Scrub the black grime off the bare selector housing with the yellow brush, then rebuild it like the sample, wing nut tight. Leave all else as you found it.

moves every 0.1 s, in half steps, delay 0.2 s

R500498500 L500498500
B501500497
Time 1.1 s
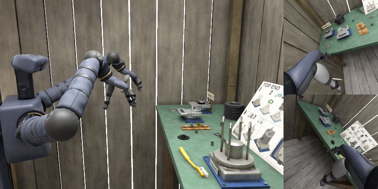C511 R476559478500600500590500543096t515488623i521606624m504606625r487607622l472604602e443551399 L486560575500600500410500457096t515512623i521394624m504394625r487393622l472396602e404545606

B503500491
B505500481
B507500471
L501498498 B510500462
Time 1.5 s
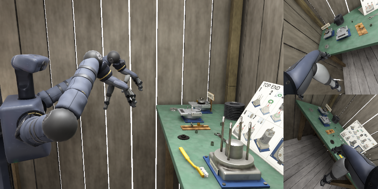C511 R477559475500600500592500540096t515488623i521606624m504606625r487607622l472604602e441551397 L489560572500600500409500460096t515512623i521394624m504394625r487393622l472396602e408545605

R499498496 B513499454
L501498498 B515499446
B516499440
L501496498 B517499435
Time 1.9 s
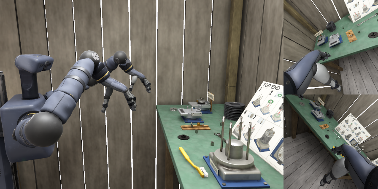C511 R477559460500600500596500527096t515488623i521606624m504606625r487607622l472604602e431551388 L502560554500600500404500473096t515512623i521394624m504394625r487393622l472396602e427545599

B519499429
B520498425
L501498498 B521498422
R499498498 B522498421
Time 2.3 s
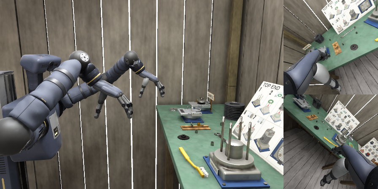C511 R472559437500600500600500506096t515488623i521606624m504606625r487607622l472604602e412551376 L518560523500600500400500494096t515512623i521394624m504394625r487393622l472396602e454545583

B522498421
B521498422
B521498424
B520498426
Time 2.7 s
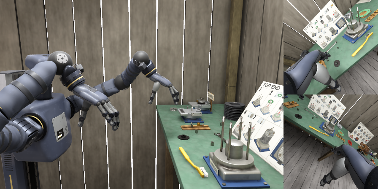C511 R462559412500600500598500482096t515488623i521606624m504606625r487607622l472604602e389551368 L527560485500600500402500518096t515512623i521394624m504394625r487393622l472396602e479545558

B519498429
B518499435
L499498502 B516499441
R501496502 B514499446
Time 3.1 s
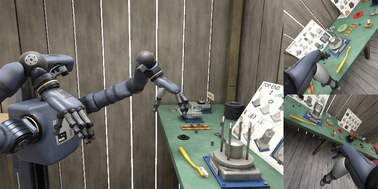C511 R448559393500600500592500461096t515488623i521606624m504606625r487607622l472604602e367551366 L527560450500600500408500539096t515512623i521394624m504394625r487393622l472396602e497545532

B512499453
B510499462
L501496502 B508499471
B506499480
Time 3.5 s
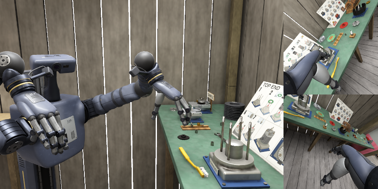C511 R436559382500600500585500448096t515488623i521606624m504606625r487607622l472604602e352551368 L523560427500600500415500552096t515512623i521394624m504394625r487393622l472396602e505545513

R502496501 L503496503 B503499490
R503498503 L503498503
hold
R501496502
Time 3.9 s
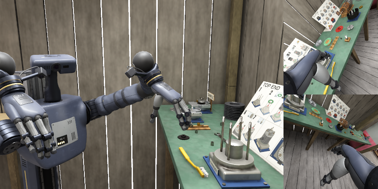C511 R434559380500600500583500445096t515488623i521606624m504606625r487607622l472604602e349551368 L522560422500600500417500555096t515512623i521394624m504394625r487393622l472396602e507545508

hold
R499498498
hold
hold
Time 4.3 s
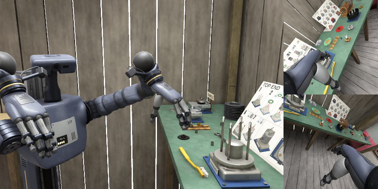C511 R434559380500600500583500445096t515488623i521606624m504606625r487607622l472604602e349551368 L522560422500600500417500555096t515512623i521394624m504394625r487393622l472396602e507545508

hold
B500500500
Li501500500r500508501l500501501
Li502500500m501500500r500538496l502520507
Li502500500m502500500r502563471l505552498
Lr502553450l507562471
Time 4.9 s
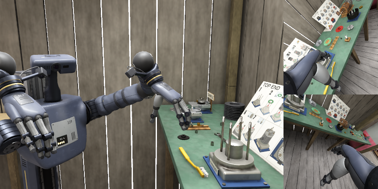C511 R434559380500600500583500445096t515488623i521606624m504606625r487607622l472604602e349551368 L522560422500600500417500555096t515512623i522395624m504394625r487407623l472401605e507545508

Lr502526452l505541452
Lr501504473
Ll500499483
hold
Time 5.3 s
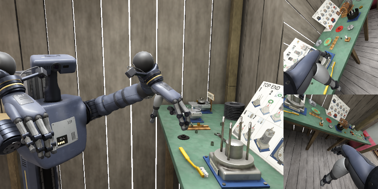C511 R434559380500600500583500445096t515488623i521606624m504606625r487607622l472604602e349551368 L522560422500600500417500555096t515512623i523394624m506394625r490460569l479462565e507545508

Rm500499500 Lr500500499l501500498
Ri498500500m500485500r500492501l500499501
Ri496500500m500453485r500462496l502480507 Ll500500499
Ri495500500m501445465r502437471l505448498
Rm502459453r502447450l507438471
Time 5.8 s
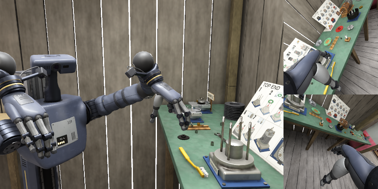C511 R434559380500600500583500445096t515488623i520606624m504596625r487601622l472603603e349551368 L522560422500600500417500555096t515512623i523394624m506394625r490460566l479461560e507545508

Ri498500500m502483465r502474452l505459452
Rr501496473l502487464
Rm501499495l500500483
Rr500501497
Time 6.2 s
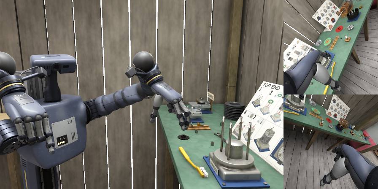C511 R434559380500600500583500445072t515488623i516605624m506544577r490540572l479537569e349551368 L522560422500600500417500555096t515512623i523394624m506394625r490460566l478461560e507545508

Rt500508501i500492501m500500499r500500499l500501497 L497502505498502492500t500492501i501511501m500508500
Rt500512501i500489501 L493508512494504479500t500488501i501515501m500512500
R513502509500498500500t500513501i500487501 L489516521492504469500t500488501i500513500m500512500
R537508523500494500500t500511497i500487491 L486520526490506461500t500488500i500511500m500512500
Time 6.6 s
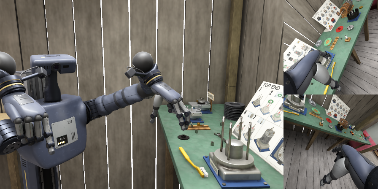C511 R434559380500600500583500445069t515490624i515603625m506544575r490540566l478538561e349551368 L522560422502600499417502556096t515510624i523398625m506396625r490460566l478461560e507546509

R563516537500488500500t500511491i500486486 L487524528489508457500t500487500i500512500m500512500
R583524549500486500500t501513483i501489484 L487526528489508457500t500488500i500512500m500512500
R595528556500484500500i501490490e570468500 L486526526489508457500t500488500i500512500m500512500
R600528559500482500500t500511491i501490496e579468502 L484526527489508457500t500489500i500505500m500512500
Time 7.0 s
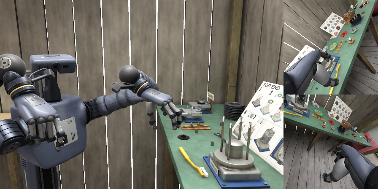C511 R443562386500600500587500450038t516509619i516581614m506544574r490540566l478539560e358547368 L520565428534594490426533558061t515492624i524418625m506414625r490460566l478461560e512550521

R601528560499482498500t501510497i501492499e586474504 L485526529489508457500t500491500i500505500m500505500
R601530560499482498500t501509499e591480509 L487528528489508457500t500498500i500504500m500505500
R601532560500482500500t500503498i501495498m500500499r500500499l501500499e595486514 L487528528488508456500t500497500
R603530560501482498500t500498499i500499500m500499500r500500499l501500500e596492518 L487528528488506456500t500494499i500503499m500505499r500500499l501500499e507524519
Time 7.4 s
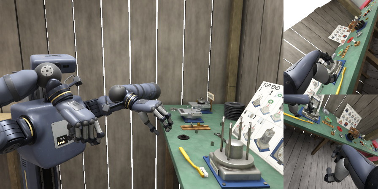C511 R465569399499600500592500462019t517522607i517570608m506544574r490540566l478539560e378539369 L518571433561576479445560558038t515479624i524427625m506426625r490460566l478461560e515554529

R603530560501482498500t500499500r500501500e597498522 L489528528488506456500t500498500i500501500m501501500r500500499l501500500e507524513
R600528559499482498500t500503499i500496499m500500499r500500499l500500499e598502528 L488528526488508456500i500499500r500499500e509530510
R600530559499482498500t501511497i502489496m500500497r500500497l500500497e597508532 L488528526489508457500r500500501e508534508
R602530558499482498500t500501501i500502501m500501500r500500501l500499500e597516539 L491528527489508457500e508536506
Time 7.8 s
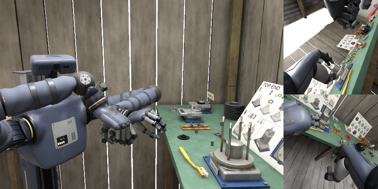C511 R487576412499600500597501475017t517523606i517568607m506543574r490540566l479539560e400538375 L515576439582549470472579554031t515476624i524430625m506430625r490460566l479461559e516559533

R602530558499482498500l500500501e594520544 L490526525488508456500e508546508
R603528560501482498500m500500502r500500502e592524550 L490526525488508456500e510566516
R603528560501482498500t500498500e589530557 L494524524488506462500e508574523
R602528558499482498500e587534564 L495522520489506468500e504566524
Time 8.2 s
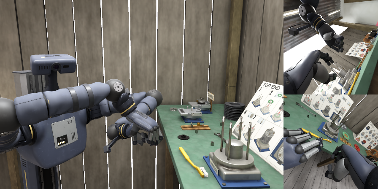C511 R510583425499600500599501489014t517526606i518568608m506544574r490540566l479539559e421541385 L513582445591517461504588548033t515477624i524429625m507429625r490460566l479461560e518568536

R600528557499482498500 L495514514493504475500e503546518
R597528555499482498500 Le502522506
R585524548499486498500
R565518537499490498500
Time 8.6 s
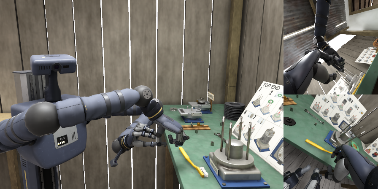C511 R532590439499600500600501503016t517525606i517569608m506543574r490540566l478539559e439549402 L512586448591495458524588542033t515477624i524429625m507429625r490460566l479461560e519577540

R541508522499492498500
R519500508
R504496499
hold
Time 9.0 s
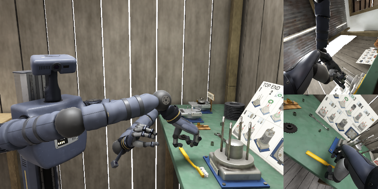C511 R544594446499600500599501510016t517525606i517569608m506543574r490540566l478539559e447554412 L512586448591495458524588542033t515477624i524429625m507429625r490460566l479461560e519577540

hold
hold
hold
R502494499 L500496500
hold
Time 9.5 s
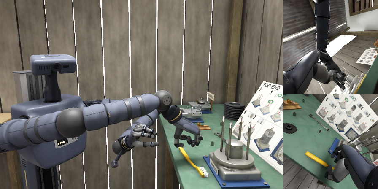C511 R544594446500600500599500510016t517525606i517569608m506543574r490540566l478539559e447554412 L512586448591495458524588542033t515477624i524429625m507429625r490460566l479461560e519577540

hold
L500496500
hold
R500502500
R498520501
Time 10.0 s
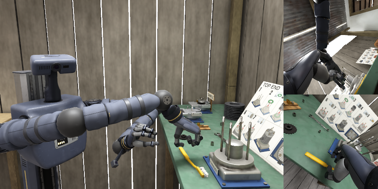C511 R544593446500600500599500510016t517525606i517569608m506543574r490540566l478539559e447554412 L512585448591495458524588542033t515477624i524429625m507429625r490460566l479461560e519577540

R498540501
R500550500
R499550498e504540484
R500538500
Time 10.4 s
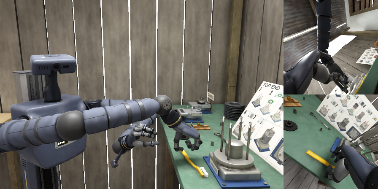C511 R544601446500600500599500510016t517525606i517569608m506543574r490540566l478539559e447557410 L512585448591495458524588542033t515477624i524429625m507429625r490460566l479461560e519577540

R500526500 L498498501
R500512500
hold
hold
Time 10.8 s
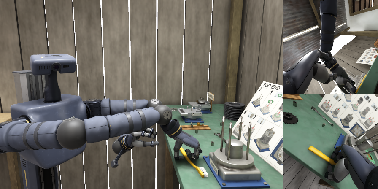C511 R544607446500600500599500510016t517525606i517569607m506543574r490540566l478539559e447562409 L512585448591495458524588542033t515477624i524429625m507429625r490460566l479461560e519577540

hold
R498502501t500505500i500495500
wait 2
Ri500496501
Ri500496501
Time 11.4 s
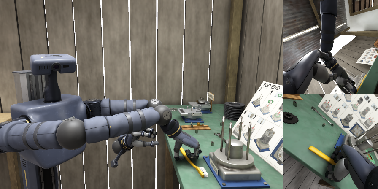C511 R544607446500600500599500510010t517529606i518565607m506543574r490540566l478539559e447562409 L512585448591495458524588542033t515477624i524429625m507429625r490460566l479461560e519577540

Rt500502501i500496501
Rt500503500i500495500
Rt500504500
Rt500502500i500498500
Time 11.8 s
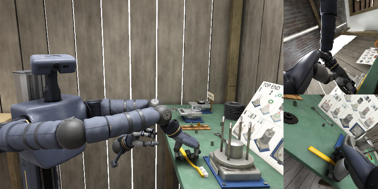C511 R544607446500600500599500510006t517531607i518561608m506543574r490540566l478539559e447562409 L512585448591495458524588542033t515477624i524429625m507429625r490460566l479461560e519577540

Rt500501499i500499499r500500499
Rt501503498i501496498m500500497r500500497l501500498
Rt501505497i501494497
R500496500i501495498m500500497r500500497l501500497
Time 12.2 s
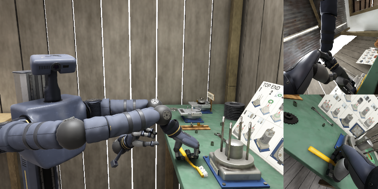C511 R544607446500600500599500510004t517533607i518560608m506543574r490540566l478539559e447562409 L512585448591495458524588542033t515477624i524429625m507429625r490460566l479461560e519577540

R500482500t501505498i501494499m500500497r500500497
R500464500500502500500m500500497r500500497l501500498
R499446502502504499500t501506498i501494498m500500497r500500497l500500498
R496436509508510498500t500506497m500500497r500500497l500500498
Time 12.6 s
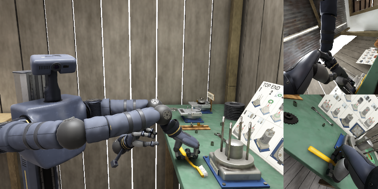C511 R544605446500600500599500510002t518533606i519558607m507543570r490540562l479539556e447560409 L512585448591495458524588542033t515477624i524429625m507429625r490460566l479461560e519577540

R492434519515522496500
R491436527521532492500m500500497r500501497l500501498e486464495
R490440532525538491500
R488444534525540493500 L508496498e501512504
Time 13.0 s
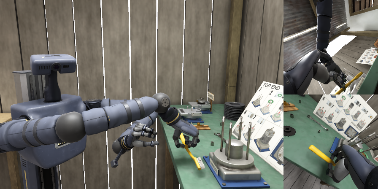C511 R543592449503600508600497498002t518534606i519558608m507543566r490540559l479539554e445553410 L512585448591495458524588542033t515477624i524429625m507429625r490460566l479461560e519577540

R488444534525540493500m500501498r500501499l500501499e497488503 L520496491e500522515
R490450532523536494500e491470506 L527496487e500520515
R492458525521530494500 L527496487500502500500
R494470516514520496500i501494497m500501499r499501499l500501499 L520496491
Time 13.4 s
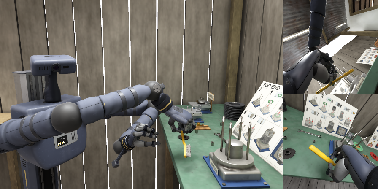C511 R541580457513596524595495468002t518534606i519558608m507544564r490541557l478541552e443547411 L515585447591495458524588542033t515477624i524429625m507429625r490460566l479461560e518579542

R498488507506508498500 L509496496
R500496500
hold
R500496500500500500500
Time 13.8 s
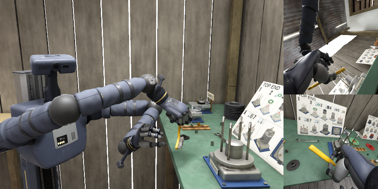C511 R540575460519593530590496456003t518534606i519558608m507545562r490542556l478542551e442544411 L519585445590495457524588541033t515477624i524429625m507429625r490460566l479461560e518579543

R500498500
L502498499499500498500
L514504496495506489500
L524510496492512477500
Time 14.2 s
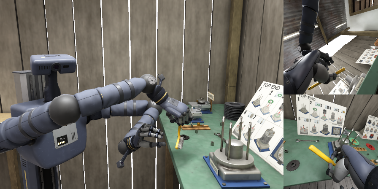C511 R540575460519593530590496456003t518534606i519558608m507545562r490542556l478542551e442544411 L519585445590495457525588541033t515477624i524429625m507429625r490460566l479461560e518579543

L531512494490516471500
L535512493491516473500
L534506489494512479500e500504494
L533498485496508485500e502496483
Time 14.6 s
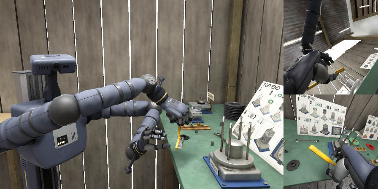C511 R540575460519593530590496456003t518534606i519558608m507545562r490542556l478542551e442544411 L524586444584478450542584533034t515477624i524429625m507429625r490460566l479461560e518581545

L530492482497504490500
L526488481499502498500
L515490488
hold
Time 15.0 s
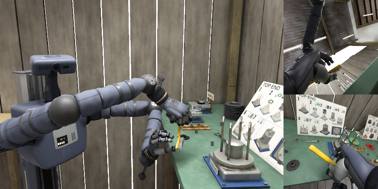C511 R540575460519593530590496456003t518534606i519558608m507545562r490542556l478542551e442544411 L531586440578468446553580528034t515477624i524429625m507429625r490460566l479461560e518579543

hold
hold
L502498499499500498500t500495500i500504500m500505500
L502498499499498496500
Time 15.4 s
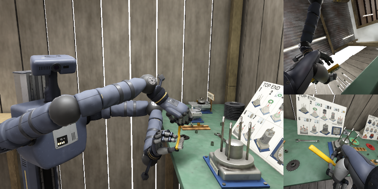C511 R540575460519593530590496456003t518534606i519558608m507545562r490542556l478542551e442544411 L532585439578468446552581528034t515477624i524429625m507429625r490460566l479461560e518579542

Lt500495500i500504500m500505500
Lt500495500i500504500m500505500
Lt500496500i500504500m500505500
Lt500496500i500505500m500505500
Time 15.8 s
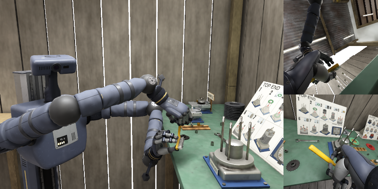C511 R540575460519593530590496456003t518534606i519558608m507545562r490542556l478542551e442544411 L533585439578467447553580528022t515471624i524434625m507435625r490460566l479461560e519580542

Lt500496500i500505500m500505500
Lt500496500i500505500m500505500
Lt500495500i500505500m500506500
Lt499500500i500505500m499501500
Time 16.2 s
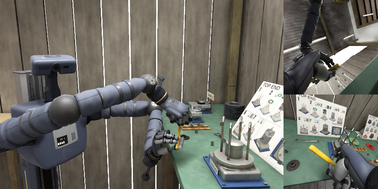C511 R540575460519593530590496456003t518534606i519558608m507545562r490542556l478542551e442544411 L532585439578467447553580528012t515467625i524440625m507441626r490460566l479461560e519580542

Lt500500499i500505500
Rt501505498i501494496r500501500 Lt500493498i499502499m499504498r500500499
Lt501484496i499504498m500508497r500500497l500500498
Lt502477493i498507497m500511496l500500497
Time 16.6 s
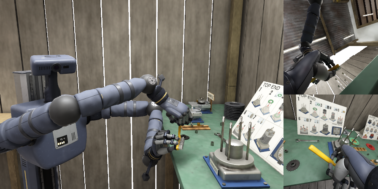C511 R540575460519593530590496456003t517534606i519558608m507545562r490542556l478542551e442544411 L532585439578467447553580528010t515468625i524444626m506442626r490460566l479461560e519580542

Rt501504498i501495498 Lt502477492i498509497m499511495r500500497l501500497
Rt500501499i500498499 Lm499512494r500500497l501499497
Rt500499500i500501500 Lt502479492i498510496r500500497
Rt500498500i500502500 Lr500500497l500500498
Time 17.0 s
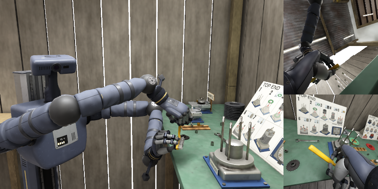C511 R540575460519593530590496456003t518533607i519558608m507545562r490543556l478542551e442544411 L532585439578467447553580528007t515465625i523443626m506443626r490460562l479461556e519580542

Rt500496500i500503499 Lr500500497l500500498
Rt500495500i500504500
Rt499492500i499510500m500499505r500498503l501498502 Lr500499497l500499498
Rt499494500m500498507r500497504l500499503
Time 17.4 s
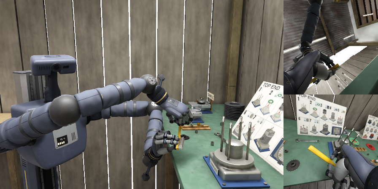C511 R540575460519593530590496456009t518529607i518562607m507545562r490543556l478542551e442544411 L533585439578467447553580528007t516465625i523443625m507443626r490460559l479460554e519580542

Rt499497500m500499508r500500505l501498506
Rm500500506r500500503l500499503 Lr499499499l500499499
R499494498m500500505r500500502l501498503
R496478493r500500502l501499503
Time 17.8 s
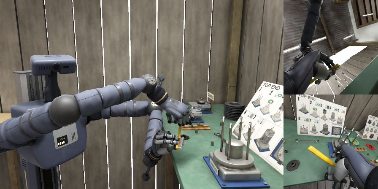C511 R540575460519593530590496456018t517524607i517570607m507544571r490541561l478540556e442544411 L533585439578467447553580528007t516465625i523443625m507443626r490459557l479459552e519580542

R491456488r500500502 Lr500498499l500499499
R481436484500502500500r500500502
R472424480499502502500r500500502e478464495 L501494504501500502500
R457422484495504505500r500500502 L504476522497494511500
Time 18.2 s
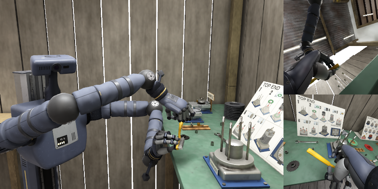C511 R538567458519593530590496456018t517524607i517570607m507543574r490541564l479539559e440541411 L533585439578467447553580528007t516465625i523443625m507443626r490457556l478458551e519580542

R444426492491506506500l500500501 L507456544495486520500
R437428498489508507500r500499501 L510442563493480529500
R435430498488508509500e484476502 L515434575491476536500e490478558
R435430496488508509500e468454511 L519434582488474540500e486476557
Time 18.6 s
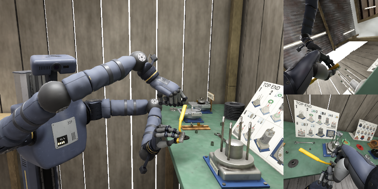C511 R527551455517596524588497452018t517524607i517570607m507543574r490541566l479539560e434531411 L535578448587477455539587530007t516465625i523443625m507443626r490457556l478458551e518577550

R436432494490508509500e458444515 L520438584488474540500e484478558
R435428496490508509500e463454516 L519444588488474542500e482480556
R437430498490506509500 L522450591488474542500e478480557
R439432497490506509500 L524460591489474544500e476484552
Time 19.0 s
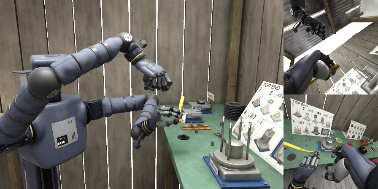C511 R512537454512598515585498447018t517524607i517570607m507543574r490540566l479539560e426520414 L539566468597503474504597526007t516465625i523443625m507443626r490457556l478458551e514571564

R441436495490508509500 L524466593489472544500e475482554
R450444497492506508500 L525472595487472545500
R461456500493504506500 L525478595487474547500
R479476499 L527486594487474547500
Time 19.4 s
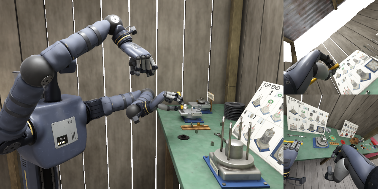C511 R499523453506599508582500443018t517524607i517570607m507543574r490540566l479539560e420513420 L544560489594534492468594513007t516465625i523443625m507443626r490457556l478458551e508567576

R496492499499502502500 L527492596487474545500
R501498498 L527498596487476547500
L528504598487476547500
L528510598487476545500t501479492i499509497e466504538
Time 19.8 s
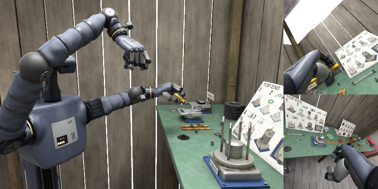C511 R496521452504600506581500441018t517524607i517570607m507543574r490540566l479539560e419512421 L550559511577564503436577496007t516465625i523443625m507443626r490457556l478458551e501567587

L529518596487476547500
L529524596489478546500
L529530596489478544500
L529538594488478542500
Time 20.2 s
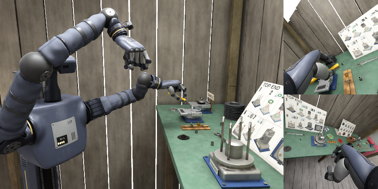C511 R496521453504600506581500441018t517524607i517570607m507543574r490540566l479539560e419512421 L555564532549587507416549477007t516465625i524443625m507443626r490457556l478458551e494569594

L528544592490480540500
L527550588492482539500
L526554582491484537500
L522548567492486531500
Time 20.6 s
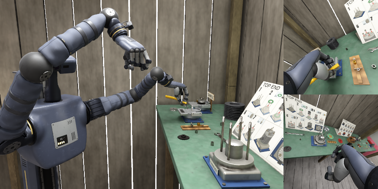C511 R496521453504600506581500441018t517524607i517570607m507543574r490540566l479539560e419512421 L560575553518598504410518460007t516465625i524443625m507443626r490457556l478458551e490572599

L516536552493490522500
L507518527499494511500
hold
L499496498
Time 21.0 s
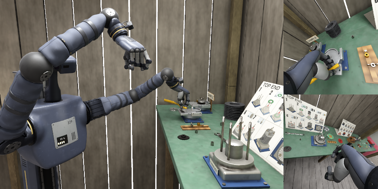C511 R496521453504600506581500441018t517524607i517570607m507543574r490540566l479539560e419512421 L563584564500600499412500453007t516465625i524443625m507443626r490457556l478458551e489573600

hold
hold
hold
L499504498503504497500
L497510495507508494500
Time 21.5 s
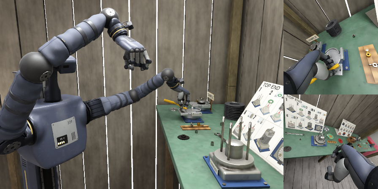C511 R496521453504600506581500441018t517524607i517570607m507543574r490540566l479539560e419512421 L563584564500600500412500453007t516465625i524443625m507443626r490457556l478458551e489573600

L498512492505506495500
L499510490
L498506486
L499502490
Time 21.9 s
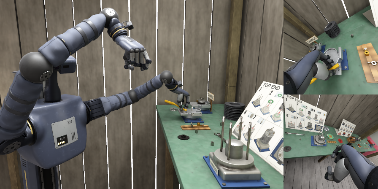C511 R496521453504600506581500441018t517524607i517570607m507543574r490540566l479539560e419512421 L563586563504600503410505456007t516465625i524443625m507443626r490457556l478458551e487574601

L500502515
L501502545
L500502570
L499502583
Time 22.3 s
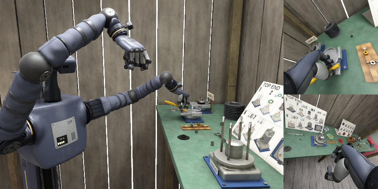C511 R496521452504600506581500441018t517524607i517570607m507543574r490540566l479539560e419512421 L563586565504600503410505457007t516465625i524443625m507443626r490457556l478458551e486575602

L500502579
L502504562t503479492i498507497m498513494
L501502512
L501502465
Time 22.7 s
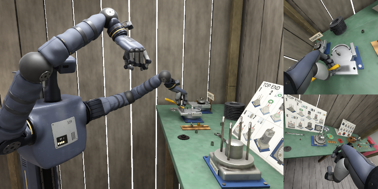C511 R496520453504600506581500441018t517524607i517570607m507543574r490540566l479539560e419512421 L563587580504600503410505457007t515465625i524444625m506443626r490457556l478458551e479578607

L501502432
L502502421i499509497m501511495
L501502425
L501502442
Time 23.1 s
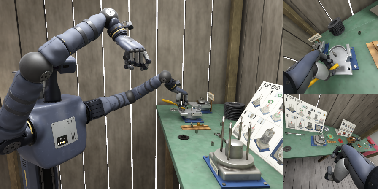C511 R496521453504600506581500441018t517524607i517570607m507543574r490540566l479539560e419512421 L563587569504600503410505456007t516465625i524443625m505444626r490457556l478458551e484576604

L499502488
L499502535
L499502568
L501502582
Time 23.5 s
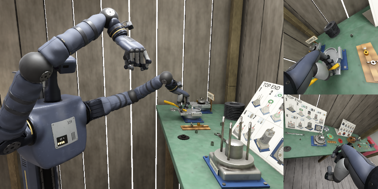C511 R496521452504600506581500441018t517524607i517570607m507543574r490540566l479539560e419512421 L563587565504600503410505456007t517465625i525443625m507444626r490457556l478458551e486575602

L501502576e465518524
Re499504498 L499502558e475518517
L499502513t500479492i498508497m498512494
L502502467
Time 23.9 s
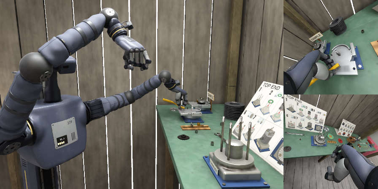C511 R496521452504600506581500441018t517524607i517570607m507543574r490540566l479539560e419512422 L562587580504600503410505456007t517465625i525443625m507444626r490457556l478458551e480578606

L501502434
L501502419
L501502423
L502502444
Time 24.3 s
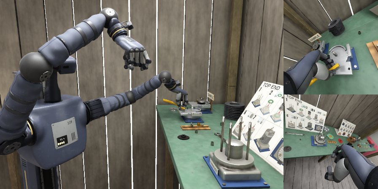C511 R496521453504600506581500441018t517524607i517570607m507543574r490540566l479539560e419512422 L562587569504600503410505456007t516465625i525443625m507444626r490457556l478458551e484576603

L501502489
L501502535
L499502568
L499502583
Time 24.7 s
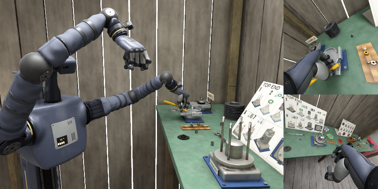C511 R496521452504600506581500441018t517524607i517570607m507543574r490540566l479539560e419512422 L563587565504600503410505456007t516466625i525443625m507444626r490457556l478458551e486576602

L499502577
L499502558
L501502512
L502502467
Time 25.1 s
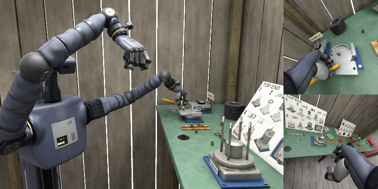C511 R496520453504600506581500441018t517524607i517570607m507543574r490540566l479539560e419512422 L562587580504600503410505456007t516466625i525443625m507444626r490457556l478458551e480578607

L501502432
L500502419
L501502423
L502502444
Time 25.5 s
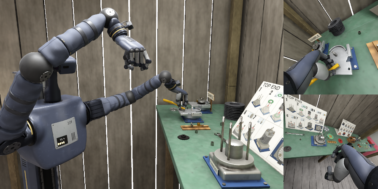C511 R496521453504600506581500441018t517524607i517570607m507543574r490540566l479539560e419512422 L562587569504600503410505456007t516466625i525443625m507444626r490457556l478458551e484576603

L501502489
L501502535
L499502568
L499502583
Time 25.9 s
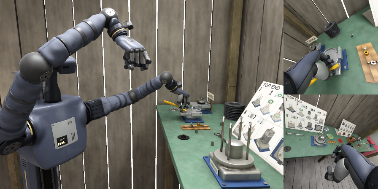C511 R496521452504600506581500441018t517524607i517570607m507543574r490540566l479539560e419512422 L563587565504600503410505456007t516466625i525443625m507444626r490457556l478458551e486576602

L499502577
L501502558
L501502512
L500502467
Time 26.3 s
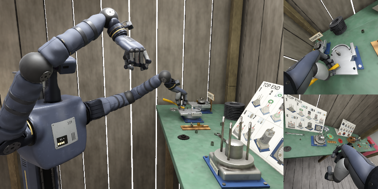C511 R496520453504600506581500441018t517524607i517570607m507543574r490540566l479539560e419512422 L563587580504600503410505456007t516466625i525443625m507444626r490457556l478458551e479578607

L501502432
L501502419
L501502423
L500502438
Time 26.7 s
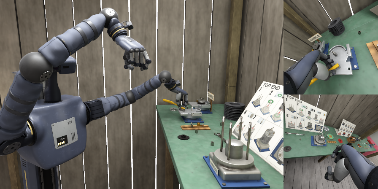C511 R496521453504600506581500441018t517524607i517570607m507543574r490540566l479539560e419512422 L563587569504600503410505456007t516466625i525443625m507444626r490457556l478458551e484576603

L501502465e514492490
L501502487e502494499
Le497498503
hold
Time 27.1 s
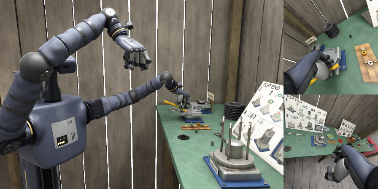C511 R496520453504600506581500441018t517524607i517570607m507543574r490540566l479539560e419512421 L563587561504600503410505456007t516466625i525443625m507444626r490457556l478458551e488574600

L500498500
L500480500
L503458495500502500500
L510442468501506496500
L517438440502514491500
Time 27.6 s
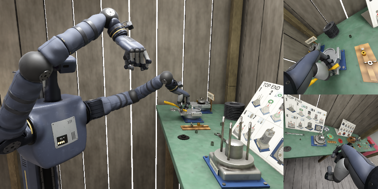C511 R496521453504600506581500441018t517524607i517570607m507543574r490540566l479539560e419512421 L563584561504600503410505456007t516466625i525443625m507444626r490457556l478458551e490573599

L526444417503520489500
L530454403503522487500
L529460397503522487500
L525466396500520485500
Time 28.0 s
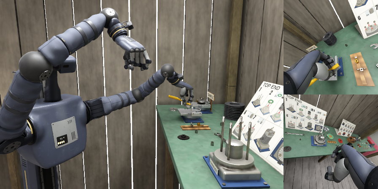C511 R496521453504600506581500441018t517524607i517570607m507543574r490540566l479539560e419512421 L567572546511599504406511467007t516466625i525443625m507444626r490457556l478458551e499569589

L518472394500518485500e530480451
L511478392502516485500
L504482387502514483500
L497490387500512484500
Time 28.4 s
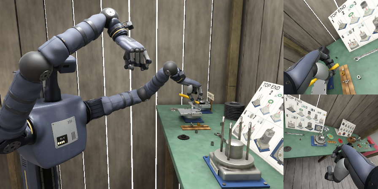C511 R496521453504600506581500441018t517524607i517570607m507543574r490540566l479539560e419512421 L573566523521598503404522482007t516466625i525443625m507444626r490457556l478458551e507564576

L493496388500508484500
L490498389500506485500
L487500388500508485500e522496432
L485502388500508484500e517494431
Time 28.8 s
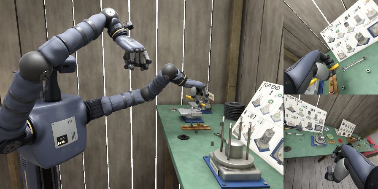C511 R496521453504600506581500441018t517524607i517570607m507543574r490540566l479539560e419512421 L573564498533594501406533489007t516466625i525443625m507444626r490457556l478458551e513563562

L483508389500504484500e515496424
L481514389500504485500e513502422
L478522392500502485500e510506419
L473528396500500485500e505508416
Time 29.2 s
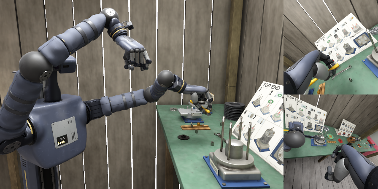C511 R496521453504600506581500441018t517524607i517570607m507543574r490540566l479539560e419512421 L570565474544590500410544493007t516466625i525443625m507444626r490457556l478458551e517561545

L469536397502500485500
L468542401502498485500
L464548404501496487500
L462554409501494487500e484526409
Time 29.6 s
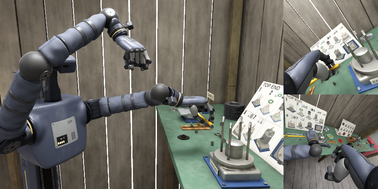C511 R496521453504600506581500441018t517524607i517570607m507543574r490540566l479539560e419512421 L564572451554584501416554494007t516466625i525443625m507444626r490457556l478458551e517563525

L459558414501492487500e478528407
L458560420501492487500e472532408
L464552433502494491500
L475538451502494493500
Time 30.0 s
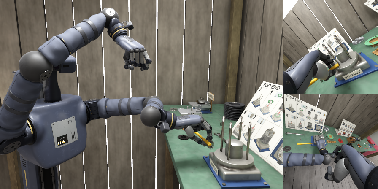C511 R496521453504600506581500441018t517524607i517570607m507543574r490540566l479539560e419511421 L556585431561579504422561490007t516466625i525443625m507444626r490457556l478458551e512569504

L485520475
hold
hold
hold
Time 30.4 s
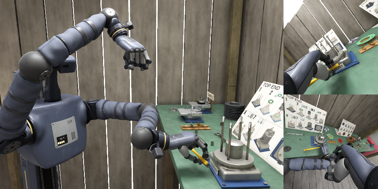C511 R496521452504600506581500441018t517524607i517570607m507543574r490540566l479539560e419511421 L551592422565576508425565488007t516466625i525443625m507444626r490457556l478458551e508572496

L502516499501500498500
L502534499
L502534501501500498500
L502522501
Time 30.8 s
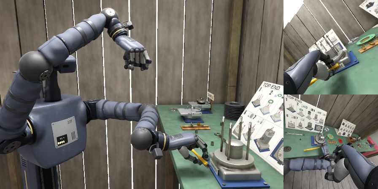C511 R496521453504600506581500441018t517524607i517570607m507543574r490540566l479539560e419512421 L551595422565575508425566489007t516466625i525443625m507444626r490457556l478458551e508574496

hold
L498500501
hold
hold
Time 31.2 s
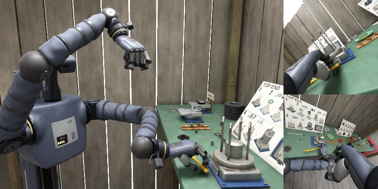C511 R496521453504600506581500441018t517524607i517570607m507543574r490540566l479539560e419511421 L552599422566575508426566489007t516466625i525443625m507444626r490457556l478458551e508576496

L498494501t500484495i498506498m499509496
L496490499t500494499i499502500m500503499
L496488499t500501500i500499500m500499500
L496488499t500502500i501498500m500498500
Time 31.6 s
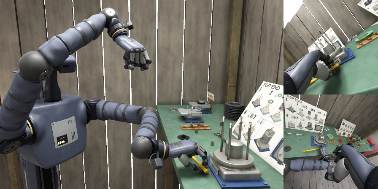C511 R496521453504600506581500441018t517524607i517570607m507543574r490540566l479539560e419511421 L552599422566575508426566489008t516466625i524443625m506444626r490457556l478458551e508576496

L496488499t500503499i501497499m500497499
L494486500t500503500i500496500m500496500
L489468499t500510500i500489500m500487500r500502504l501502503
L485446500t499509500i499489500m500488500r500501503l501503504e498474499
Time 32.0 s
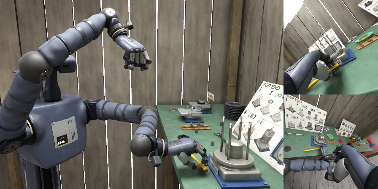C511 R496521453504600506581500441018t517524607i517570607m507543574r490540566l479539560e419511421 L551597422566575508426566489013t516469625i525440625m507441625r490457556l478458551e508575496

L484426502500502500500r500502507l500501504e499460502
L490418509503508503500t499502499r500500504l500501502e505458519
L522446536505524511500r500500504l500500502e531474570
L554484564507540519500r500500502e551496625
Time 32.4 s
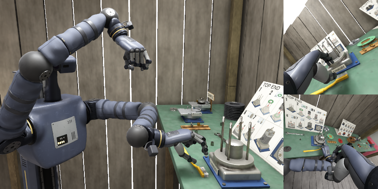C511 R496520453504600506581500441018t517524607i517570607m507543574r490540566l479539560e419511421 L548584422566575507426566490034t515478625i524429625m507429625r490459561l478460555e508566497

L567506584507546525500r500500502l500500502e550512650
L561512590507546527500r500500502e534518654
L541512593509540525500l500500502e517516644
L525514597510534524500r500501501l501500502
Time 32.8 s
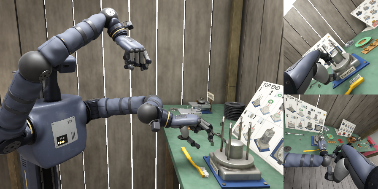C511 R497521453504600506581500441018t517524607i517570607m507543574r490540566l479539560e419512421 L558582436554584494417554516034t515478624i524429625m507429625r490459564l478460557e517566527

L518514599511528526500
L512516602511524526500
L504516600510522524500
L497514600510520524500
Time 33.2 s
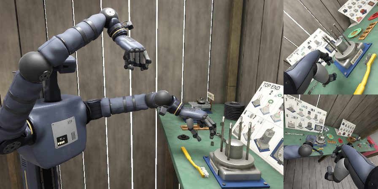C511 R496521453504600506581500441018t517524607i517570607m507543574r490540566l479539560e419512421 L563586457535593490416536541034t515478624i524429625m507429625r490460566l479460559e517569553

L489512598510514524500e472504582
L480514596510510524500
L471514594508506523500
L466512590508500523500
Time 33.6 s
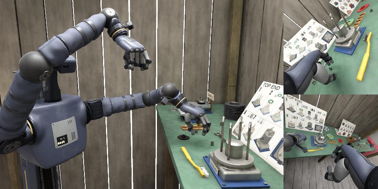C511 R496521453504600506581500441018t517524607i517570607m507543574r490540566l479539560e419511421 L561590479517598494417517554034t515478624i524429625m507429625r490460566l479460559e511570572

L466510575507498519500
L471506555505498513500
L483502529504498507500
hold
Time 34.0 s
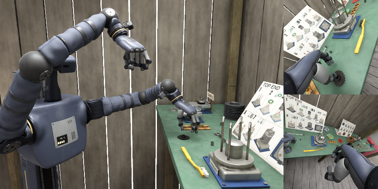C511 R496521453504600506581500441018t517524607i517570607m507543574r490540566l479539560e419511421 L553593498502600499417503555034t515478624i524429625m507429625r490460566l479460559e504572583

hold
hold
hold
hold
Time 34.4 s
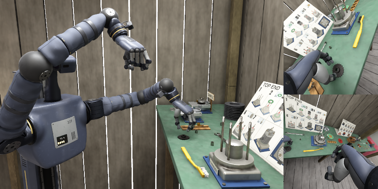C511 R496521453504600506581500441018t517524607i517570607m507543574r490540566l479539560e419511421 L551593500500600500416500554034t515478624i524429625m507429625r490460566l479460559e504572584

Lt500501501i500498501m500501500
L500498500t500508502i498490502m499509494
Lt500520502i496478502m498524477
Lt500528499i495472499m499524462
Lt500526497i494477496m500515462
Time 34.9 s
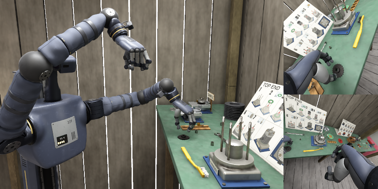C511 R496521453504600506581500441018t517524607i517570607m507543574r490540566l479539560e419511421 L551593500500600500416500554043t515487626i522417628m506441617r490460566l479460559e504572584

Li495488496m501505477
Lm501502490
Lm501501494
Lm500500495
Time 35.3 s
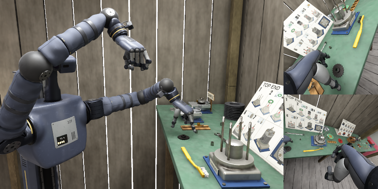C511 R496521453504600506581500441018t517524607i517570607m507543574r490540566l479539560e419511421 L551593500500600500416500554070t515512623i516398625m506456579r490460566l479460559e504572584

hold
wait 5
Lt500490501i499505500
Lt500484501i499511500
Lt500485499i500509500
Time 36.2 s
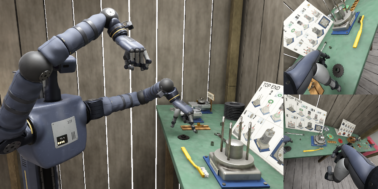C511 R496521453504600506581500441018t517524607i517570607m507543574r490540566l479539560e419511421 L551593500500600500416500554070t515512623i515399625m506456574r490460566l479460559e504572584

Lt500489494i500505498
Lt501489486i500508488
Lt501490485i501511483
Lt501490488i501510484
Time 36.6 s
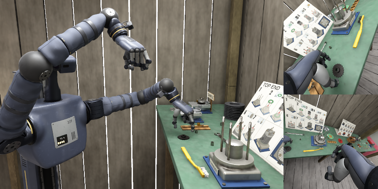C511 R496521453504600506581500441018t517524607i517570607m507543574r490540566l479539560e419511421 L551593500500600500416500554046t515494622i515410626m506456574r490460566l479460559e504572584

Lt500495494i501509492
Lt500497498i500503498
Lt500496500i500505500
Lt500497499i500502499
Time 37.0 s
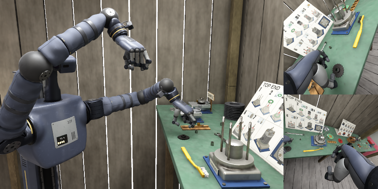C511 R496521453504600506581500441018t517524607i517570607m507543574r490540566l479539560e419511421 L551593500500600500416500554026t516482606i516425608m506456574r490460566l479460559e504572584

Lt500501500i500501500
Lt500501500i500502500
Lt500497500i501506499m500500498r500500498l500500499
Lt500497500i500501500m501500500r500500501l500501500
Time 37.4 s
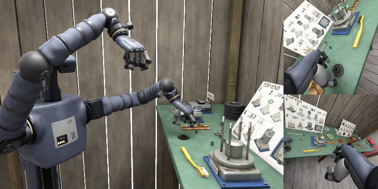C511 R496521453504600506581500441018t517524607i517570607m507543574r490540566l479539560e419511421 L551593500500600500416500554023t516480606i517428608m506456574r490460566l479460559e504572584

Lt501500500m500500501r500500501
Lt501500500r500500501l500500501
hold
hold
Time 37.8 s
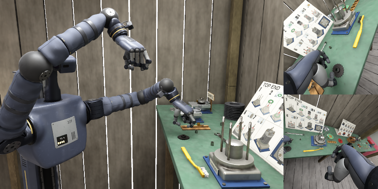C511 R496521453504600506581500441018t517524607i517570607m507543574r490540566l479539560e419511421 L551593500500600500416500554020t517478606i517429608m506456575r490460566l478461560e504572584

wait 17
L498518501
L498538499
L500546500
L500542500
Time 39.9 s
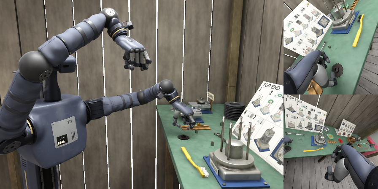C511 R496521453504600506581500441018t517524607i517570607m507543574r490540566l479539560e419511421 L551597500500600500416500554020t517478606i517429608m506456575r490460566l478461560e503573585

L498534501
L500522500
L500510500
L500502500
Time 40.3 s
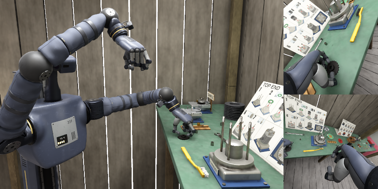C511 R496521453504600506581500441018t517524607i517570607m507543574r490540566l479539560e419511421 L551605500500600500416500554020t517478606i517429608m506456575r490460566l478461560e502575586

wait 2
Lt500496500i500504500
Lt500495500i500505500
hold
Li500505500
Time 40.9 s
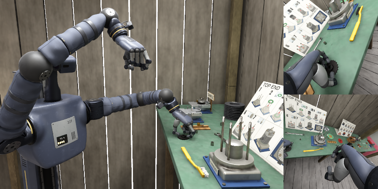C511 R496521453504600506581500441018t517524607i517570607m507543574r490540566l479539560e419511421 L551606500500600500416500554017t517476606i517431608m506456575r490460566l478461560e502575586

Lt500498500i500505500
Li500505500
Lt501497500i501505500
Lt500500499i500502499m500500499
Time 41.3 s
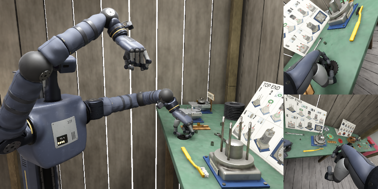C511 R496521453504600506581500441018t517524607i517570607m507543574r490540566l479539560e419511421 L551606500500600500416500554012t517472606i518436608m506456574r490460566l478461560e502575586

Lt500497499i501503498m500500498r500499498l501500498
Lt500495498i501505497m500500497r500500497
L500494500m500500497r500500497l501500497
L500480500t501494498i501507497m500500497r500500497
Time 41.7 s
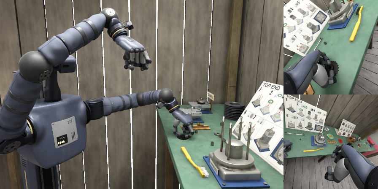C511 R496521453504600506581500441018t517524607i517570607m507543574r490540566l479539560e419511421 L551606500500600500416500554010t517472606i518438608m506456573r490460565l479461559e502575586

L501464502500498500500m500500497r500500497l501500498
L504440514500492500500m500500497r500500497l500500498
L510422529500486500500m500500497r500500497l500500498e498480501
L518412547500478500500e495474503
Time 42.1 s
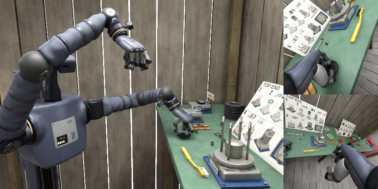C511 R496521453504600506581500441018t517524607i517570607m507543574r490540566l479539560e419511421 L551601501500600500415500553009t518471607i518437608m506456569r490460562l479461556e502574586

L523412562500472500500m500500497r500499497l500499498
L528420573500466500500
L530434583502462499500m500500497l500499498
L535452592502458499500m500499498r499499498
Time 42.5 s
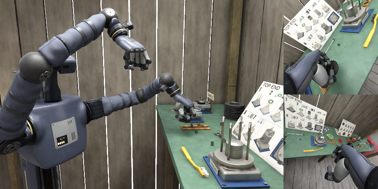C511 R496521453504600506581500441018t517524607i517570607m507543574r490540566l479539560e419512421 L556582512500600499407500537009t518470607i518437608m506456566r490459558l479460553e501569586

L537470600500454500500
L538486604500452500500t499495498m500499499r500499499l500499499
L538496606502452499500
L540504603502452499500r500498499
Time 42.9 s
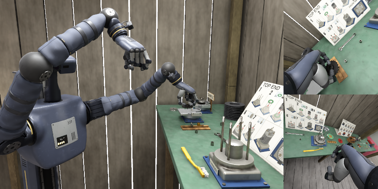C511 R496521453504600506581500441018t517524607i517570607m507543574r490540566l479539560e419512421 L563574533500600499400500505009t518470607i518437608m506455563r490458556l478459552e499569589

L540510603502452499500
L537516602502452499500
L536520598502454499500e487504514
L530520581502462499500
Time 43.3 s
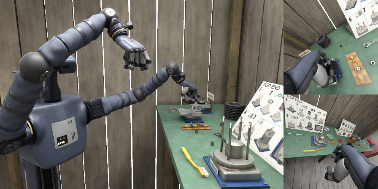C511 R496521453504600506581500441018t517524607i517570607m507543574r490540566l479539560e419512421 L572575556500600499405500469009t517470607i518437608m506455563r490457556l478458551e497570592

L522514560499472498500
L512508532502484499500
L504500509502496499500
hold
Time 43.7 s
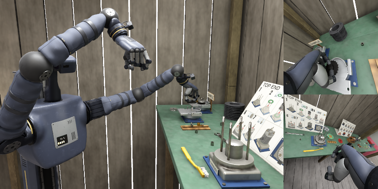C511 R496521453504600506581500441018t517524607i517570607m507543574r490540566l479539560e419512421 L577580572500600499416500445009t517470607i518437608m506455563r490457556l478458551e496570593

hold
hold
hold
L501512498
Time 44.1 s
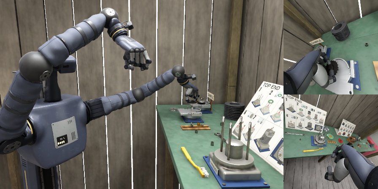C511 R496521453504600506581500441018t517524607i517570607m507543574r490540566l479539560e419512421 L578580573500600500417500445009t517470607i518437608m506455563r490457556l478458551e496570593

L504526499500502500500
L502530499
L500528500
L500528500
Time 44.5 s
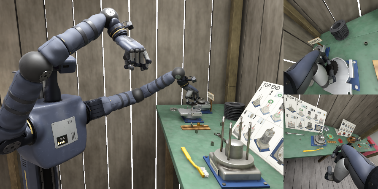C511 R496521453504600506581500441018t517524607i517570607m507543574r490540566l479539560e419512421 L578585572500600500416500446009t517470607i518437608m506455563r490457556l478458551e495572594

L500528500
L500526500
L500522500
L498510501
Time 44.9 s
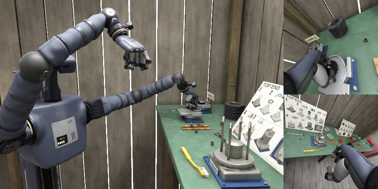C511 R496521453504600506581500441018t517524607i517570607m507543574r490540566l479539560e419512421 L578591572500600500416500446009t517470607i518437608m506455563r490457556l478458551e493573596

Lt500496497i501507497
L499498498t500497498i501506498
hold
hold
L500496500i501505498
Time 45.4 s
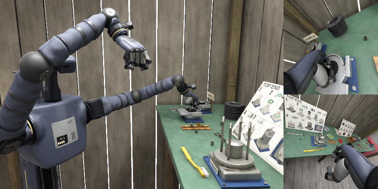C511 R496521453504600506581500441018t517524607i517570607m507543574r490540566l479539560e419512421 L578593572500600500416500446009t517470607i518437608m506455563r490457556l478458551e492574597

L500494500t500499499i500502499
L500492500t500501500i500499500
Lt500503500i500498500
L500494500t500504501i500497500
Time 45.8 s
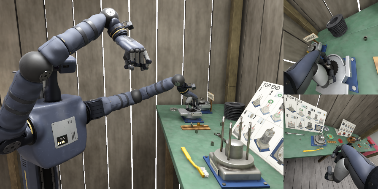C511 R496521453504600506581500441018t517524607i517570607m507543574r490540566l479539560e419512421 L578592572500600500416500446010t518471607i518436609m506455563r490457556l478458551e492574597

Lt499505501i499496499
Lt499502500i499496500m500501505r500502504l500502504
Li500497499m500501506l500501503
L500492500t500499499i500499500r500502507l501502503
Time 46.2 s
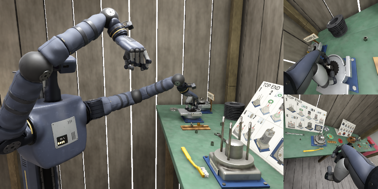C511 R496521453504600506581500441018t517524607i517570607m507543574r490540566l479539560e419512421 L578592572500600500416500446017t517476607i517432608m506455564r490457556l478459552e493574597

L500470500m500500503l501501503
L505446497m500500505r500501503
L531440484500496500500i500501500r500500502
L560450468501490502500r500500502l500500502
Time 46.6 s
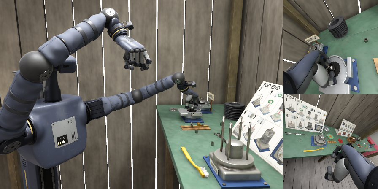C511 R496521453504600506581500441018t517524607i517570607m507543574r490540566l479539560e419512421 L579586572500600500416500446016t517475606i517431608m506456570r490459563l479461556e495572595

L566472437501482502500m500500502r500500502e559466416
L553492410502478499500l500500502
L520502394501476498500r500500501l500500502
L485512388501476498500
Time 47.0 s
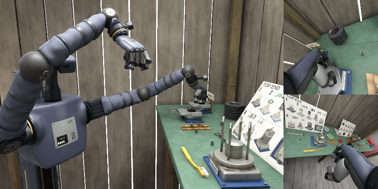C511 R497521453504600506581500441018t517524607i517570607m507543574r490540566l479539560e419512421 L591580560499600500423499436016t517475606i517432608m506456574r490460565l478461558e507565577

L455526400501482498500
L439536419500486500500
L444534442499490502500
L458526459499494502500e499510504
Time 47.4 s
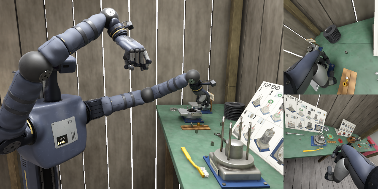C511 R496521452504600506581500441018t517524607i517570607m507543574r490540566l479539560e419512421 L583585538501600501433501425016t517474606i517432608m506456574r490460566l478461560e511567569

L476514479
L492502494
hold
hold
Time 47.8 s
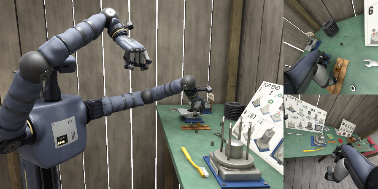C511 R496521453504600506581500441018t517524607i517570607m507543574r490540566l479539560e419512421 L577589532500600500436500423016t517475606i517432608m506456574r490460566l478461560e511568570

L500516500
L501536502
L501546502
L502544501
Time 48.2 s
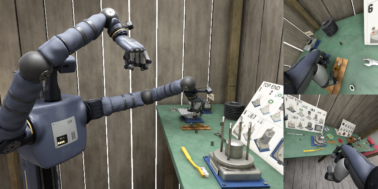C511 R496521453504600506581500441018t517524607i517570607m507543574r490540566l479539560e419512421 L577593532500600500435500424016t517475606i517432608m506456574r490460566l478461560e511570571

L500534500
L498522501
L500510500
hold
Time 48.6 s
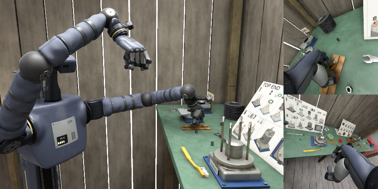C511 R496521453504600506581500441018t517524607i517570607m507543574r490540566l479539560e419512421 L578602533500600500435500424016t517475606i517432608m506456574r490460566l478461560e510573572

hold
hold
Lt501495500i501505500
hold
Li500505500
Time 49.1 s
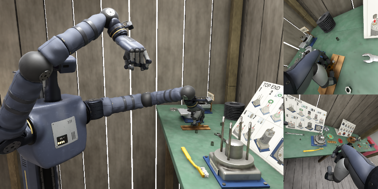C511 R496521453504600506581500441018t517524607i517570607m507543574r490540566l479539560e419512421 L578602533500600500435500424014t517474606i517433608m506456574r490460566l478461560e510573572

Lt500498500i500505500
Li501505500
Lt500498500i501505500
Lt500497500i501506500
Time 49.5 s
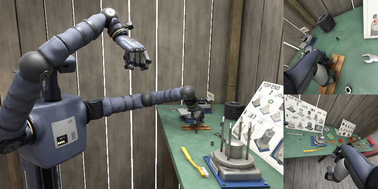C511 R496521453504600506581500441018t517524607i517570607m507543574r490540566l479539560e419512421 L578602533500600500435500424007t518469606i518439608m506456574r490460566l478461560e510573572

Li500501500
Lt500499499i500502498l501500499
Lt501497498i501504497m500500497r500500497l501500497
L500490500
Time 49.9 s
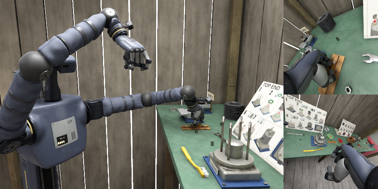C511 R496521453504600506581500441018t517524607i517570607m507543574r490540566l479539560e419512421 L578602533500600500435500424004t517468607i519441609m506456574r490460566l479461560e510573572

L500474500t501496498i501505498m500500497r500500497l501500497
L505452505500502500500t500496498i500506498m500500497r500500497l501500497
L515432519500508500500m500500497
L526420535500516500500i501505498m500500497r500500497l500500498
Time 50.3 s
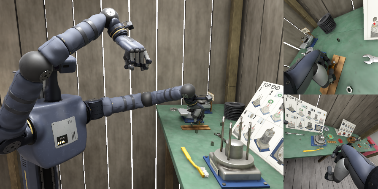C511 R496521453504600506581500441018t517524607i517570607m507543574r490540566l479539560e419512421 L578597533500600500435500424003t518467606i519442608m506456570r490460562l479461556e511572571

L538418550499522498500t500498499i501503498m500500497r500500497l500499498
L543422563499526498500t500499499r499499498l500499499e488472516
L540428574500526500500m500500499r499498500l500499500
L529442586502524499500t500498499i500504498m500500501
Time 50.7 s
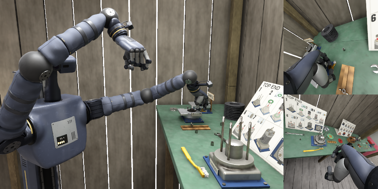C511 R496521453504600506581500441018t517524607i517570607m507543574r490540566l479539560e419512421 L586580543500600500424499435003t518467606i519442608m506456566r490460559l479460553e510565572

L515462597501520498500
L498486604499514498500i500505498m500500499r500500499
L480506605t500497498m500499498r500500498l500499499
L460528591500498500500i501505498r500499498
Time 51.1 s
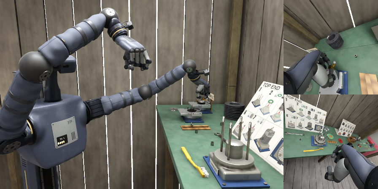C511 R496521453504600506581500441018t517524607i517570607m507543574r490540566l479539560e419512421 L589572564499600500415499447003t518467606i518442608m506456567r490458559l479460554e505564579

L442546571502488499500t500499499i500503498r500499499
L438550549500484500500m500500501r500500501l501501501
L447544533500486500500i501503498m500501502r500501502
L465528517500490500500i501504498
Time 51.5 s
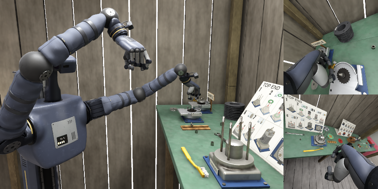C511 R496521453504600506581500441018t517524607i517570607m507543574r490540566l479539560e419512421 L578581580500600500419500442003t517467606i518442608m506455565r490458558l478459553e494571595

L485510506
Ll500500501
Lm500500501
hold
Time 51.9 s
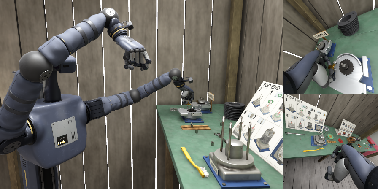C511 R496521453504600506581500441018t517524607i517570607m507543574r490540566l479539560e419512421 L574585583500600500421500438003t517467606i519442608m506456567r490459560l479460554e490574599

L500500500500492500500
L500506500499482496500
L500512500498478494500
L501512502498484494500
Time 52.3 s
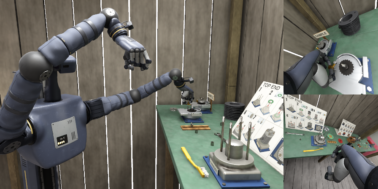C511 R496521453504600506581500441018t517524607i517570607m507543574r490540566l479539560e419512421 L574586583501600500425501433003t517467606i519442608m506456568r490459560l478460555e490574599

L501514502497492497500
L498516501
L498516499
L499516498
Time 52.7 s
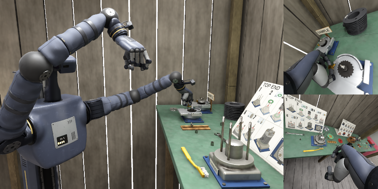C511 R496521453504600506581500441018t517524607i517570607m507543574r490540566l479539560e419512421 L574590583504600498431502428003t517467606i519442608m506456568r490459560l478460555e489574600

L500512500
L500504500
hold
hold
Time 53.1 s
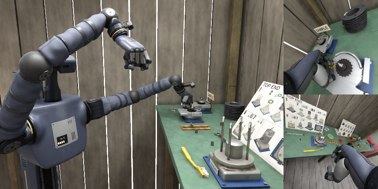C511 R496521453504600506581500441018t517524607i517570607m507543574r490540566l479539560e419512421 L574593583504600498431501428003t517467606i519442608m506456568r490459560l478460555e488575600

Li500502500
L500494500t501500500i500501500
L500492500t500502500i500499500
L500490500t500504501i500497499
L500476500t500504500i500496499
L500458500t499505500i499493500m500500502r500500502l500500501
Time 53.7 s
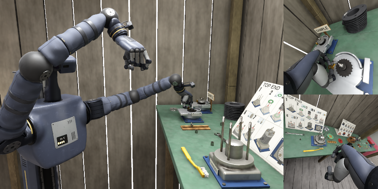C511 R496521453504600506581500441018t517524607i517570607m507543574r490540566l479539560e419512421 L574592583504600498431501428005t518468606i518441609m506456568r490459560l478460555e489575600

L499442498t500502500i499495500m500500504r500501503l500501502
L501434498m500500505r500501504l501502503
L500444500t500499500r500501503l501501503
L500458500m500500502r500500502e508486490
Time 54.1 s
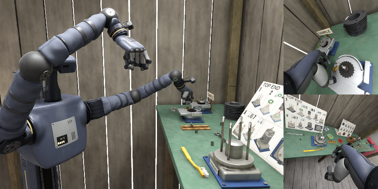C511 R496521453504600506581500441018t517524607i517570607m507543574r490540566l479539560e419512421 L574583583504600498431501428013t517473607i518434608m506457571r490459562l478460556e492573597

L500474500m500500501r500500502
Lm500500501l500500501
hold
Ll500500501
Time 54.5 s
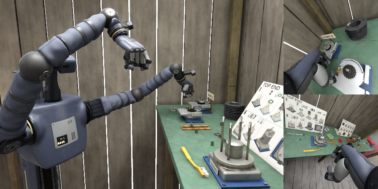C511 R496521453504600506581500441018t517524607i517570607m507543574r490540566l479539560e419512421 L574575583504600498431501428012t517472607i517434608m506457573r490460565l479461559e494570595

hold
Lt501503504i499496506m500500505
Lt501513513i499485514m499499519
Lt501525517i502471516m498471544
Lt499533512i505469509m500445544
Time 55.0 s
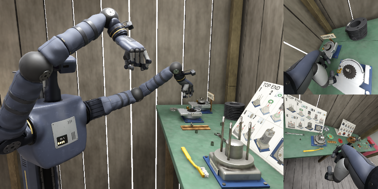C511 R496521453504600506581500441018t517524607i517570607m507543574r490540566l479539560e419512421 L574575583504600498431501428019t518476612i516428616m506457581r490460566l478461560e494570595

Lt499526504i506478502m501447528
Lt497514499i505491499m502463507
Lt498506498i503497499m501484500
hold
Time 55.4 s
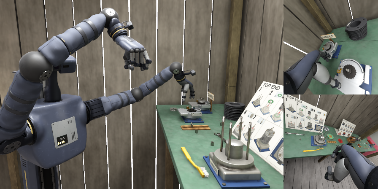C511 R496521453504600506581500441018t517524607i517570607m507543574r490540566l479539560e419512421 L574575583504600498431501428096t517510624i522395624m506401626r490460566l478461560e494570595

hold
hold
hold
hold
hold
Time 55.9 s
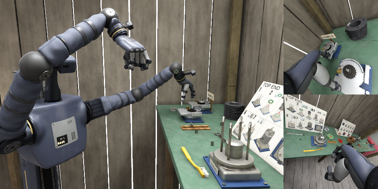C511 R496521453504600506581500441018t517524607i517570607m507543574r490540566l479539560e419512421 L574575583504600498431501428096t515512623i524394624m506394625r490460566l478461560e494570595

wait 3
L492504523502510501500t500492502i500506502m500503500
L482512548502520501500t500483502i500517502m500512500
L472514574501524502500t500484501m500512500
L466512590501520502500t500488500i500511500m500512500
L462510599501508502500t499497500i500502500m500505500
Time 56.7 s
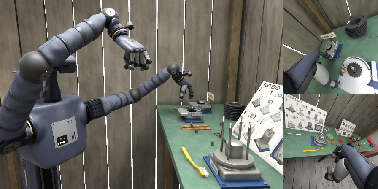C511 R496521453504600506581500441018t517524607i517570607m507543574r490540566l479539560e419512421 L570578592502600499423501437077t516498625i524409626m506404625r490460566l479461560e487573601

L462512599501494502500t499498500i500503500m500505500
L465524594501482502500t500498500i500498500m500500499
L468536583502472501500t501490500i500502500m500503500r500500499l500500499
L475538562503472503500t500499500m500503500r500500501l501500500
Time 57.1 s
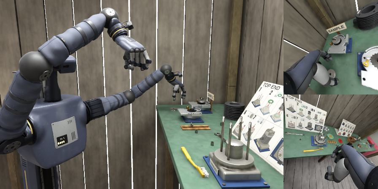C511 R496521453504600506581500441018t517524607i517570607m507543574r490540566l479539560e419512421 L562582614501600499424500435067t515494625i524412626m506410625r490460566l479461560e477578608

L484532541501476502500t500493500i500504500m500506500r500500499l500500499
L493518520500486500500t500504499i500501499m500502500r500500501l500500501
hold
Lt500505500
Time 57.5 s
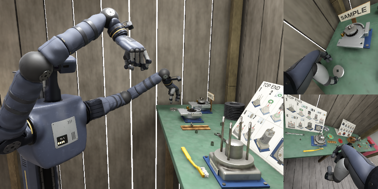C511 R496521453504600506581500441018t517524607i517570607m507543574r490540566l479539560e419512421 L558589624500600500436500423058t515488624i524415626m506415625r490460566l478461559e472579611

Li500499500
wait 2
L499516498
L499538498e481514507
L498546501
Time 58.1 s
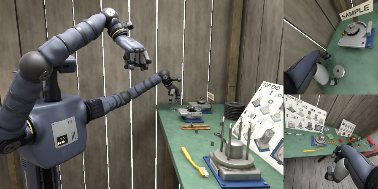C511 R496521453504600506581500441018t517524607i517570607m507543574r490540566l479539560e419512421 L558590624500600500436500423064t515493624i524414625m506414625r490460566l478461560e472579611

L498542501
L498534499
L500522500
L500510500
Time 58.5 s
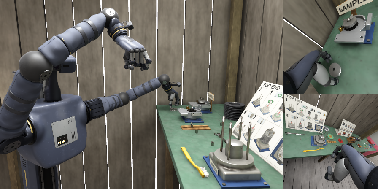C511 R496521453504600506581500441018t517524607i517570607m507543574r490540566l479539560e419511421 L558600624500600500436500423064t515493624i524414625m506414625r490460566l478461560e468582613

hold
hold
hold
Lt500495500i500506500m500505500
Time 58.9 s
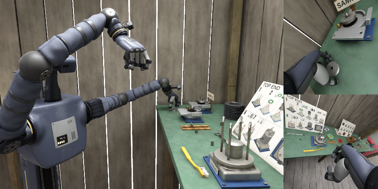C511 R496521453504600506581500441018t517524607i517570607m507543574r490540566l479539560e419511421 L558602624500600500436500423064t515493624i524414625m506414625r490460566l478461560e467582613

hold
Lt500495500i500506500m500505500
Lt500496500i500505500m500505500
Lt500496500i500505500m500505500
Lt500496500i500505500m500505500
Lt500501500i500505500m500505500
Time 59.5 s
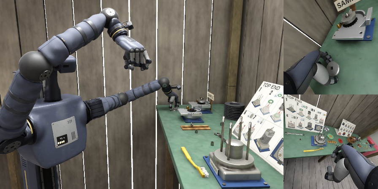C511 R496521453504600506581500441018t517524607i517570607m507543574r490540566l479539560e419511421 L558602624500600500436500423051t515487624i524421625m506421625r490460566l478461560e467582613

Lt500496500i500501500m500501500r500500499l501500499
Lt501489499i499503500m500503499r500500497l501500497
Lt501483497i499504499m500504498
L500490500t501485498i499505499m500505498r500500497l501500497
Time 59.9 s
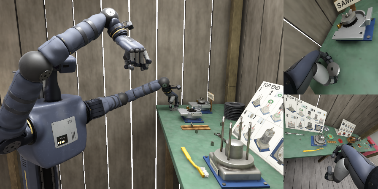C511 R496521453504600506581500441018t517524607i517570607m507543574r490540566l479539560e419511421 L558602624500600500436500423047t515486625i524424625m506424625r490460565l479461559e467582613

L500474500t500485498i500508499m500508499r500500497l501499497
L505450497i500509499m500509498r500500497
L517426493500502500500r500500497l500500498
L530410490500506500500t501485498i499508499m500508498r500500497l500500498
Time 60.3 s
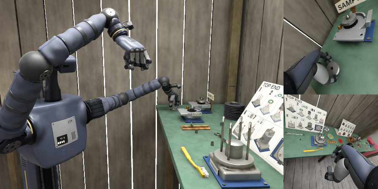C511 R496521453504600506581500441018t517524607i517570607m507543574r490540566l479539560e419511421 L558597623500600500436500423046t515484624i524424625m506423625r490460561l479460555e469581612

L543404484500508500500
L553404480502510499500r500499497l500499498
L556406475502512499500
L556414462502516499500
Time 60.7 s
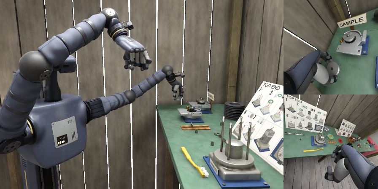C511 R496521453504600506581500441018t517524607i517570607m507543574r490540566l479539560e419511421 L567578621500600500432500427046t515484624i524424625m506424625r490460558l479460553e485574603

L557430442502520499500
L551452420502524499500r499499499l500499499
L544478406502526499500
L529500399500526500500e508504490
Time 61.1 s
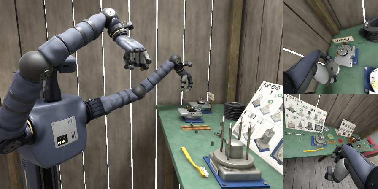C511 R496521453504600506581500441018t517524607i517570607m507543574r490540566l479539560e419511421 L579563608499600500422500438046t515484624i524424625m506424625r490459557l479459552e498564589

L514518397500526500500r500498499
L497532402499522498500
L480544408499518498500
L473546422498514501500
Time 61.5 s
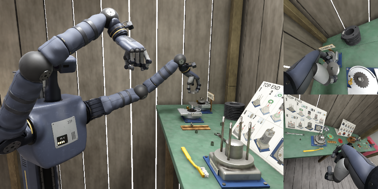C511 R496521453504600506581500441018t517524607i517570607m507543574r490540566l479539560e419511421 L583567586500600501411500454046t515484624i524424625m506424625r490457556l478459551e499566588

L476538438498512501500
L481524459498508501500
L490508484
L497498497
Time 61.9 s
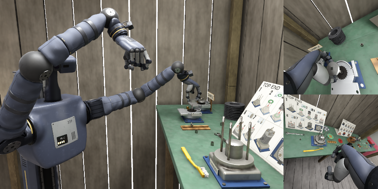C511 R496521453504600506581500441018t517524607i517570607m507543574r490540566l479539560e419511421 L578576572500600501408501462046t515484624i524424625m506424625r490457556l478459551e496571593

hold
Lt502484498
L501502502498500501500
L501512504496498499500
L501522504
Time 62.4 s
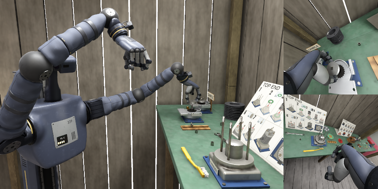C511 R496521453504600506581500441018t517524607i517570607m507543574r490540566l479539560e419511421 L578577572500600500407500462046t516484625i524424625m506424625r490457556l478459551e496571593

L501526502
L500522500
L498516501
L498512501
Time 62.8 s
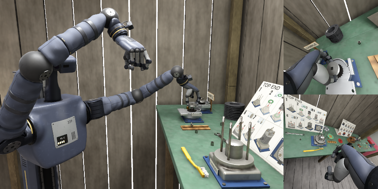C511 R496521453504600506581500441018t517524607i517570607m507543574r490540566l479539560e419511421 L578583572500600498408500461046t516484625i524424625m506424625r490457556l478459551e494573596

L499512498
L500510500
hold
hold
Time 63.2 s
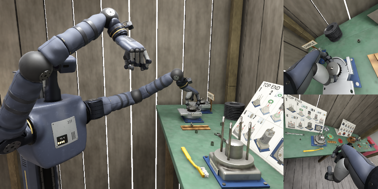C511 R496521453504600506581500441018t517524607i517570607m507543574r490540566l479539560e419511421 L578586572500600498408500461046t516484625i524424625m506424625r490457556l478459551e492574597

L500498500
hold
Lt500492499i499504499m500504499
L500496500t500499500i500500501m500501500
L500494500t500502500i500498500m500498500
L500492500t500503500i500497500m500497500
L500484500t500503500i500496500m500496500
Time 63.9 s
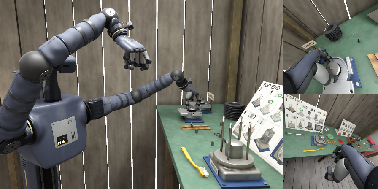C511 R496521453504600506581500441018t517524607i517570607m507543574r490540566l479539560e419511421 L578586572500600498408500461049t516486625i524423626m506423625r490457556l478459551e492574597

L499468498t500505500i500494500m500494500r500501502l500501501
L499452498t500503500r500504503l501503503
L500442500r500501505l501502505
L500442500t499500500r500501503
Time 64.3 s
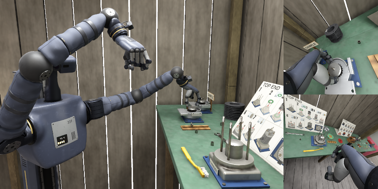C511 R496521453504600506581500441018t517524607i517570607m507543574r490540566l479539560e419511421 L578580572500600498408500461059t516491625i524417626m506417625r490458557l478460552e494572595

L500452500r500499505
L499468498l500499503
hold
L502496499r500500502l500500502
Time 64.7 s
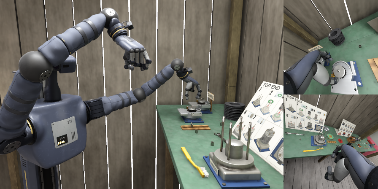C511 R496521453504600506581500441018t517524607i517570607m507543574r490540566l479539560e419511421 L578570572500600498408500461060t515491625i524416626m506416625r490459563l479461557e498570590

hold
L500498500l500500501
Li499499500m500501500
Lt500505501i498493501m499511497
Lt500513500i495486500m499532479r500501501
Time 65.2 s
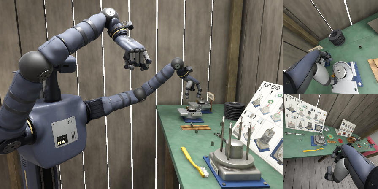C511 R496521453504600506581500441018t517524607i517570607m507543574r490540566l479539560e419511421 L578570572500600498408500461060t515491625i524416626m506416625r490459565l478460559e498570590

Lt500518499i494482499m499537461
Lt500516497i493486497m500525457
Lt500509498i498492498m500509475l501501500
Li498497499m501501489
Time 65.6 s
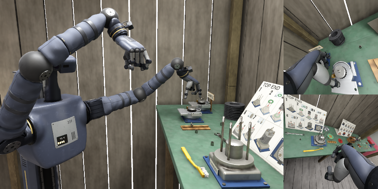C511 R496521453504600506581500441018t517524607i517570607m507543574r490540566l479539560e419511421 L578570572500600498408500461066t515506625i518399625m505452595r490460566l478460559e498570590

Lm501500495
hold
hold
hold
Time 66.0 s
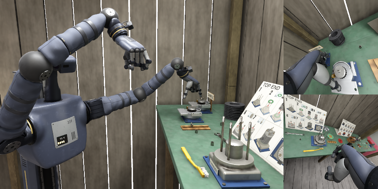C511 R496521453504600506581500441018t517524607i517570607m507543574r490540566l479539560e419511421 L578570572500600498408500461072t515512623i515394624m506456575r490460566l479461559e498570590

L497502488500502500500t500488501i499508502
L494508477500504500500t501484500i500512502
L493510473500506500500t500486498i500515499e490502511
L495510472500508500500t500490493i500512495
L493514465500510500500t500489485i500512486
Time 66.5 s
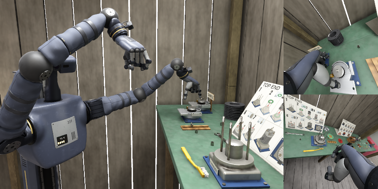C511 R496521453504600506581500441018t517524607i517570607m507543574r490540566l479539560e419511421 L577572569500600499407500463054t515499624i515404626m506456575r490460566l479461559e498570591

L489518457500512500500t501490485i501511484
L488520456500512500500t501489489i501510488
L488520454500512500500t501489495i501510495
L490520453500512500500t500493499i501509499
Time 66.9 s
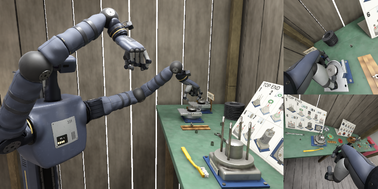C511 R496521453504600506581500441018t517524607i517570607m507543574r490540566l479539560e419511421 L576575561500600499404500471031t516485609i516422610m506456575r490460566l479461559e497571592

L489520451500512500500t500497500i500505500
L489520451500514500500i500503500
L487520452500514500500
L488520454500512500500t500497500
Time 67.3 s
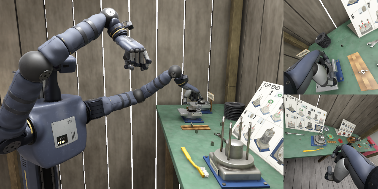C511 R496521453504600506581500441018t517524607i517570607m507543574r490540566l479539560e419511421 L573581550500600499402500480018t516477606i517431608m506456575r490460566l479461559e497572592

L490520455500512500500t500499499i500502499
L490520455501512502500t501495498i501506498m500500497r500500498l500499499
L489518457501512502500t501500500i500501500m500501500r499500500l500499500
L491514465500510500500t501496499i501503499m500500499r500500499l500500499
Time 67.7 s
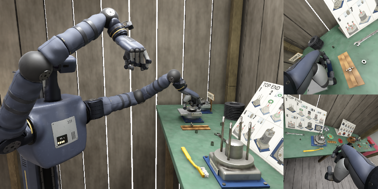C511 R496521453504600506581500441018t517524607i517570607m507543574r490540566l479539560e419511421 L571586540500600500401500489016t516475606i517433607m506456574r490460566l479461559e498573591

L493510473500506500500t500501501i499497501m500500501r500500501l500500501
L494508477500506500500m500500501
L494508479500506500500i499497501l500500501
L496504486
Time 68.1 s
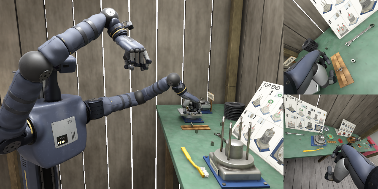C511 R496521453504600506581500441018t517524607i517570607m507543574r490540566l479539560e419511421 L569589533500600500400500496012t517473606i518434607m506456573r490460565l479461559e499574589

hold
hold
hold
L501518502
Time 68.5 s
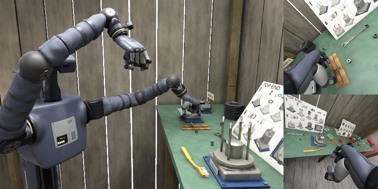C511 R496521453504600506581500441018t517524607i517570607m507543574r490540566l479539560e419511421 L568590531500600500400500498015t517474606i517432607m506457574r490460566l478461560e500574589

L501538502
L501546502
L500542500
L499532498
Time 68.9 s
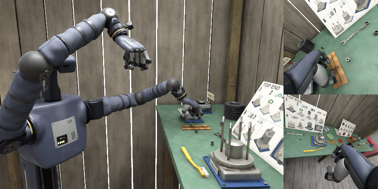C511 R496521453504600506581500441018t517524607i517570607m507543574r490540566l479539560e419511421 L569597531500600500400500498015t517474606i517432607m506457574r490460566l478461560e498575591

L499522498
L500512500
hold
hold
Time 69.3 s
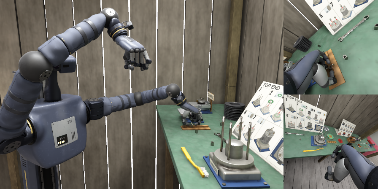C511 R496521453504600506581500441018t517524607i517570607m507543574r490540566l479539560e419511421 L569603531500600500400500498015t517474606i517432607m506457574r490460566l478461560e497577592

hold
Lt500495500i500505500
hold
hold
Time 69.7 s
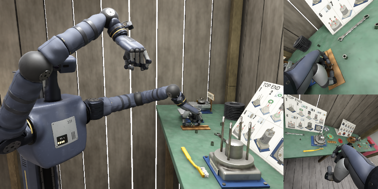C511 R496521453504600506581500441018t517524607i517570607m507543574r490540566l479539560e419511421 L569603531500600500400500498013t517473606i517433608m506457574r490460566l478461560e497577592

Li500505500
Lt500499500
Lt500498500i500505500
Lt500497500i500505500
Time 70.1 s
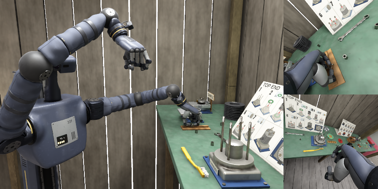C511 R496521453504600506581500441018t517524607i517570607m507543574r490540566l479539560e419511421 L569603531500600500400500498006t517469606i518439608m507457574r490460566l478461560e497577592

Lt501496500i501505500
Lt500499499i500501499m500500499
Lt501497498i501503497m500500497r500500497l501500498
L500490500i501504497
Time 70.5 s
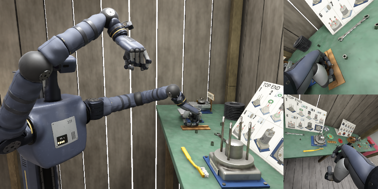C511 R496521453504600506581500441018t517524607i517570607m507543574r490540566l479539560e419511421 L569603531500600500400500498003t517467607i518442609m507457574r490460566l478461560e497576592

L500478500t501495498i501505498m500500497r500500497l501500497
L501456502m500500497r500500497
L500436508500498500500m500500497r500500497l501500498e502486493
L504420522500494500500m500500497r500500497l500500498e503480495
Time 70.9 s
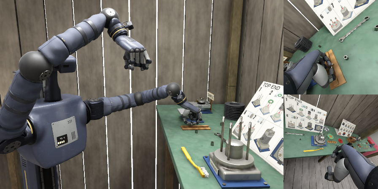C511 R496521453504600506581500441018t517524607i517570607m507543574r490540566l479539560e419511421 L569599531500600500400500498002t518466606i519442608m507457570r490460562l479461556e498576591

L508412537500490500500t500496498m500500497r500500497l500500498
L512418553500486500500
L516430568500482500500m500500497r500499497l500499498
L519450582502478499500
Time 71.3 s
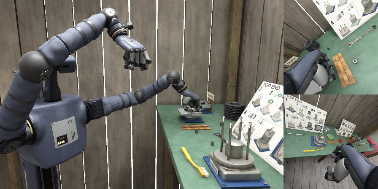C511 R496521453504600506581500441018t517524607i517570607m507543574r490540566l479539560e419511421 L570581539500600500400500491002t518466606i519442608m507457567r490460559l479461554e499571589

L522474591502474499500
L521498596500472500500i501506497m500499498r499499499l500499498
L521516596500474500500
L519524582502478499500
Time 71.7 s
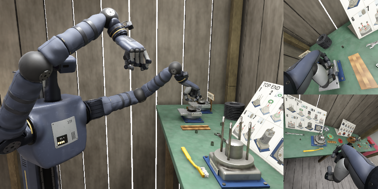C511 R496521453504600506581500441018t517524607i517570607m507543574r490540566l479539560e419511421 L575575558499600499404499472002t518466606i519442608m507456564r490459557l478459552e498571591

L514524562502482499500m500499499r500498499l500499500
L508516537500488500500
L502506516
hold
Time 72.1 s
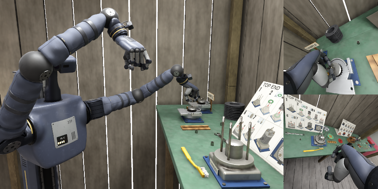C511 R496521453504600506581500441018t517524607i517570607m507543574r490540566l479539560e419511421 L578580572499600500408499460003t518466606i519442608m507455563r490458556l478458551e495572594

hold
hold
hold
L501506498507500496500
L503514495511502493500
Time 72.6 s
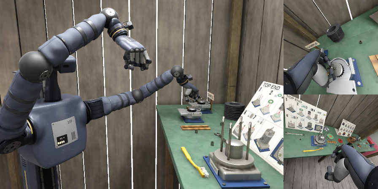C511 R496521453504600506581500441018t517524607i517570607m507543574r490540566l479539560e419512421 L578581573499600500409499459003t518466606i519442608m507455562r490457556l478458551e494572595

L501516498507500496500
L502514499504500499500
L500514500
L500514500500500500500
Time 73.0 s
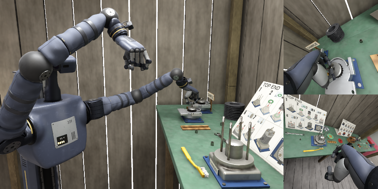C511 R496521453504600506581500441018t517524607i517570607m507543574r490540566l479539560e419511421 L578584573502600505409504460003t518466606i519442608m507455562r490457556l478458551e493574596

hold
hold
hold
Lt500497499i501504497
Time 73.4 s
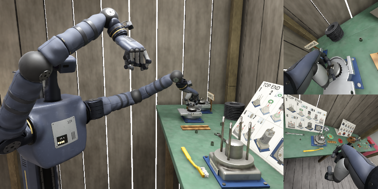C511 R496521453504600506581500441018t517524607i517570607m507543574r490540566l479539560e419511421 L578586573502600505409504460003t518466606i519442608m507455562r490457556l478458551e492574597

L500498500498500501500t500499500i500502499
L499496498496500501500t500501500i500499500
L497492497t500503500i500498500
L495488495498500501500t500504500i500497500
L495486495498500501500t500505501i500496500
L492486494499498502500t499510501i498487499m500501505r500502504l501502503
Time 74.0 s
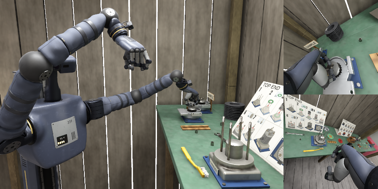C511 R496521453504600506581500441018t517524607i517570607m507543574r490540566l479539560e419512421 L578586572502600504409503460006t518468606i518440608m507455562r490457556l478458551e492574597

L492486494497498503500t498515504i497478501m500502507r500501503l500501503
L495486495t497516511i497475514m500501508r500502507l500501504
L495488495498500501500t498520516i498482517m500500506r500500504l500501502
L494488493t501515512i500492511m500500505r500500504l500500502
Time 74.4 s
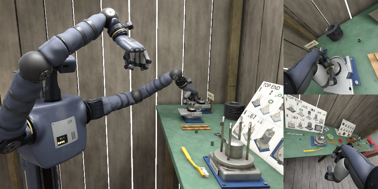C511 R496521453504600506581500441018t517524607i517570607m507543574r490540566l479539560e419511421 L576583571500600501409501459028t516482609i516422610m507456568r490458559l478459554e493573596

L494488493498500501500t502509506i500497504r500500502l501502503
L494488493t500502501r500500502
L492488494t500501501r500500502l501501503
L492492494t499501500r500500501
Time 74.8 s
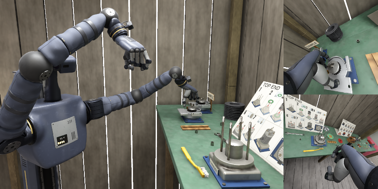C511 R496521453504600506581500441018t517524607i517570607m507543574r490540566l479539560e419511421 L575581570500600500409500459053t517499624i515407625m507457574r490459564l478461557e494573596

L495496495t499501500r500501501
L495498495
L494498493
L492496494
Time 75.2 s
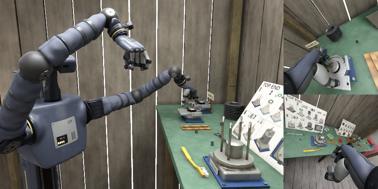C511 R496521453504600506581500441018t517524607i517570607m507543574r490540566l479539560e419511421 L574580569500600500409500459053t515500624i515406626m507457574r490460566l479461559e493573596

L492496494
L494498493
L495498495
hold
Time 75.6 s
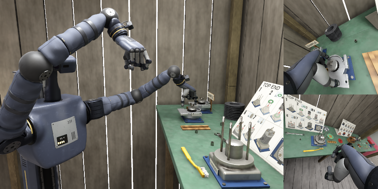C511 R496521453504600506581500441018t517524607i517570607m507543574r490540566l479539560e419511421 L572580567500600500409500459053t515500624i515406626m507457574r490460566l479461559e493573596

hold
L499496498
hold
hold
L500498500
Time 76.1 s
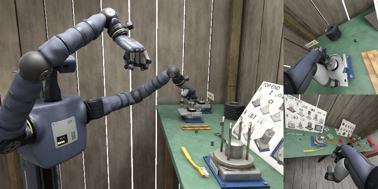C511 R496521453504600506581500441018t517524607i517570607m507543574r490540566l479539560e419511421 L572580567500600500409500459053t515500624i515406626m507457574r490460566l479461559e493573596

L498498494
L498498484500496500500
L492498477
L487498481500498500500
L480498489i501502500
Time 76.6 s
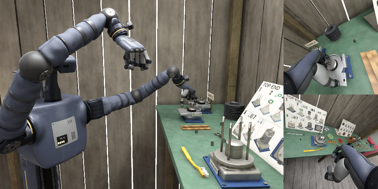C511 R496521453504600506581500441018t517524607i517570607m507543574r490540566l479539560e419511421 L571580564500600500410500457053t515500624i515406626m507457574r490460566l479461559e494573595

L478496493i501504500
L476496502i501505500
L478496510i500506501
L480496518
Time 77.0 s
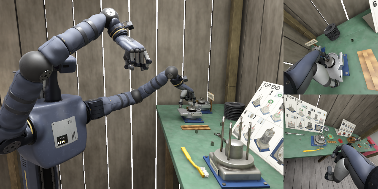C511 R496521453504600506581500441018t517524607i517570607m507543574r490540566l479539560e419512421 L567581562500600500410500457055t515500624i515404625m507457574r490460566l479461559e492573597

L485496522i499505501
L493498527i499505500
L499498527
L507498527i498501500
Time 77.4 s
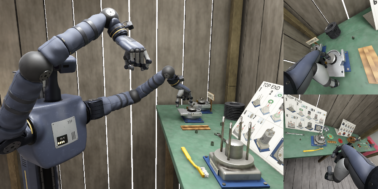C511 R496521452504600506581500441018t517524607i517570607m507543574r490540566l479539560e419511421 L564580566500600500410500457052t515500624i516408626m507457574r490460566l479461559e489574600

L514498523i498498500
L519498516i498496500
L522498505i498494499
L524498496i498492499
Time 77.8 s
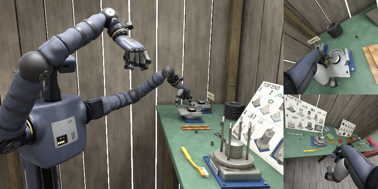C511 R496521453504600506581500441018t517524607i517570607m507543574r490540566l479539560e419512421 L565581571500600500410500457050t515500624i515413626m507457574r490460566l479461559e488574600

L524498490i499491499
L522498482i500490499
L516498475i501490499
L508498469i502492499
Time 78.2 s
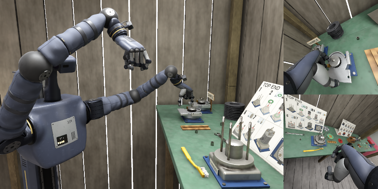C511 R496520453504600506581500441018t517524607i517570607m507543574r490540566l479539560e419511421 L570581570500600500410500456052t515500624i513410626m507457574r490460566l479461559e492574597

L502498468i503497499
L493498473
L486498479i503504501
L480496487i502506501
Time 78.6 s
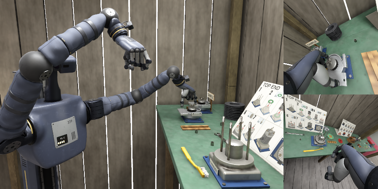C511 R496521453504600506581500441018t517524607i517570607m507543574r490540566l479539560e419511421 L571581565500600500410500456057t515500624i513400624m507457574r490460566l479461559e494573595

L478496493500500500500i502507502
L476496504i501508502
L476496512i500509502
L480498518i499509501
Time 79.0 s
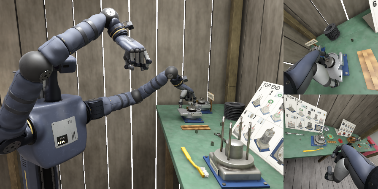C511 R496521453504600506581500441018t517524607i517570607m507543574r490540566l479539560e419511421 L567581562500600500410500457056t515500624i517401624m507457574r490460566l479461559e492574597

L487498522i498508501
L494498526
L501498527
L507498525i497500500
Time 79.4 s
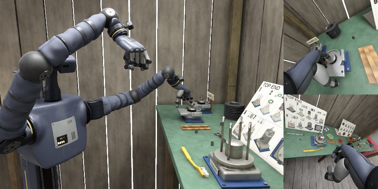C511 R496521452504600506581500441018t517524607i517570607m507543574r490540566l479539560e419512421 L564581566500600500410500457052t515500624i517410626m507457574r490460566l479461559e489574600

L514496521
L520496513i497496499
L524498504i498494499
L526498495i499492499
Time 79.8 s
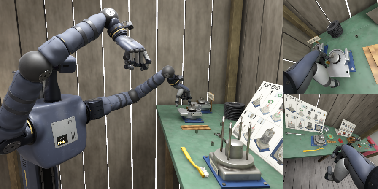C511 R496521453504600506581500441018t517524607i517570607m507543574r490540566l479539560e419512421 L565581571500600500410500457050t515500624i515414626m507457574r490460566l479461559e488574600

L524498488i500490499
L520498480i501490498
L514498474i502491498e510496489
L508498469i502493499e506496492
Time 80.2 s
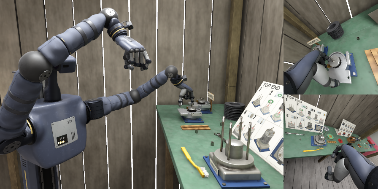C511 R496520453504600506581500441018t517524607i517570607m507543574r490540566l479539560e419511421 L570581570500600500410500456052t515500624i513410626m507457574r490460566l479461559e492574597

L500498469i503497500e503496495
L491496473
L484496479i502503501
L479498489i501506502
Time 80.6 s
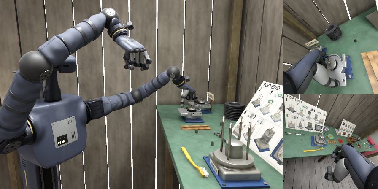C511 R496521453504600506581500441018t517524607i517570607m507543574r490540566l479539560e419512421 L571581564500600500410500456057t515500624i514400624m507457574r490460566l479461559e494572595

L475498498i500508502
L477498508i499506501
L477498516i498509501
L480498526i498508501
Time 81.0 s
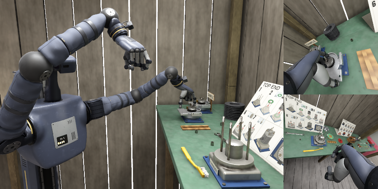C511 R496521452504600506581500441018t517524607i517570607m507543574r490540566l479539560e419512421 L567581562501600500410501457056t515500624i518401625m507457574r490460566l479461559e492573597

R499496504 L484500535i497506500
L495500536i497500500
L504500530i496497500
R501498498 L511498520i498496500
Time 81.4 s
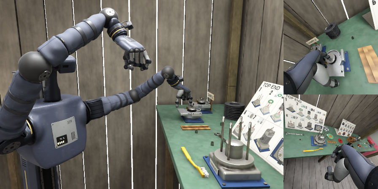C511 R496520453504600506581500441018t517524607i517570607m507543574r490540566l479539560e419512421 L563581567501600500410501457050t515500624i517412626m507457574r490460566l479461559e488574601

L516496512
L520496507i500498499
L523498502
L521498494
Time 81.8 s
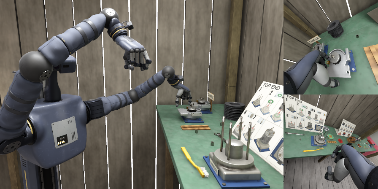C511 R496521453504600506581500441018t517524607i517570607m507543574r490540566l479539560e419512421 L566581571500600500410500457053t515500624i515408626m507457574r490460566l479461559e488574600

L519498485
L515498479
L514498474i502498500
L506498469
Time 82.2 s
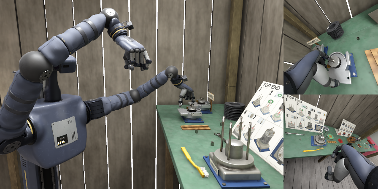C511 R496521453504600506581500441018t517524607i517570607m507543574r490540566l479539560e419512421 L570581570500600500410500456053t515500624i513408625m507457574r490460566l479461559e492573597

L498496469i503499501
L489496474
L483496482i502504501
R500496500 L479498491
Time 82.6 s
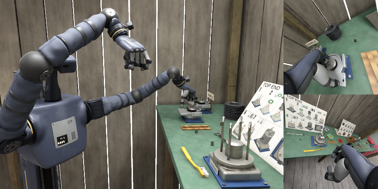C511 R496521453504600506581500441018t517524607i517570607m507543574r490540566l479539560e419512421 L571581564500600500410500456055t515500624i515403625m507457574r490460566l479461559e494573595

L477498498i501506501
L477496506i500506501
L477496514i500506501
L482496519i499505501
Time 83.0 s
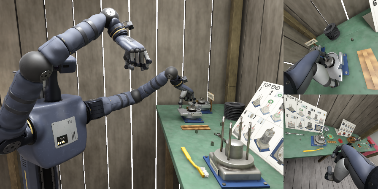C511 R497521453504600506581500441018t517524607i517570607m507543574r490540566l479539560e419512421 L567581563500600500410500457055t515500624i517404625m507457574r490460566l479461559e492573597

L488498524
L494498526i498504500
L503498528
L511498526i497500499
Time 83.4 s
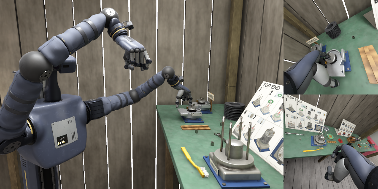C511 R496521452504600506581500441018t517524607i517570607m507543574r490540566l479539560e419512421 L564581566500600500410500457052t515500624i517409626m507457574r490460566l479461559e488574600

L517498518i497497499
L521498509i498495499
L523498500i498493499
L523498494i499491499
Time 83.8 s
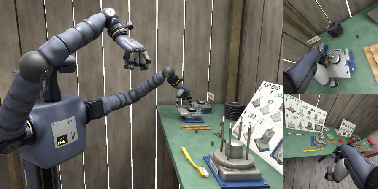C511 R496520453504600506581500441018t517524607i517570607m507543574r490540566l479539560e419512421 L566581571500600500410500457050t515500624i515414626m507457574r490460566l479461559e488574600

L523498486i499490499
L519498478i500490499
L513498472i502492499
L508498475
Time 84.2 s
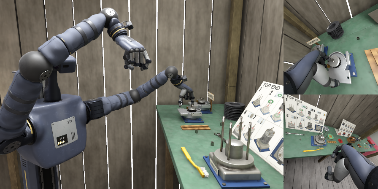C511 R496520453504600506581500441018t517524607i517570607m507543574r490540566l479539560e419512421 L570581570500600500410500456052t515500624i512408625m507457574r490460566l479461559e492573597

L504498484i503498500
Li503501500
Li503503501
Li502505501
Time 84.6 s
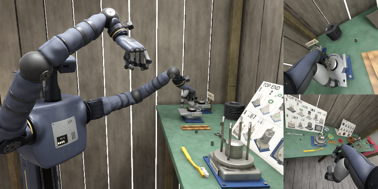C511 R496520453504600506581500441018t517524607i517570607m507543574r490540566l479539560e419512421 L572581566500600500410500456057t515500624i514400624m507457574r490460566l479461559e493573596

L500496500t500495498i500505501
L503496503t501490492
L505496505t501487484
L506498507t501490485i500503501
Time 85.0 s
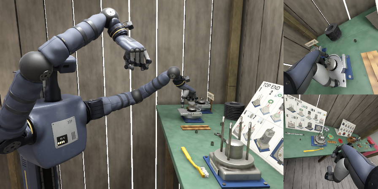C511 R496521453504600506581500441018t517524607i517570607m507543574r490540566l479539560e419512421 L572581566500600500410500456053t515496623i515401624m507457574r490460566l479461559e493573596

L506498509t501490490
L506496509t501489496
L508496508t501488498
L508498508t500495499i500506501
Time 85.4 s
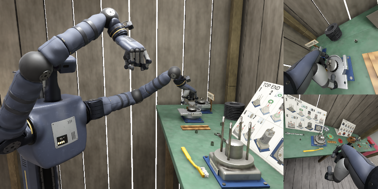C511 R496520453504600506581500441018t517524607i517570607m507543574r490540566l479539560e419512421 L573581568500600500410500457036t517481607i515405625m507457574r490460566l479461559e494573595

L506498509t500494498i501519501m500500498r500500498l500499498
L506496507t500500501i500506497m499500500r500499500l500499500
L508496506t500500501i500507485r500500501l500500501
L508496506t500501501i500504482m500500501r500500501
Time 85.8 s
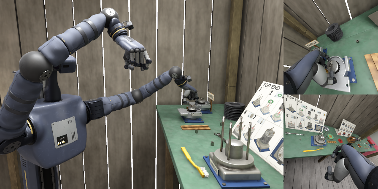C511 R496521453504600506581500441018t517524607i517570607m507543574r490540566l479539560e419512421 L575581569500600500410500457021t517472606i516417626m507456573r490460565l479461558e494573595

L508500508i501507486
L506502509t500499500i501509495
L506506509i501510499
L506508507t500500499i501512500
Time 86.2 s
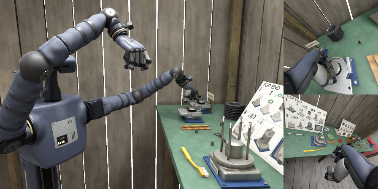C511 R496521453504600506581500441018t517524607i517570607m507543574r490540566l479539560e419512421 L577582571500600500410500457018t517473607i516424608m506457574r490460566l479461560e494573595

L505508505t500501500i501505500
L503508503t500501500i500505500
L501508502t500499500i500502500
L500508500t500497500
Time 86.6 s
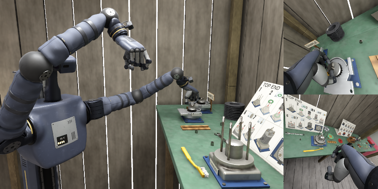C511 R496521453504600506581500441018t517524607i517570607m507543574r490540566l479539560e419512421 L578584572500600500410500457012t517473607i518435608m506457574r490460566l479461560e494574595

L500508500t501497498i501504498l500500499
L500506500t501490496i502511495m500500497r500500497l500500498
L500502500500512500500t500499499i500502499m500500501r500500499l501500500
L501500498500534500500t500501502i499496502m500500501r500500501
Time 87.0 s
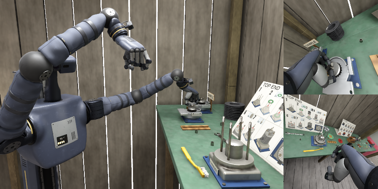C511 R496520453504600506581500441018t517524607i517570607m507543574r490540566l479539560e419512421 L578586573500600500410500457009t517470606i518437608m506457574r490460566l479461560e493574596

L501500498500554500500i499495502l500500501
L502498499500564500500t500501501
L500496500500568500500i500498501
L502496499500568500500
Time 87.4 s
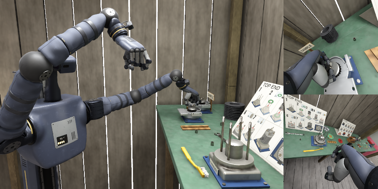C511 R496520453504600506581500441018t517524607i517570607m507543574r490540566l479539560e419512421 L578587573500600500401500485007t518469607i518437608m506457574r490460566l479461560e489574599

L502496499499566498500
L501496498499560498500i500501500
L501496498500554500500
L501496498500550500500i500502499
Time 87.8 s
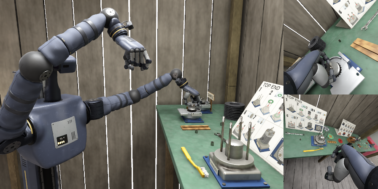C511 R496521453504600506581500441018t517524607i517570607m507543574r490540566l479539560e419512421 L579587572500600500406500534009t518469607i518435609m506457574r490460566l478461560e489574599

L500496500500544500500t499499500e513494486
L500496500500538500500
L500496500500534500500t498498499i500502499
L500498500502528499500
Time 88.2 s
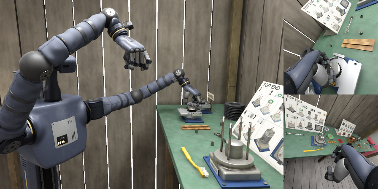C511 R496520453504600506581500441018t517524607i517570607m507543574r490540566l479539560e419511421 L579587572500600500424500565009t518470607i518436608m506457574r490460566l478461560e493573596

L500498500500520500500t499498499
Lt499498499
hold
Lt499498499
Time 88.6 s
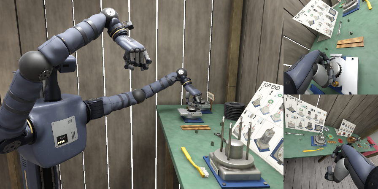C511 R496521453504600506581500441018t517524607i517570607m507543574r490540566l479539560e419511421 L579587572500600500437501578008t517469606i518437608m506457574r490460566l478461560e496572593

hold
L500496500502484499500
L500498500502456499500
L498498501500436500500
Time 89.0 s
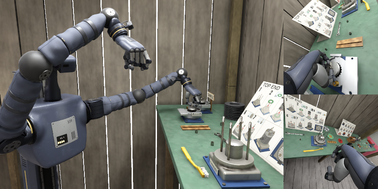C511 R497521453504600506581500441018t517524607i517570607m507543574r490540566l479539560e419511421 L579587572500600500434500575007t517469606i518438608m506457574r490460566l478461560e495573594

L498498501498428501500
L498496501500424500500t501499500i500499500
L498496501500422500500t501501500
L498496501500422500500t501501501
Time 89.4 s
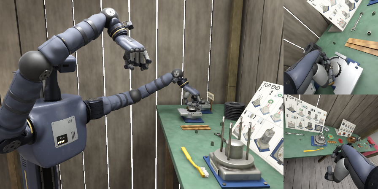C511 R496520453504600506581500441018t517524607i517570607m507543574r490540566l479539560e419511421 L578587573500600501405500531005t517467606i518438608m506457574r490460566l478461560e489574600

L498498501498424501500
L499498498498430501500
L499496498500438500500
L499496498502456499500
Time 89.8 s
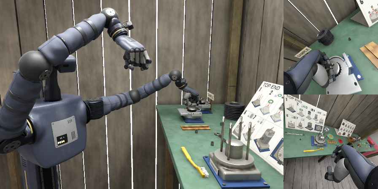C511 R496520453504600506581500441018t517524607i517570607m507543574r490540566l479539560e419511421 L578587573500600500403500475007t518468607i518437608m506457574r490460566l478461560e490574599

L500498500500480500500
L500498500
hold
hold
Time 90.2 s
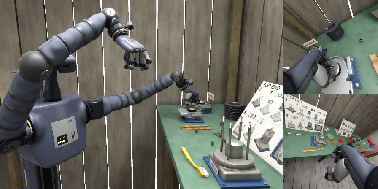C511 R496521453504600506581500441018t517524607i517570607m507543574r490540566l479539560e419511421 L578587573500600500410500456007t518468607i518437608m506457574r490460566l478461560e493574596

Lt499509501i499492500
Lt499515501i498484501
Lt497517508i497478513
Lt498519515i498478517
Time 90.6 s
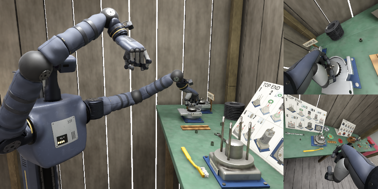C511 R496521453504600506581500441018t517524607i517570607m507543574r490540566l479539560e419511421 L578587572500600500410500457018t517476608i517429608m506457574r490460566l478461560e493574596

Lt501517515
hold
Lt501504502
Lt499502501i500499501
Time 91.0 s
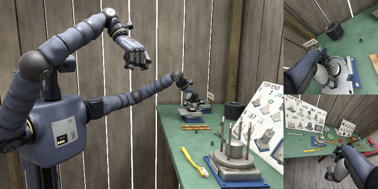C511 R496520453504600506581500441018t517524607i517570607m507543574r490540566l479539560e419511421 L578587572500600500410500457051t517498624i515407625m506457574r490460566l478461560e493574596

Lt499502500
Lt499502500
L500498500i501500500
L498494499t499500500
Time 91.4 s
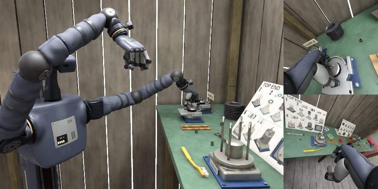C511 R496520453504600506581500441018t517524607i517570607m507543574r490540566l479539560e419511421 L578587572500600500410500457054t516500624i515406626m506457574r490460566l478461560e493574596

L497492497
L497488495
L494488493
L494488493
L494488493
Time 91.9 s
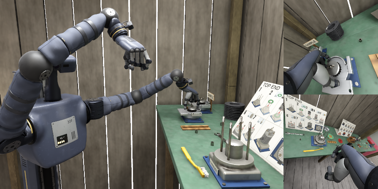C511 R496521453504600506581500441018t517524607i517570607m507543574r490540566l479539560e419511421 L577585572500600500410500457054t515500624i516406626m506457574r490460566l478461560e493574596

L494488493
L494488493
L494488493i499500500
L493490496
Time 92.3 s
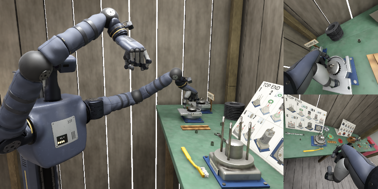C511 R496521453504600506581500441018t517524607i517570607m507543574r490540566l479539560e419511421 L576583570500600500410500457054t515500624i516406626m506457574r490460566l478461560e493574596

L493490496
L495490495
L494494493
L494496493
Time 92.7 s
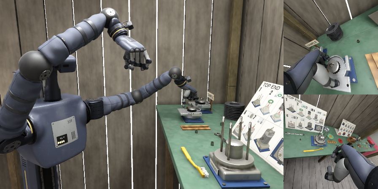C511 R496520453504600506581500441018t517524607i517570607m507543574r490540566l479539560e419511421 L574582569500600500410500457054t515500624i515406626m506457574r490460566l478461560e494574596

L495498495
L494498493
L494498493
L494496493
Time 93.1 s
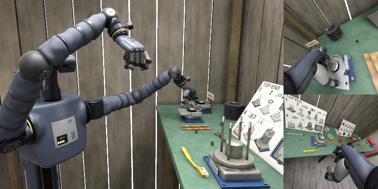C511 R496521453504600506581500441018t517524607i517570607m507543574r490540566l479539560e419511421 L573581568500600500410500457054t515500624i515406626m506457574r490460566l478461560e493574596

L495496495
L495498497
hold
hold
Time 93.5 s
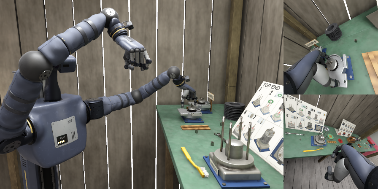C511 R496521453504600506581500441018t517524607i517570607m507543574r490540566l479539560e419511421 L572581567500600500410500457054t515500624i515406626m506457574r490460566l478461560e493574596

L499496498
hold
L498496494
L498498486
L495498481
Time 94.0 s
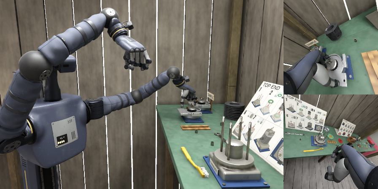C511 R496520453504600506581500441018t517524607i517570607m507543574r490540566l479539560e419511421 L571581566500600500410500457054t515500624i515406626m506457574r490460566l478461560e493574596

L489498482
L484496488
L482496494
L481498499i500503500
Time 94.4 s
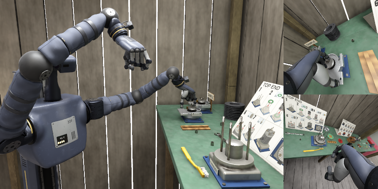C511 R497521453504600506581500441018t517524607i517570607m507543574r490540566l479539560e419511421 L569581563500600500410500457055t515500624i515404625m506457574r490460566l478461560e494574595

L478496504i500504500
L480496509i500505500
L481496515i500506500
L487496520
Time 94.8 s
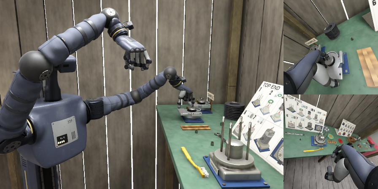C511 R497521453504600506581500441018t517524607i517570607m507543574r490540566l479539560e419511421 L566582563500600500410500457055t515500624i515404625m506457574r490460566l478461560e491574598

L490496523i499504501
L495496520
hold
Li498499500
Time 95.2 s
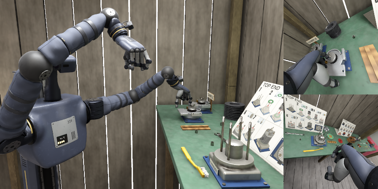C511 R496521452504600506581500441018t517524607i517570607m507543574r490540566l479539560e419511421 L563581567500600500410500457052t515500624i516410626m506457574r490460566l478461560e488574601

L501498502i498498499
Li498497499
Li498496499
hold
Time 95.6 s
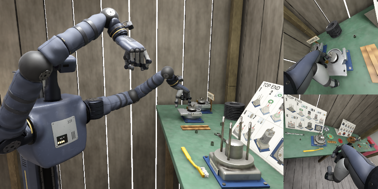C511 R496521453504600506581500441018t517524607i517570607m507543574r490540566l479539560e419511421 L563581567500600500410500457052t515500624i515410626m506457574r490460566l478461560e488574601

Li498496499
Li498496499
Li499496499
Li499496500
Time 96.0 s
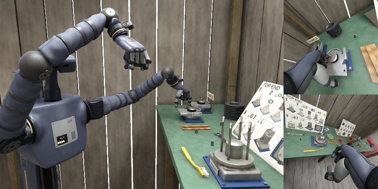C511 R496521453504600506581500441018t517524607i517570607m507543574r490540566l479539560e419511421 L563582568500600500410500457053t515500624i514408625m506457574r490460566l478461560e488574601

Li499496500
L506480498
L514460492i499496499
L528464497i500496499
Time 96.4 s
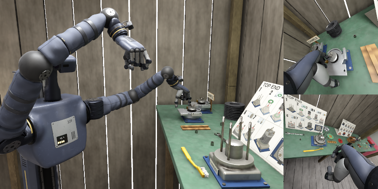C511 R496520453504600506581500441018t517524607i517570607m507543574r490540566l479539560e419511421 L564580568500600500410500457053t515500624i514407626m506457574r490460566l478461560e489574600

L543482507i501500500
L534496510i501502500
L514500505
Li501502500
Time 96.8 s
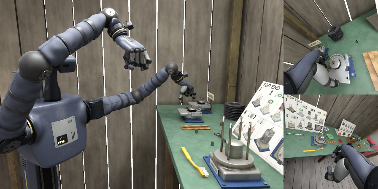C511 R497521453504600506581500441018t517524607i517570607m507543574r490540566l479539560e419511421 L571576568500600500410500457054t515500624i514405625m506457574r490460566l478461560e495573595

hold
hold
hold
L505496503t501497500i500506496
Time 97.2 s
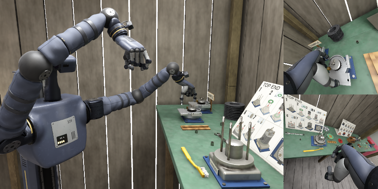C511 R496521453504600506581500441018t517524607i517570607m507543574r490540566l479539560e419511421 L571576568500600500410500457053t515500624i515407625m506457574r490460566l478461560e495573595

L507496504t501492495i500514485
L507496504t501489487i501513483
L507496504t500488483i501510488
L507496504t500491487i501510496
L507498504t501488493i501510499
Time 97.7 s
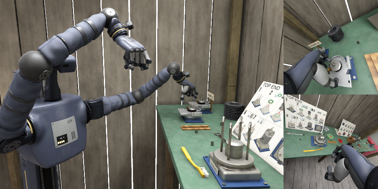C511 R496521453504600506581500441018t517524607i517570607m507543574r490540566l479539560e419511421 L572576569500600500410500457035t516489616i516422610m506457574r490460566l478461560e495573594

L507498504t501490498i501512500
L507498504t502489499i501505500
L507496504t501493500i501504500
L507496504t500495500
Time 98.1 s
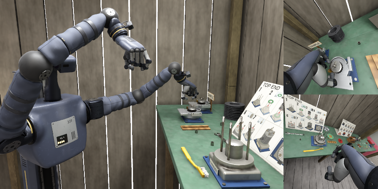C511 R496521453504600506581500441018t517524607i517570607m507543574r490540566l479539560e419511421 L574576570500600500410500457016t517476607i517435608m506457574r490460566l478461560e496573593

L509496504t499502500i500503499
L509498504t500497497i501510496m500500498r500500498l501500498
L507504504t501499500i500501500m499500500r499500500l501500500
L507510504t501493498i501505498m500500499r500500499l500500499
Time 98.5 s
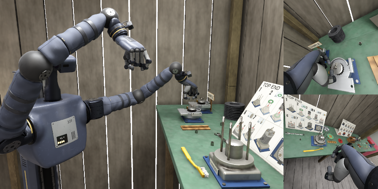C511 R496520453504600506581500441018t517524607i517570607m507543574r490540566l479539560e419511421 L576576571500600500410500457010t517471606i518438607m506457574r490460566l478461560e497573592

L507516504t500500501i499495502m500500501r500500501l500500501
L507520504m500500501
L505522503
L501520502
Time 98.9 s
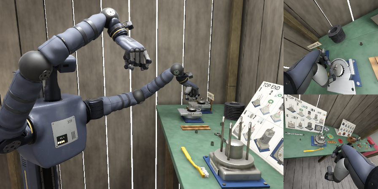C511 R496520453504600506581500441018t517524607i517570607m507543574r490540566l479539560e419511421 L578579572500600500410500457004t518467605i518440607m506457573r490460566l479461559e496574593

L500520500
L500520500
L500516500
L500512500500504500500
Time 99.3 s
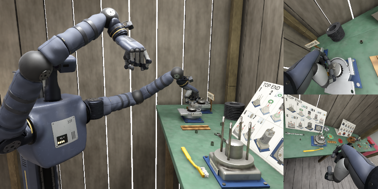C511 R496520453504600506581500441018t517524607i517570607m507543574r490540566l479539560e419511421 L578584573500600500410500457007t518469606i518437608m506457574r490460566l479461560e494575595

L502506499500524500500
L502498499500544500500
L500496500500558500500
L500496500500566500500
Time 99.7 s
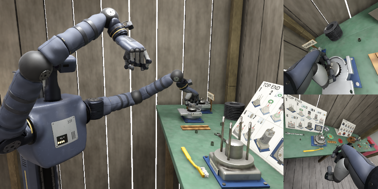C511 R496521453504600506581500441018t517524607i517570607m507543574r490540566l479539560e419511421 L578587573500600500405500468007t518469606i518437608m506457574r490460566l479461560e491575598

L500496500500568500500
L502496499500568500500
L502496499500562500500
L501498498499558498500
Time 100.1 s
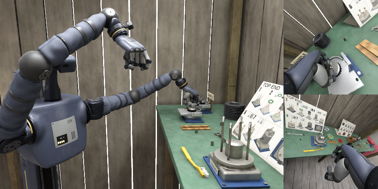C511 R496520453504600506581500441018t517524607i517570607m507543574r490540566l479539560e419511421 L578587573500600500401500517008t518469606i518437608m506457574r490460566l479461560e489575600

L501498498500552500500t498499500
L501498498500548500500
L501498496500542500500i500502499e514496484
L499498498500536500500t496499500
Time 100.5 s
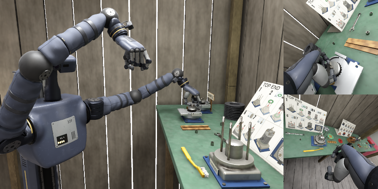C511 R496520453504600506581500441018t517524607i517570607m507543574r490540566l479539560e419511421 L579587573500600500417500555008t520470607i517436608m506457574r490460566l479461560e492575597

L499498496502532499500t496498500i501503499
L499498496502528499500t495498499
L499498496500518500500i501504498
L499498496t493498499
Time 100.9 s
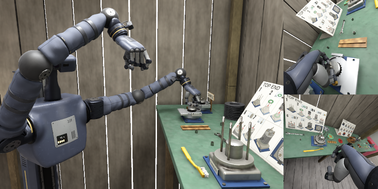C511 R496521453504600506581500441018t517524607i517570607m507543574r490540566l479539560e419511420 L579587573500600500433500575008t520469607i517435609m506457574r490460566l479461560e496574593

Lt492498499
Lt491498499i501505497
L499498496502500501500t490503499i501500497
L499496496502488501500t488512500i500491497
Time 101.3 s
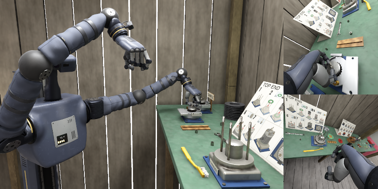C511 R497521453504600506581500441018t517524607i517570607m507543574r490540566l479539560e419511420 L579587573501600499436501577008t521469607i517435609m506457574r490460566l479461560e497573592

L497494497502476499500t486520505i498480507
L499494502502468499500t487525508i497479509
L500492506500464500500t488520505i498488507
L501474504498472501500t503505503i500498502
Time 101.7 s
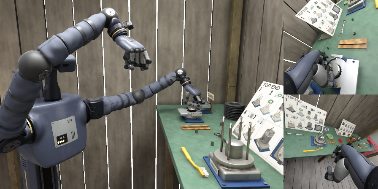C511 R496520452504600506581500441018t517524607i517570607m507543574r490540566l479539560e419511420 L579586572500600501425500566036t508488612i515417614m506457574r490460566l479461560e494574595

L498448501500482500500t508496502
L488422493t510494501
L474406488500496500500i500501500
L458406482t502499500e509476487
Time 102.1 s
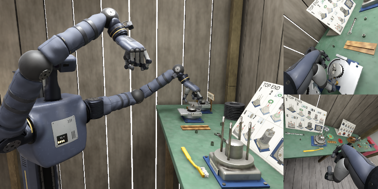C511 R496521453504600506581500441018t517524607i517570607m507543574r490540566l479539560e419511420 L577576572500600500416500554041t513492616i515415616m506457574r490460566l479461560e495572594

L445412479
L447426481
L461446483
L481470492
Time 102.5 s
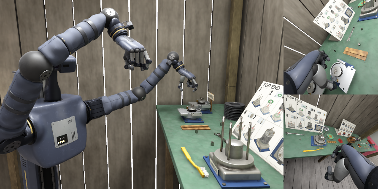C511 R496520453504600506581500441018t517524607i517570607m507543574r490540566l479539560e419511421 L567558568501600500415501553040t515491616i515416616m506457574r490460566l479461560e497567591

hold
L500498500
hold
hold
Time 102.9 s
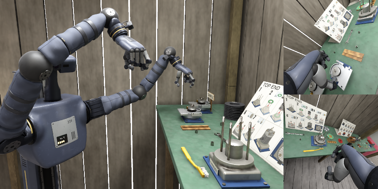C511 R496521453504600506581500441018t517524607i517570607m507543574r490540566l479539560e419511421 L565554567500600500415500553040t515491616i515416616m506457574r490460566l479461560e498566590

hold
hold
hold
hold
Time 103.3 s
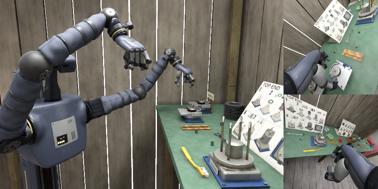C511 R496521453504600506581500441018t517524607i517570607m507543574r490540566l479539560e419511421 L564554567500600500415500553040t515491616i515416616m506457574r490460566l479461560e498566590

hold
hold
hold
hold
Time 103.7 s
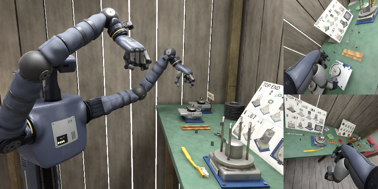C511 R496521453504600506581500441018t517524607i517570607m507543574r490540566l479539560e419511421 L564554567500600500415500553040t515491616i515416616m506457574r490460566l479461560e498566590

done
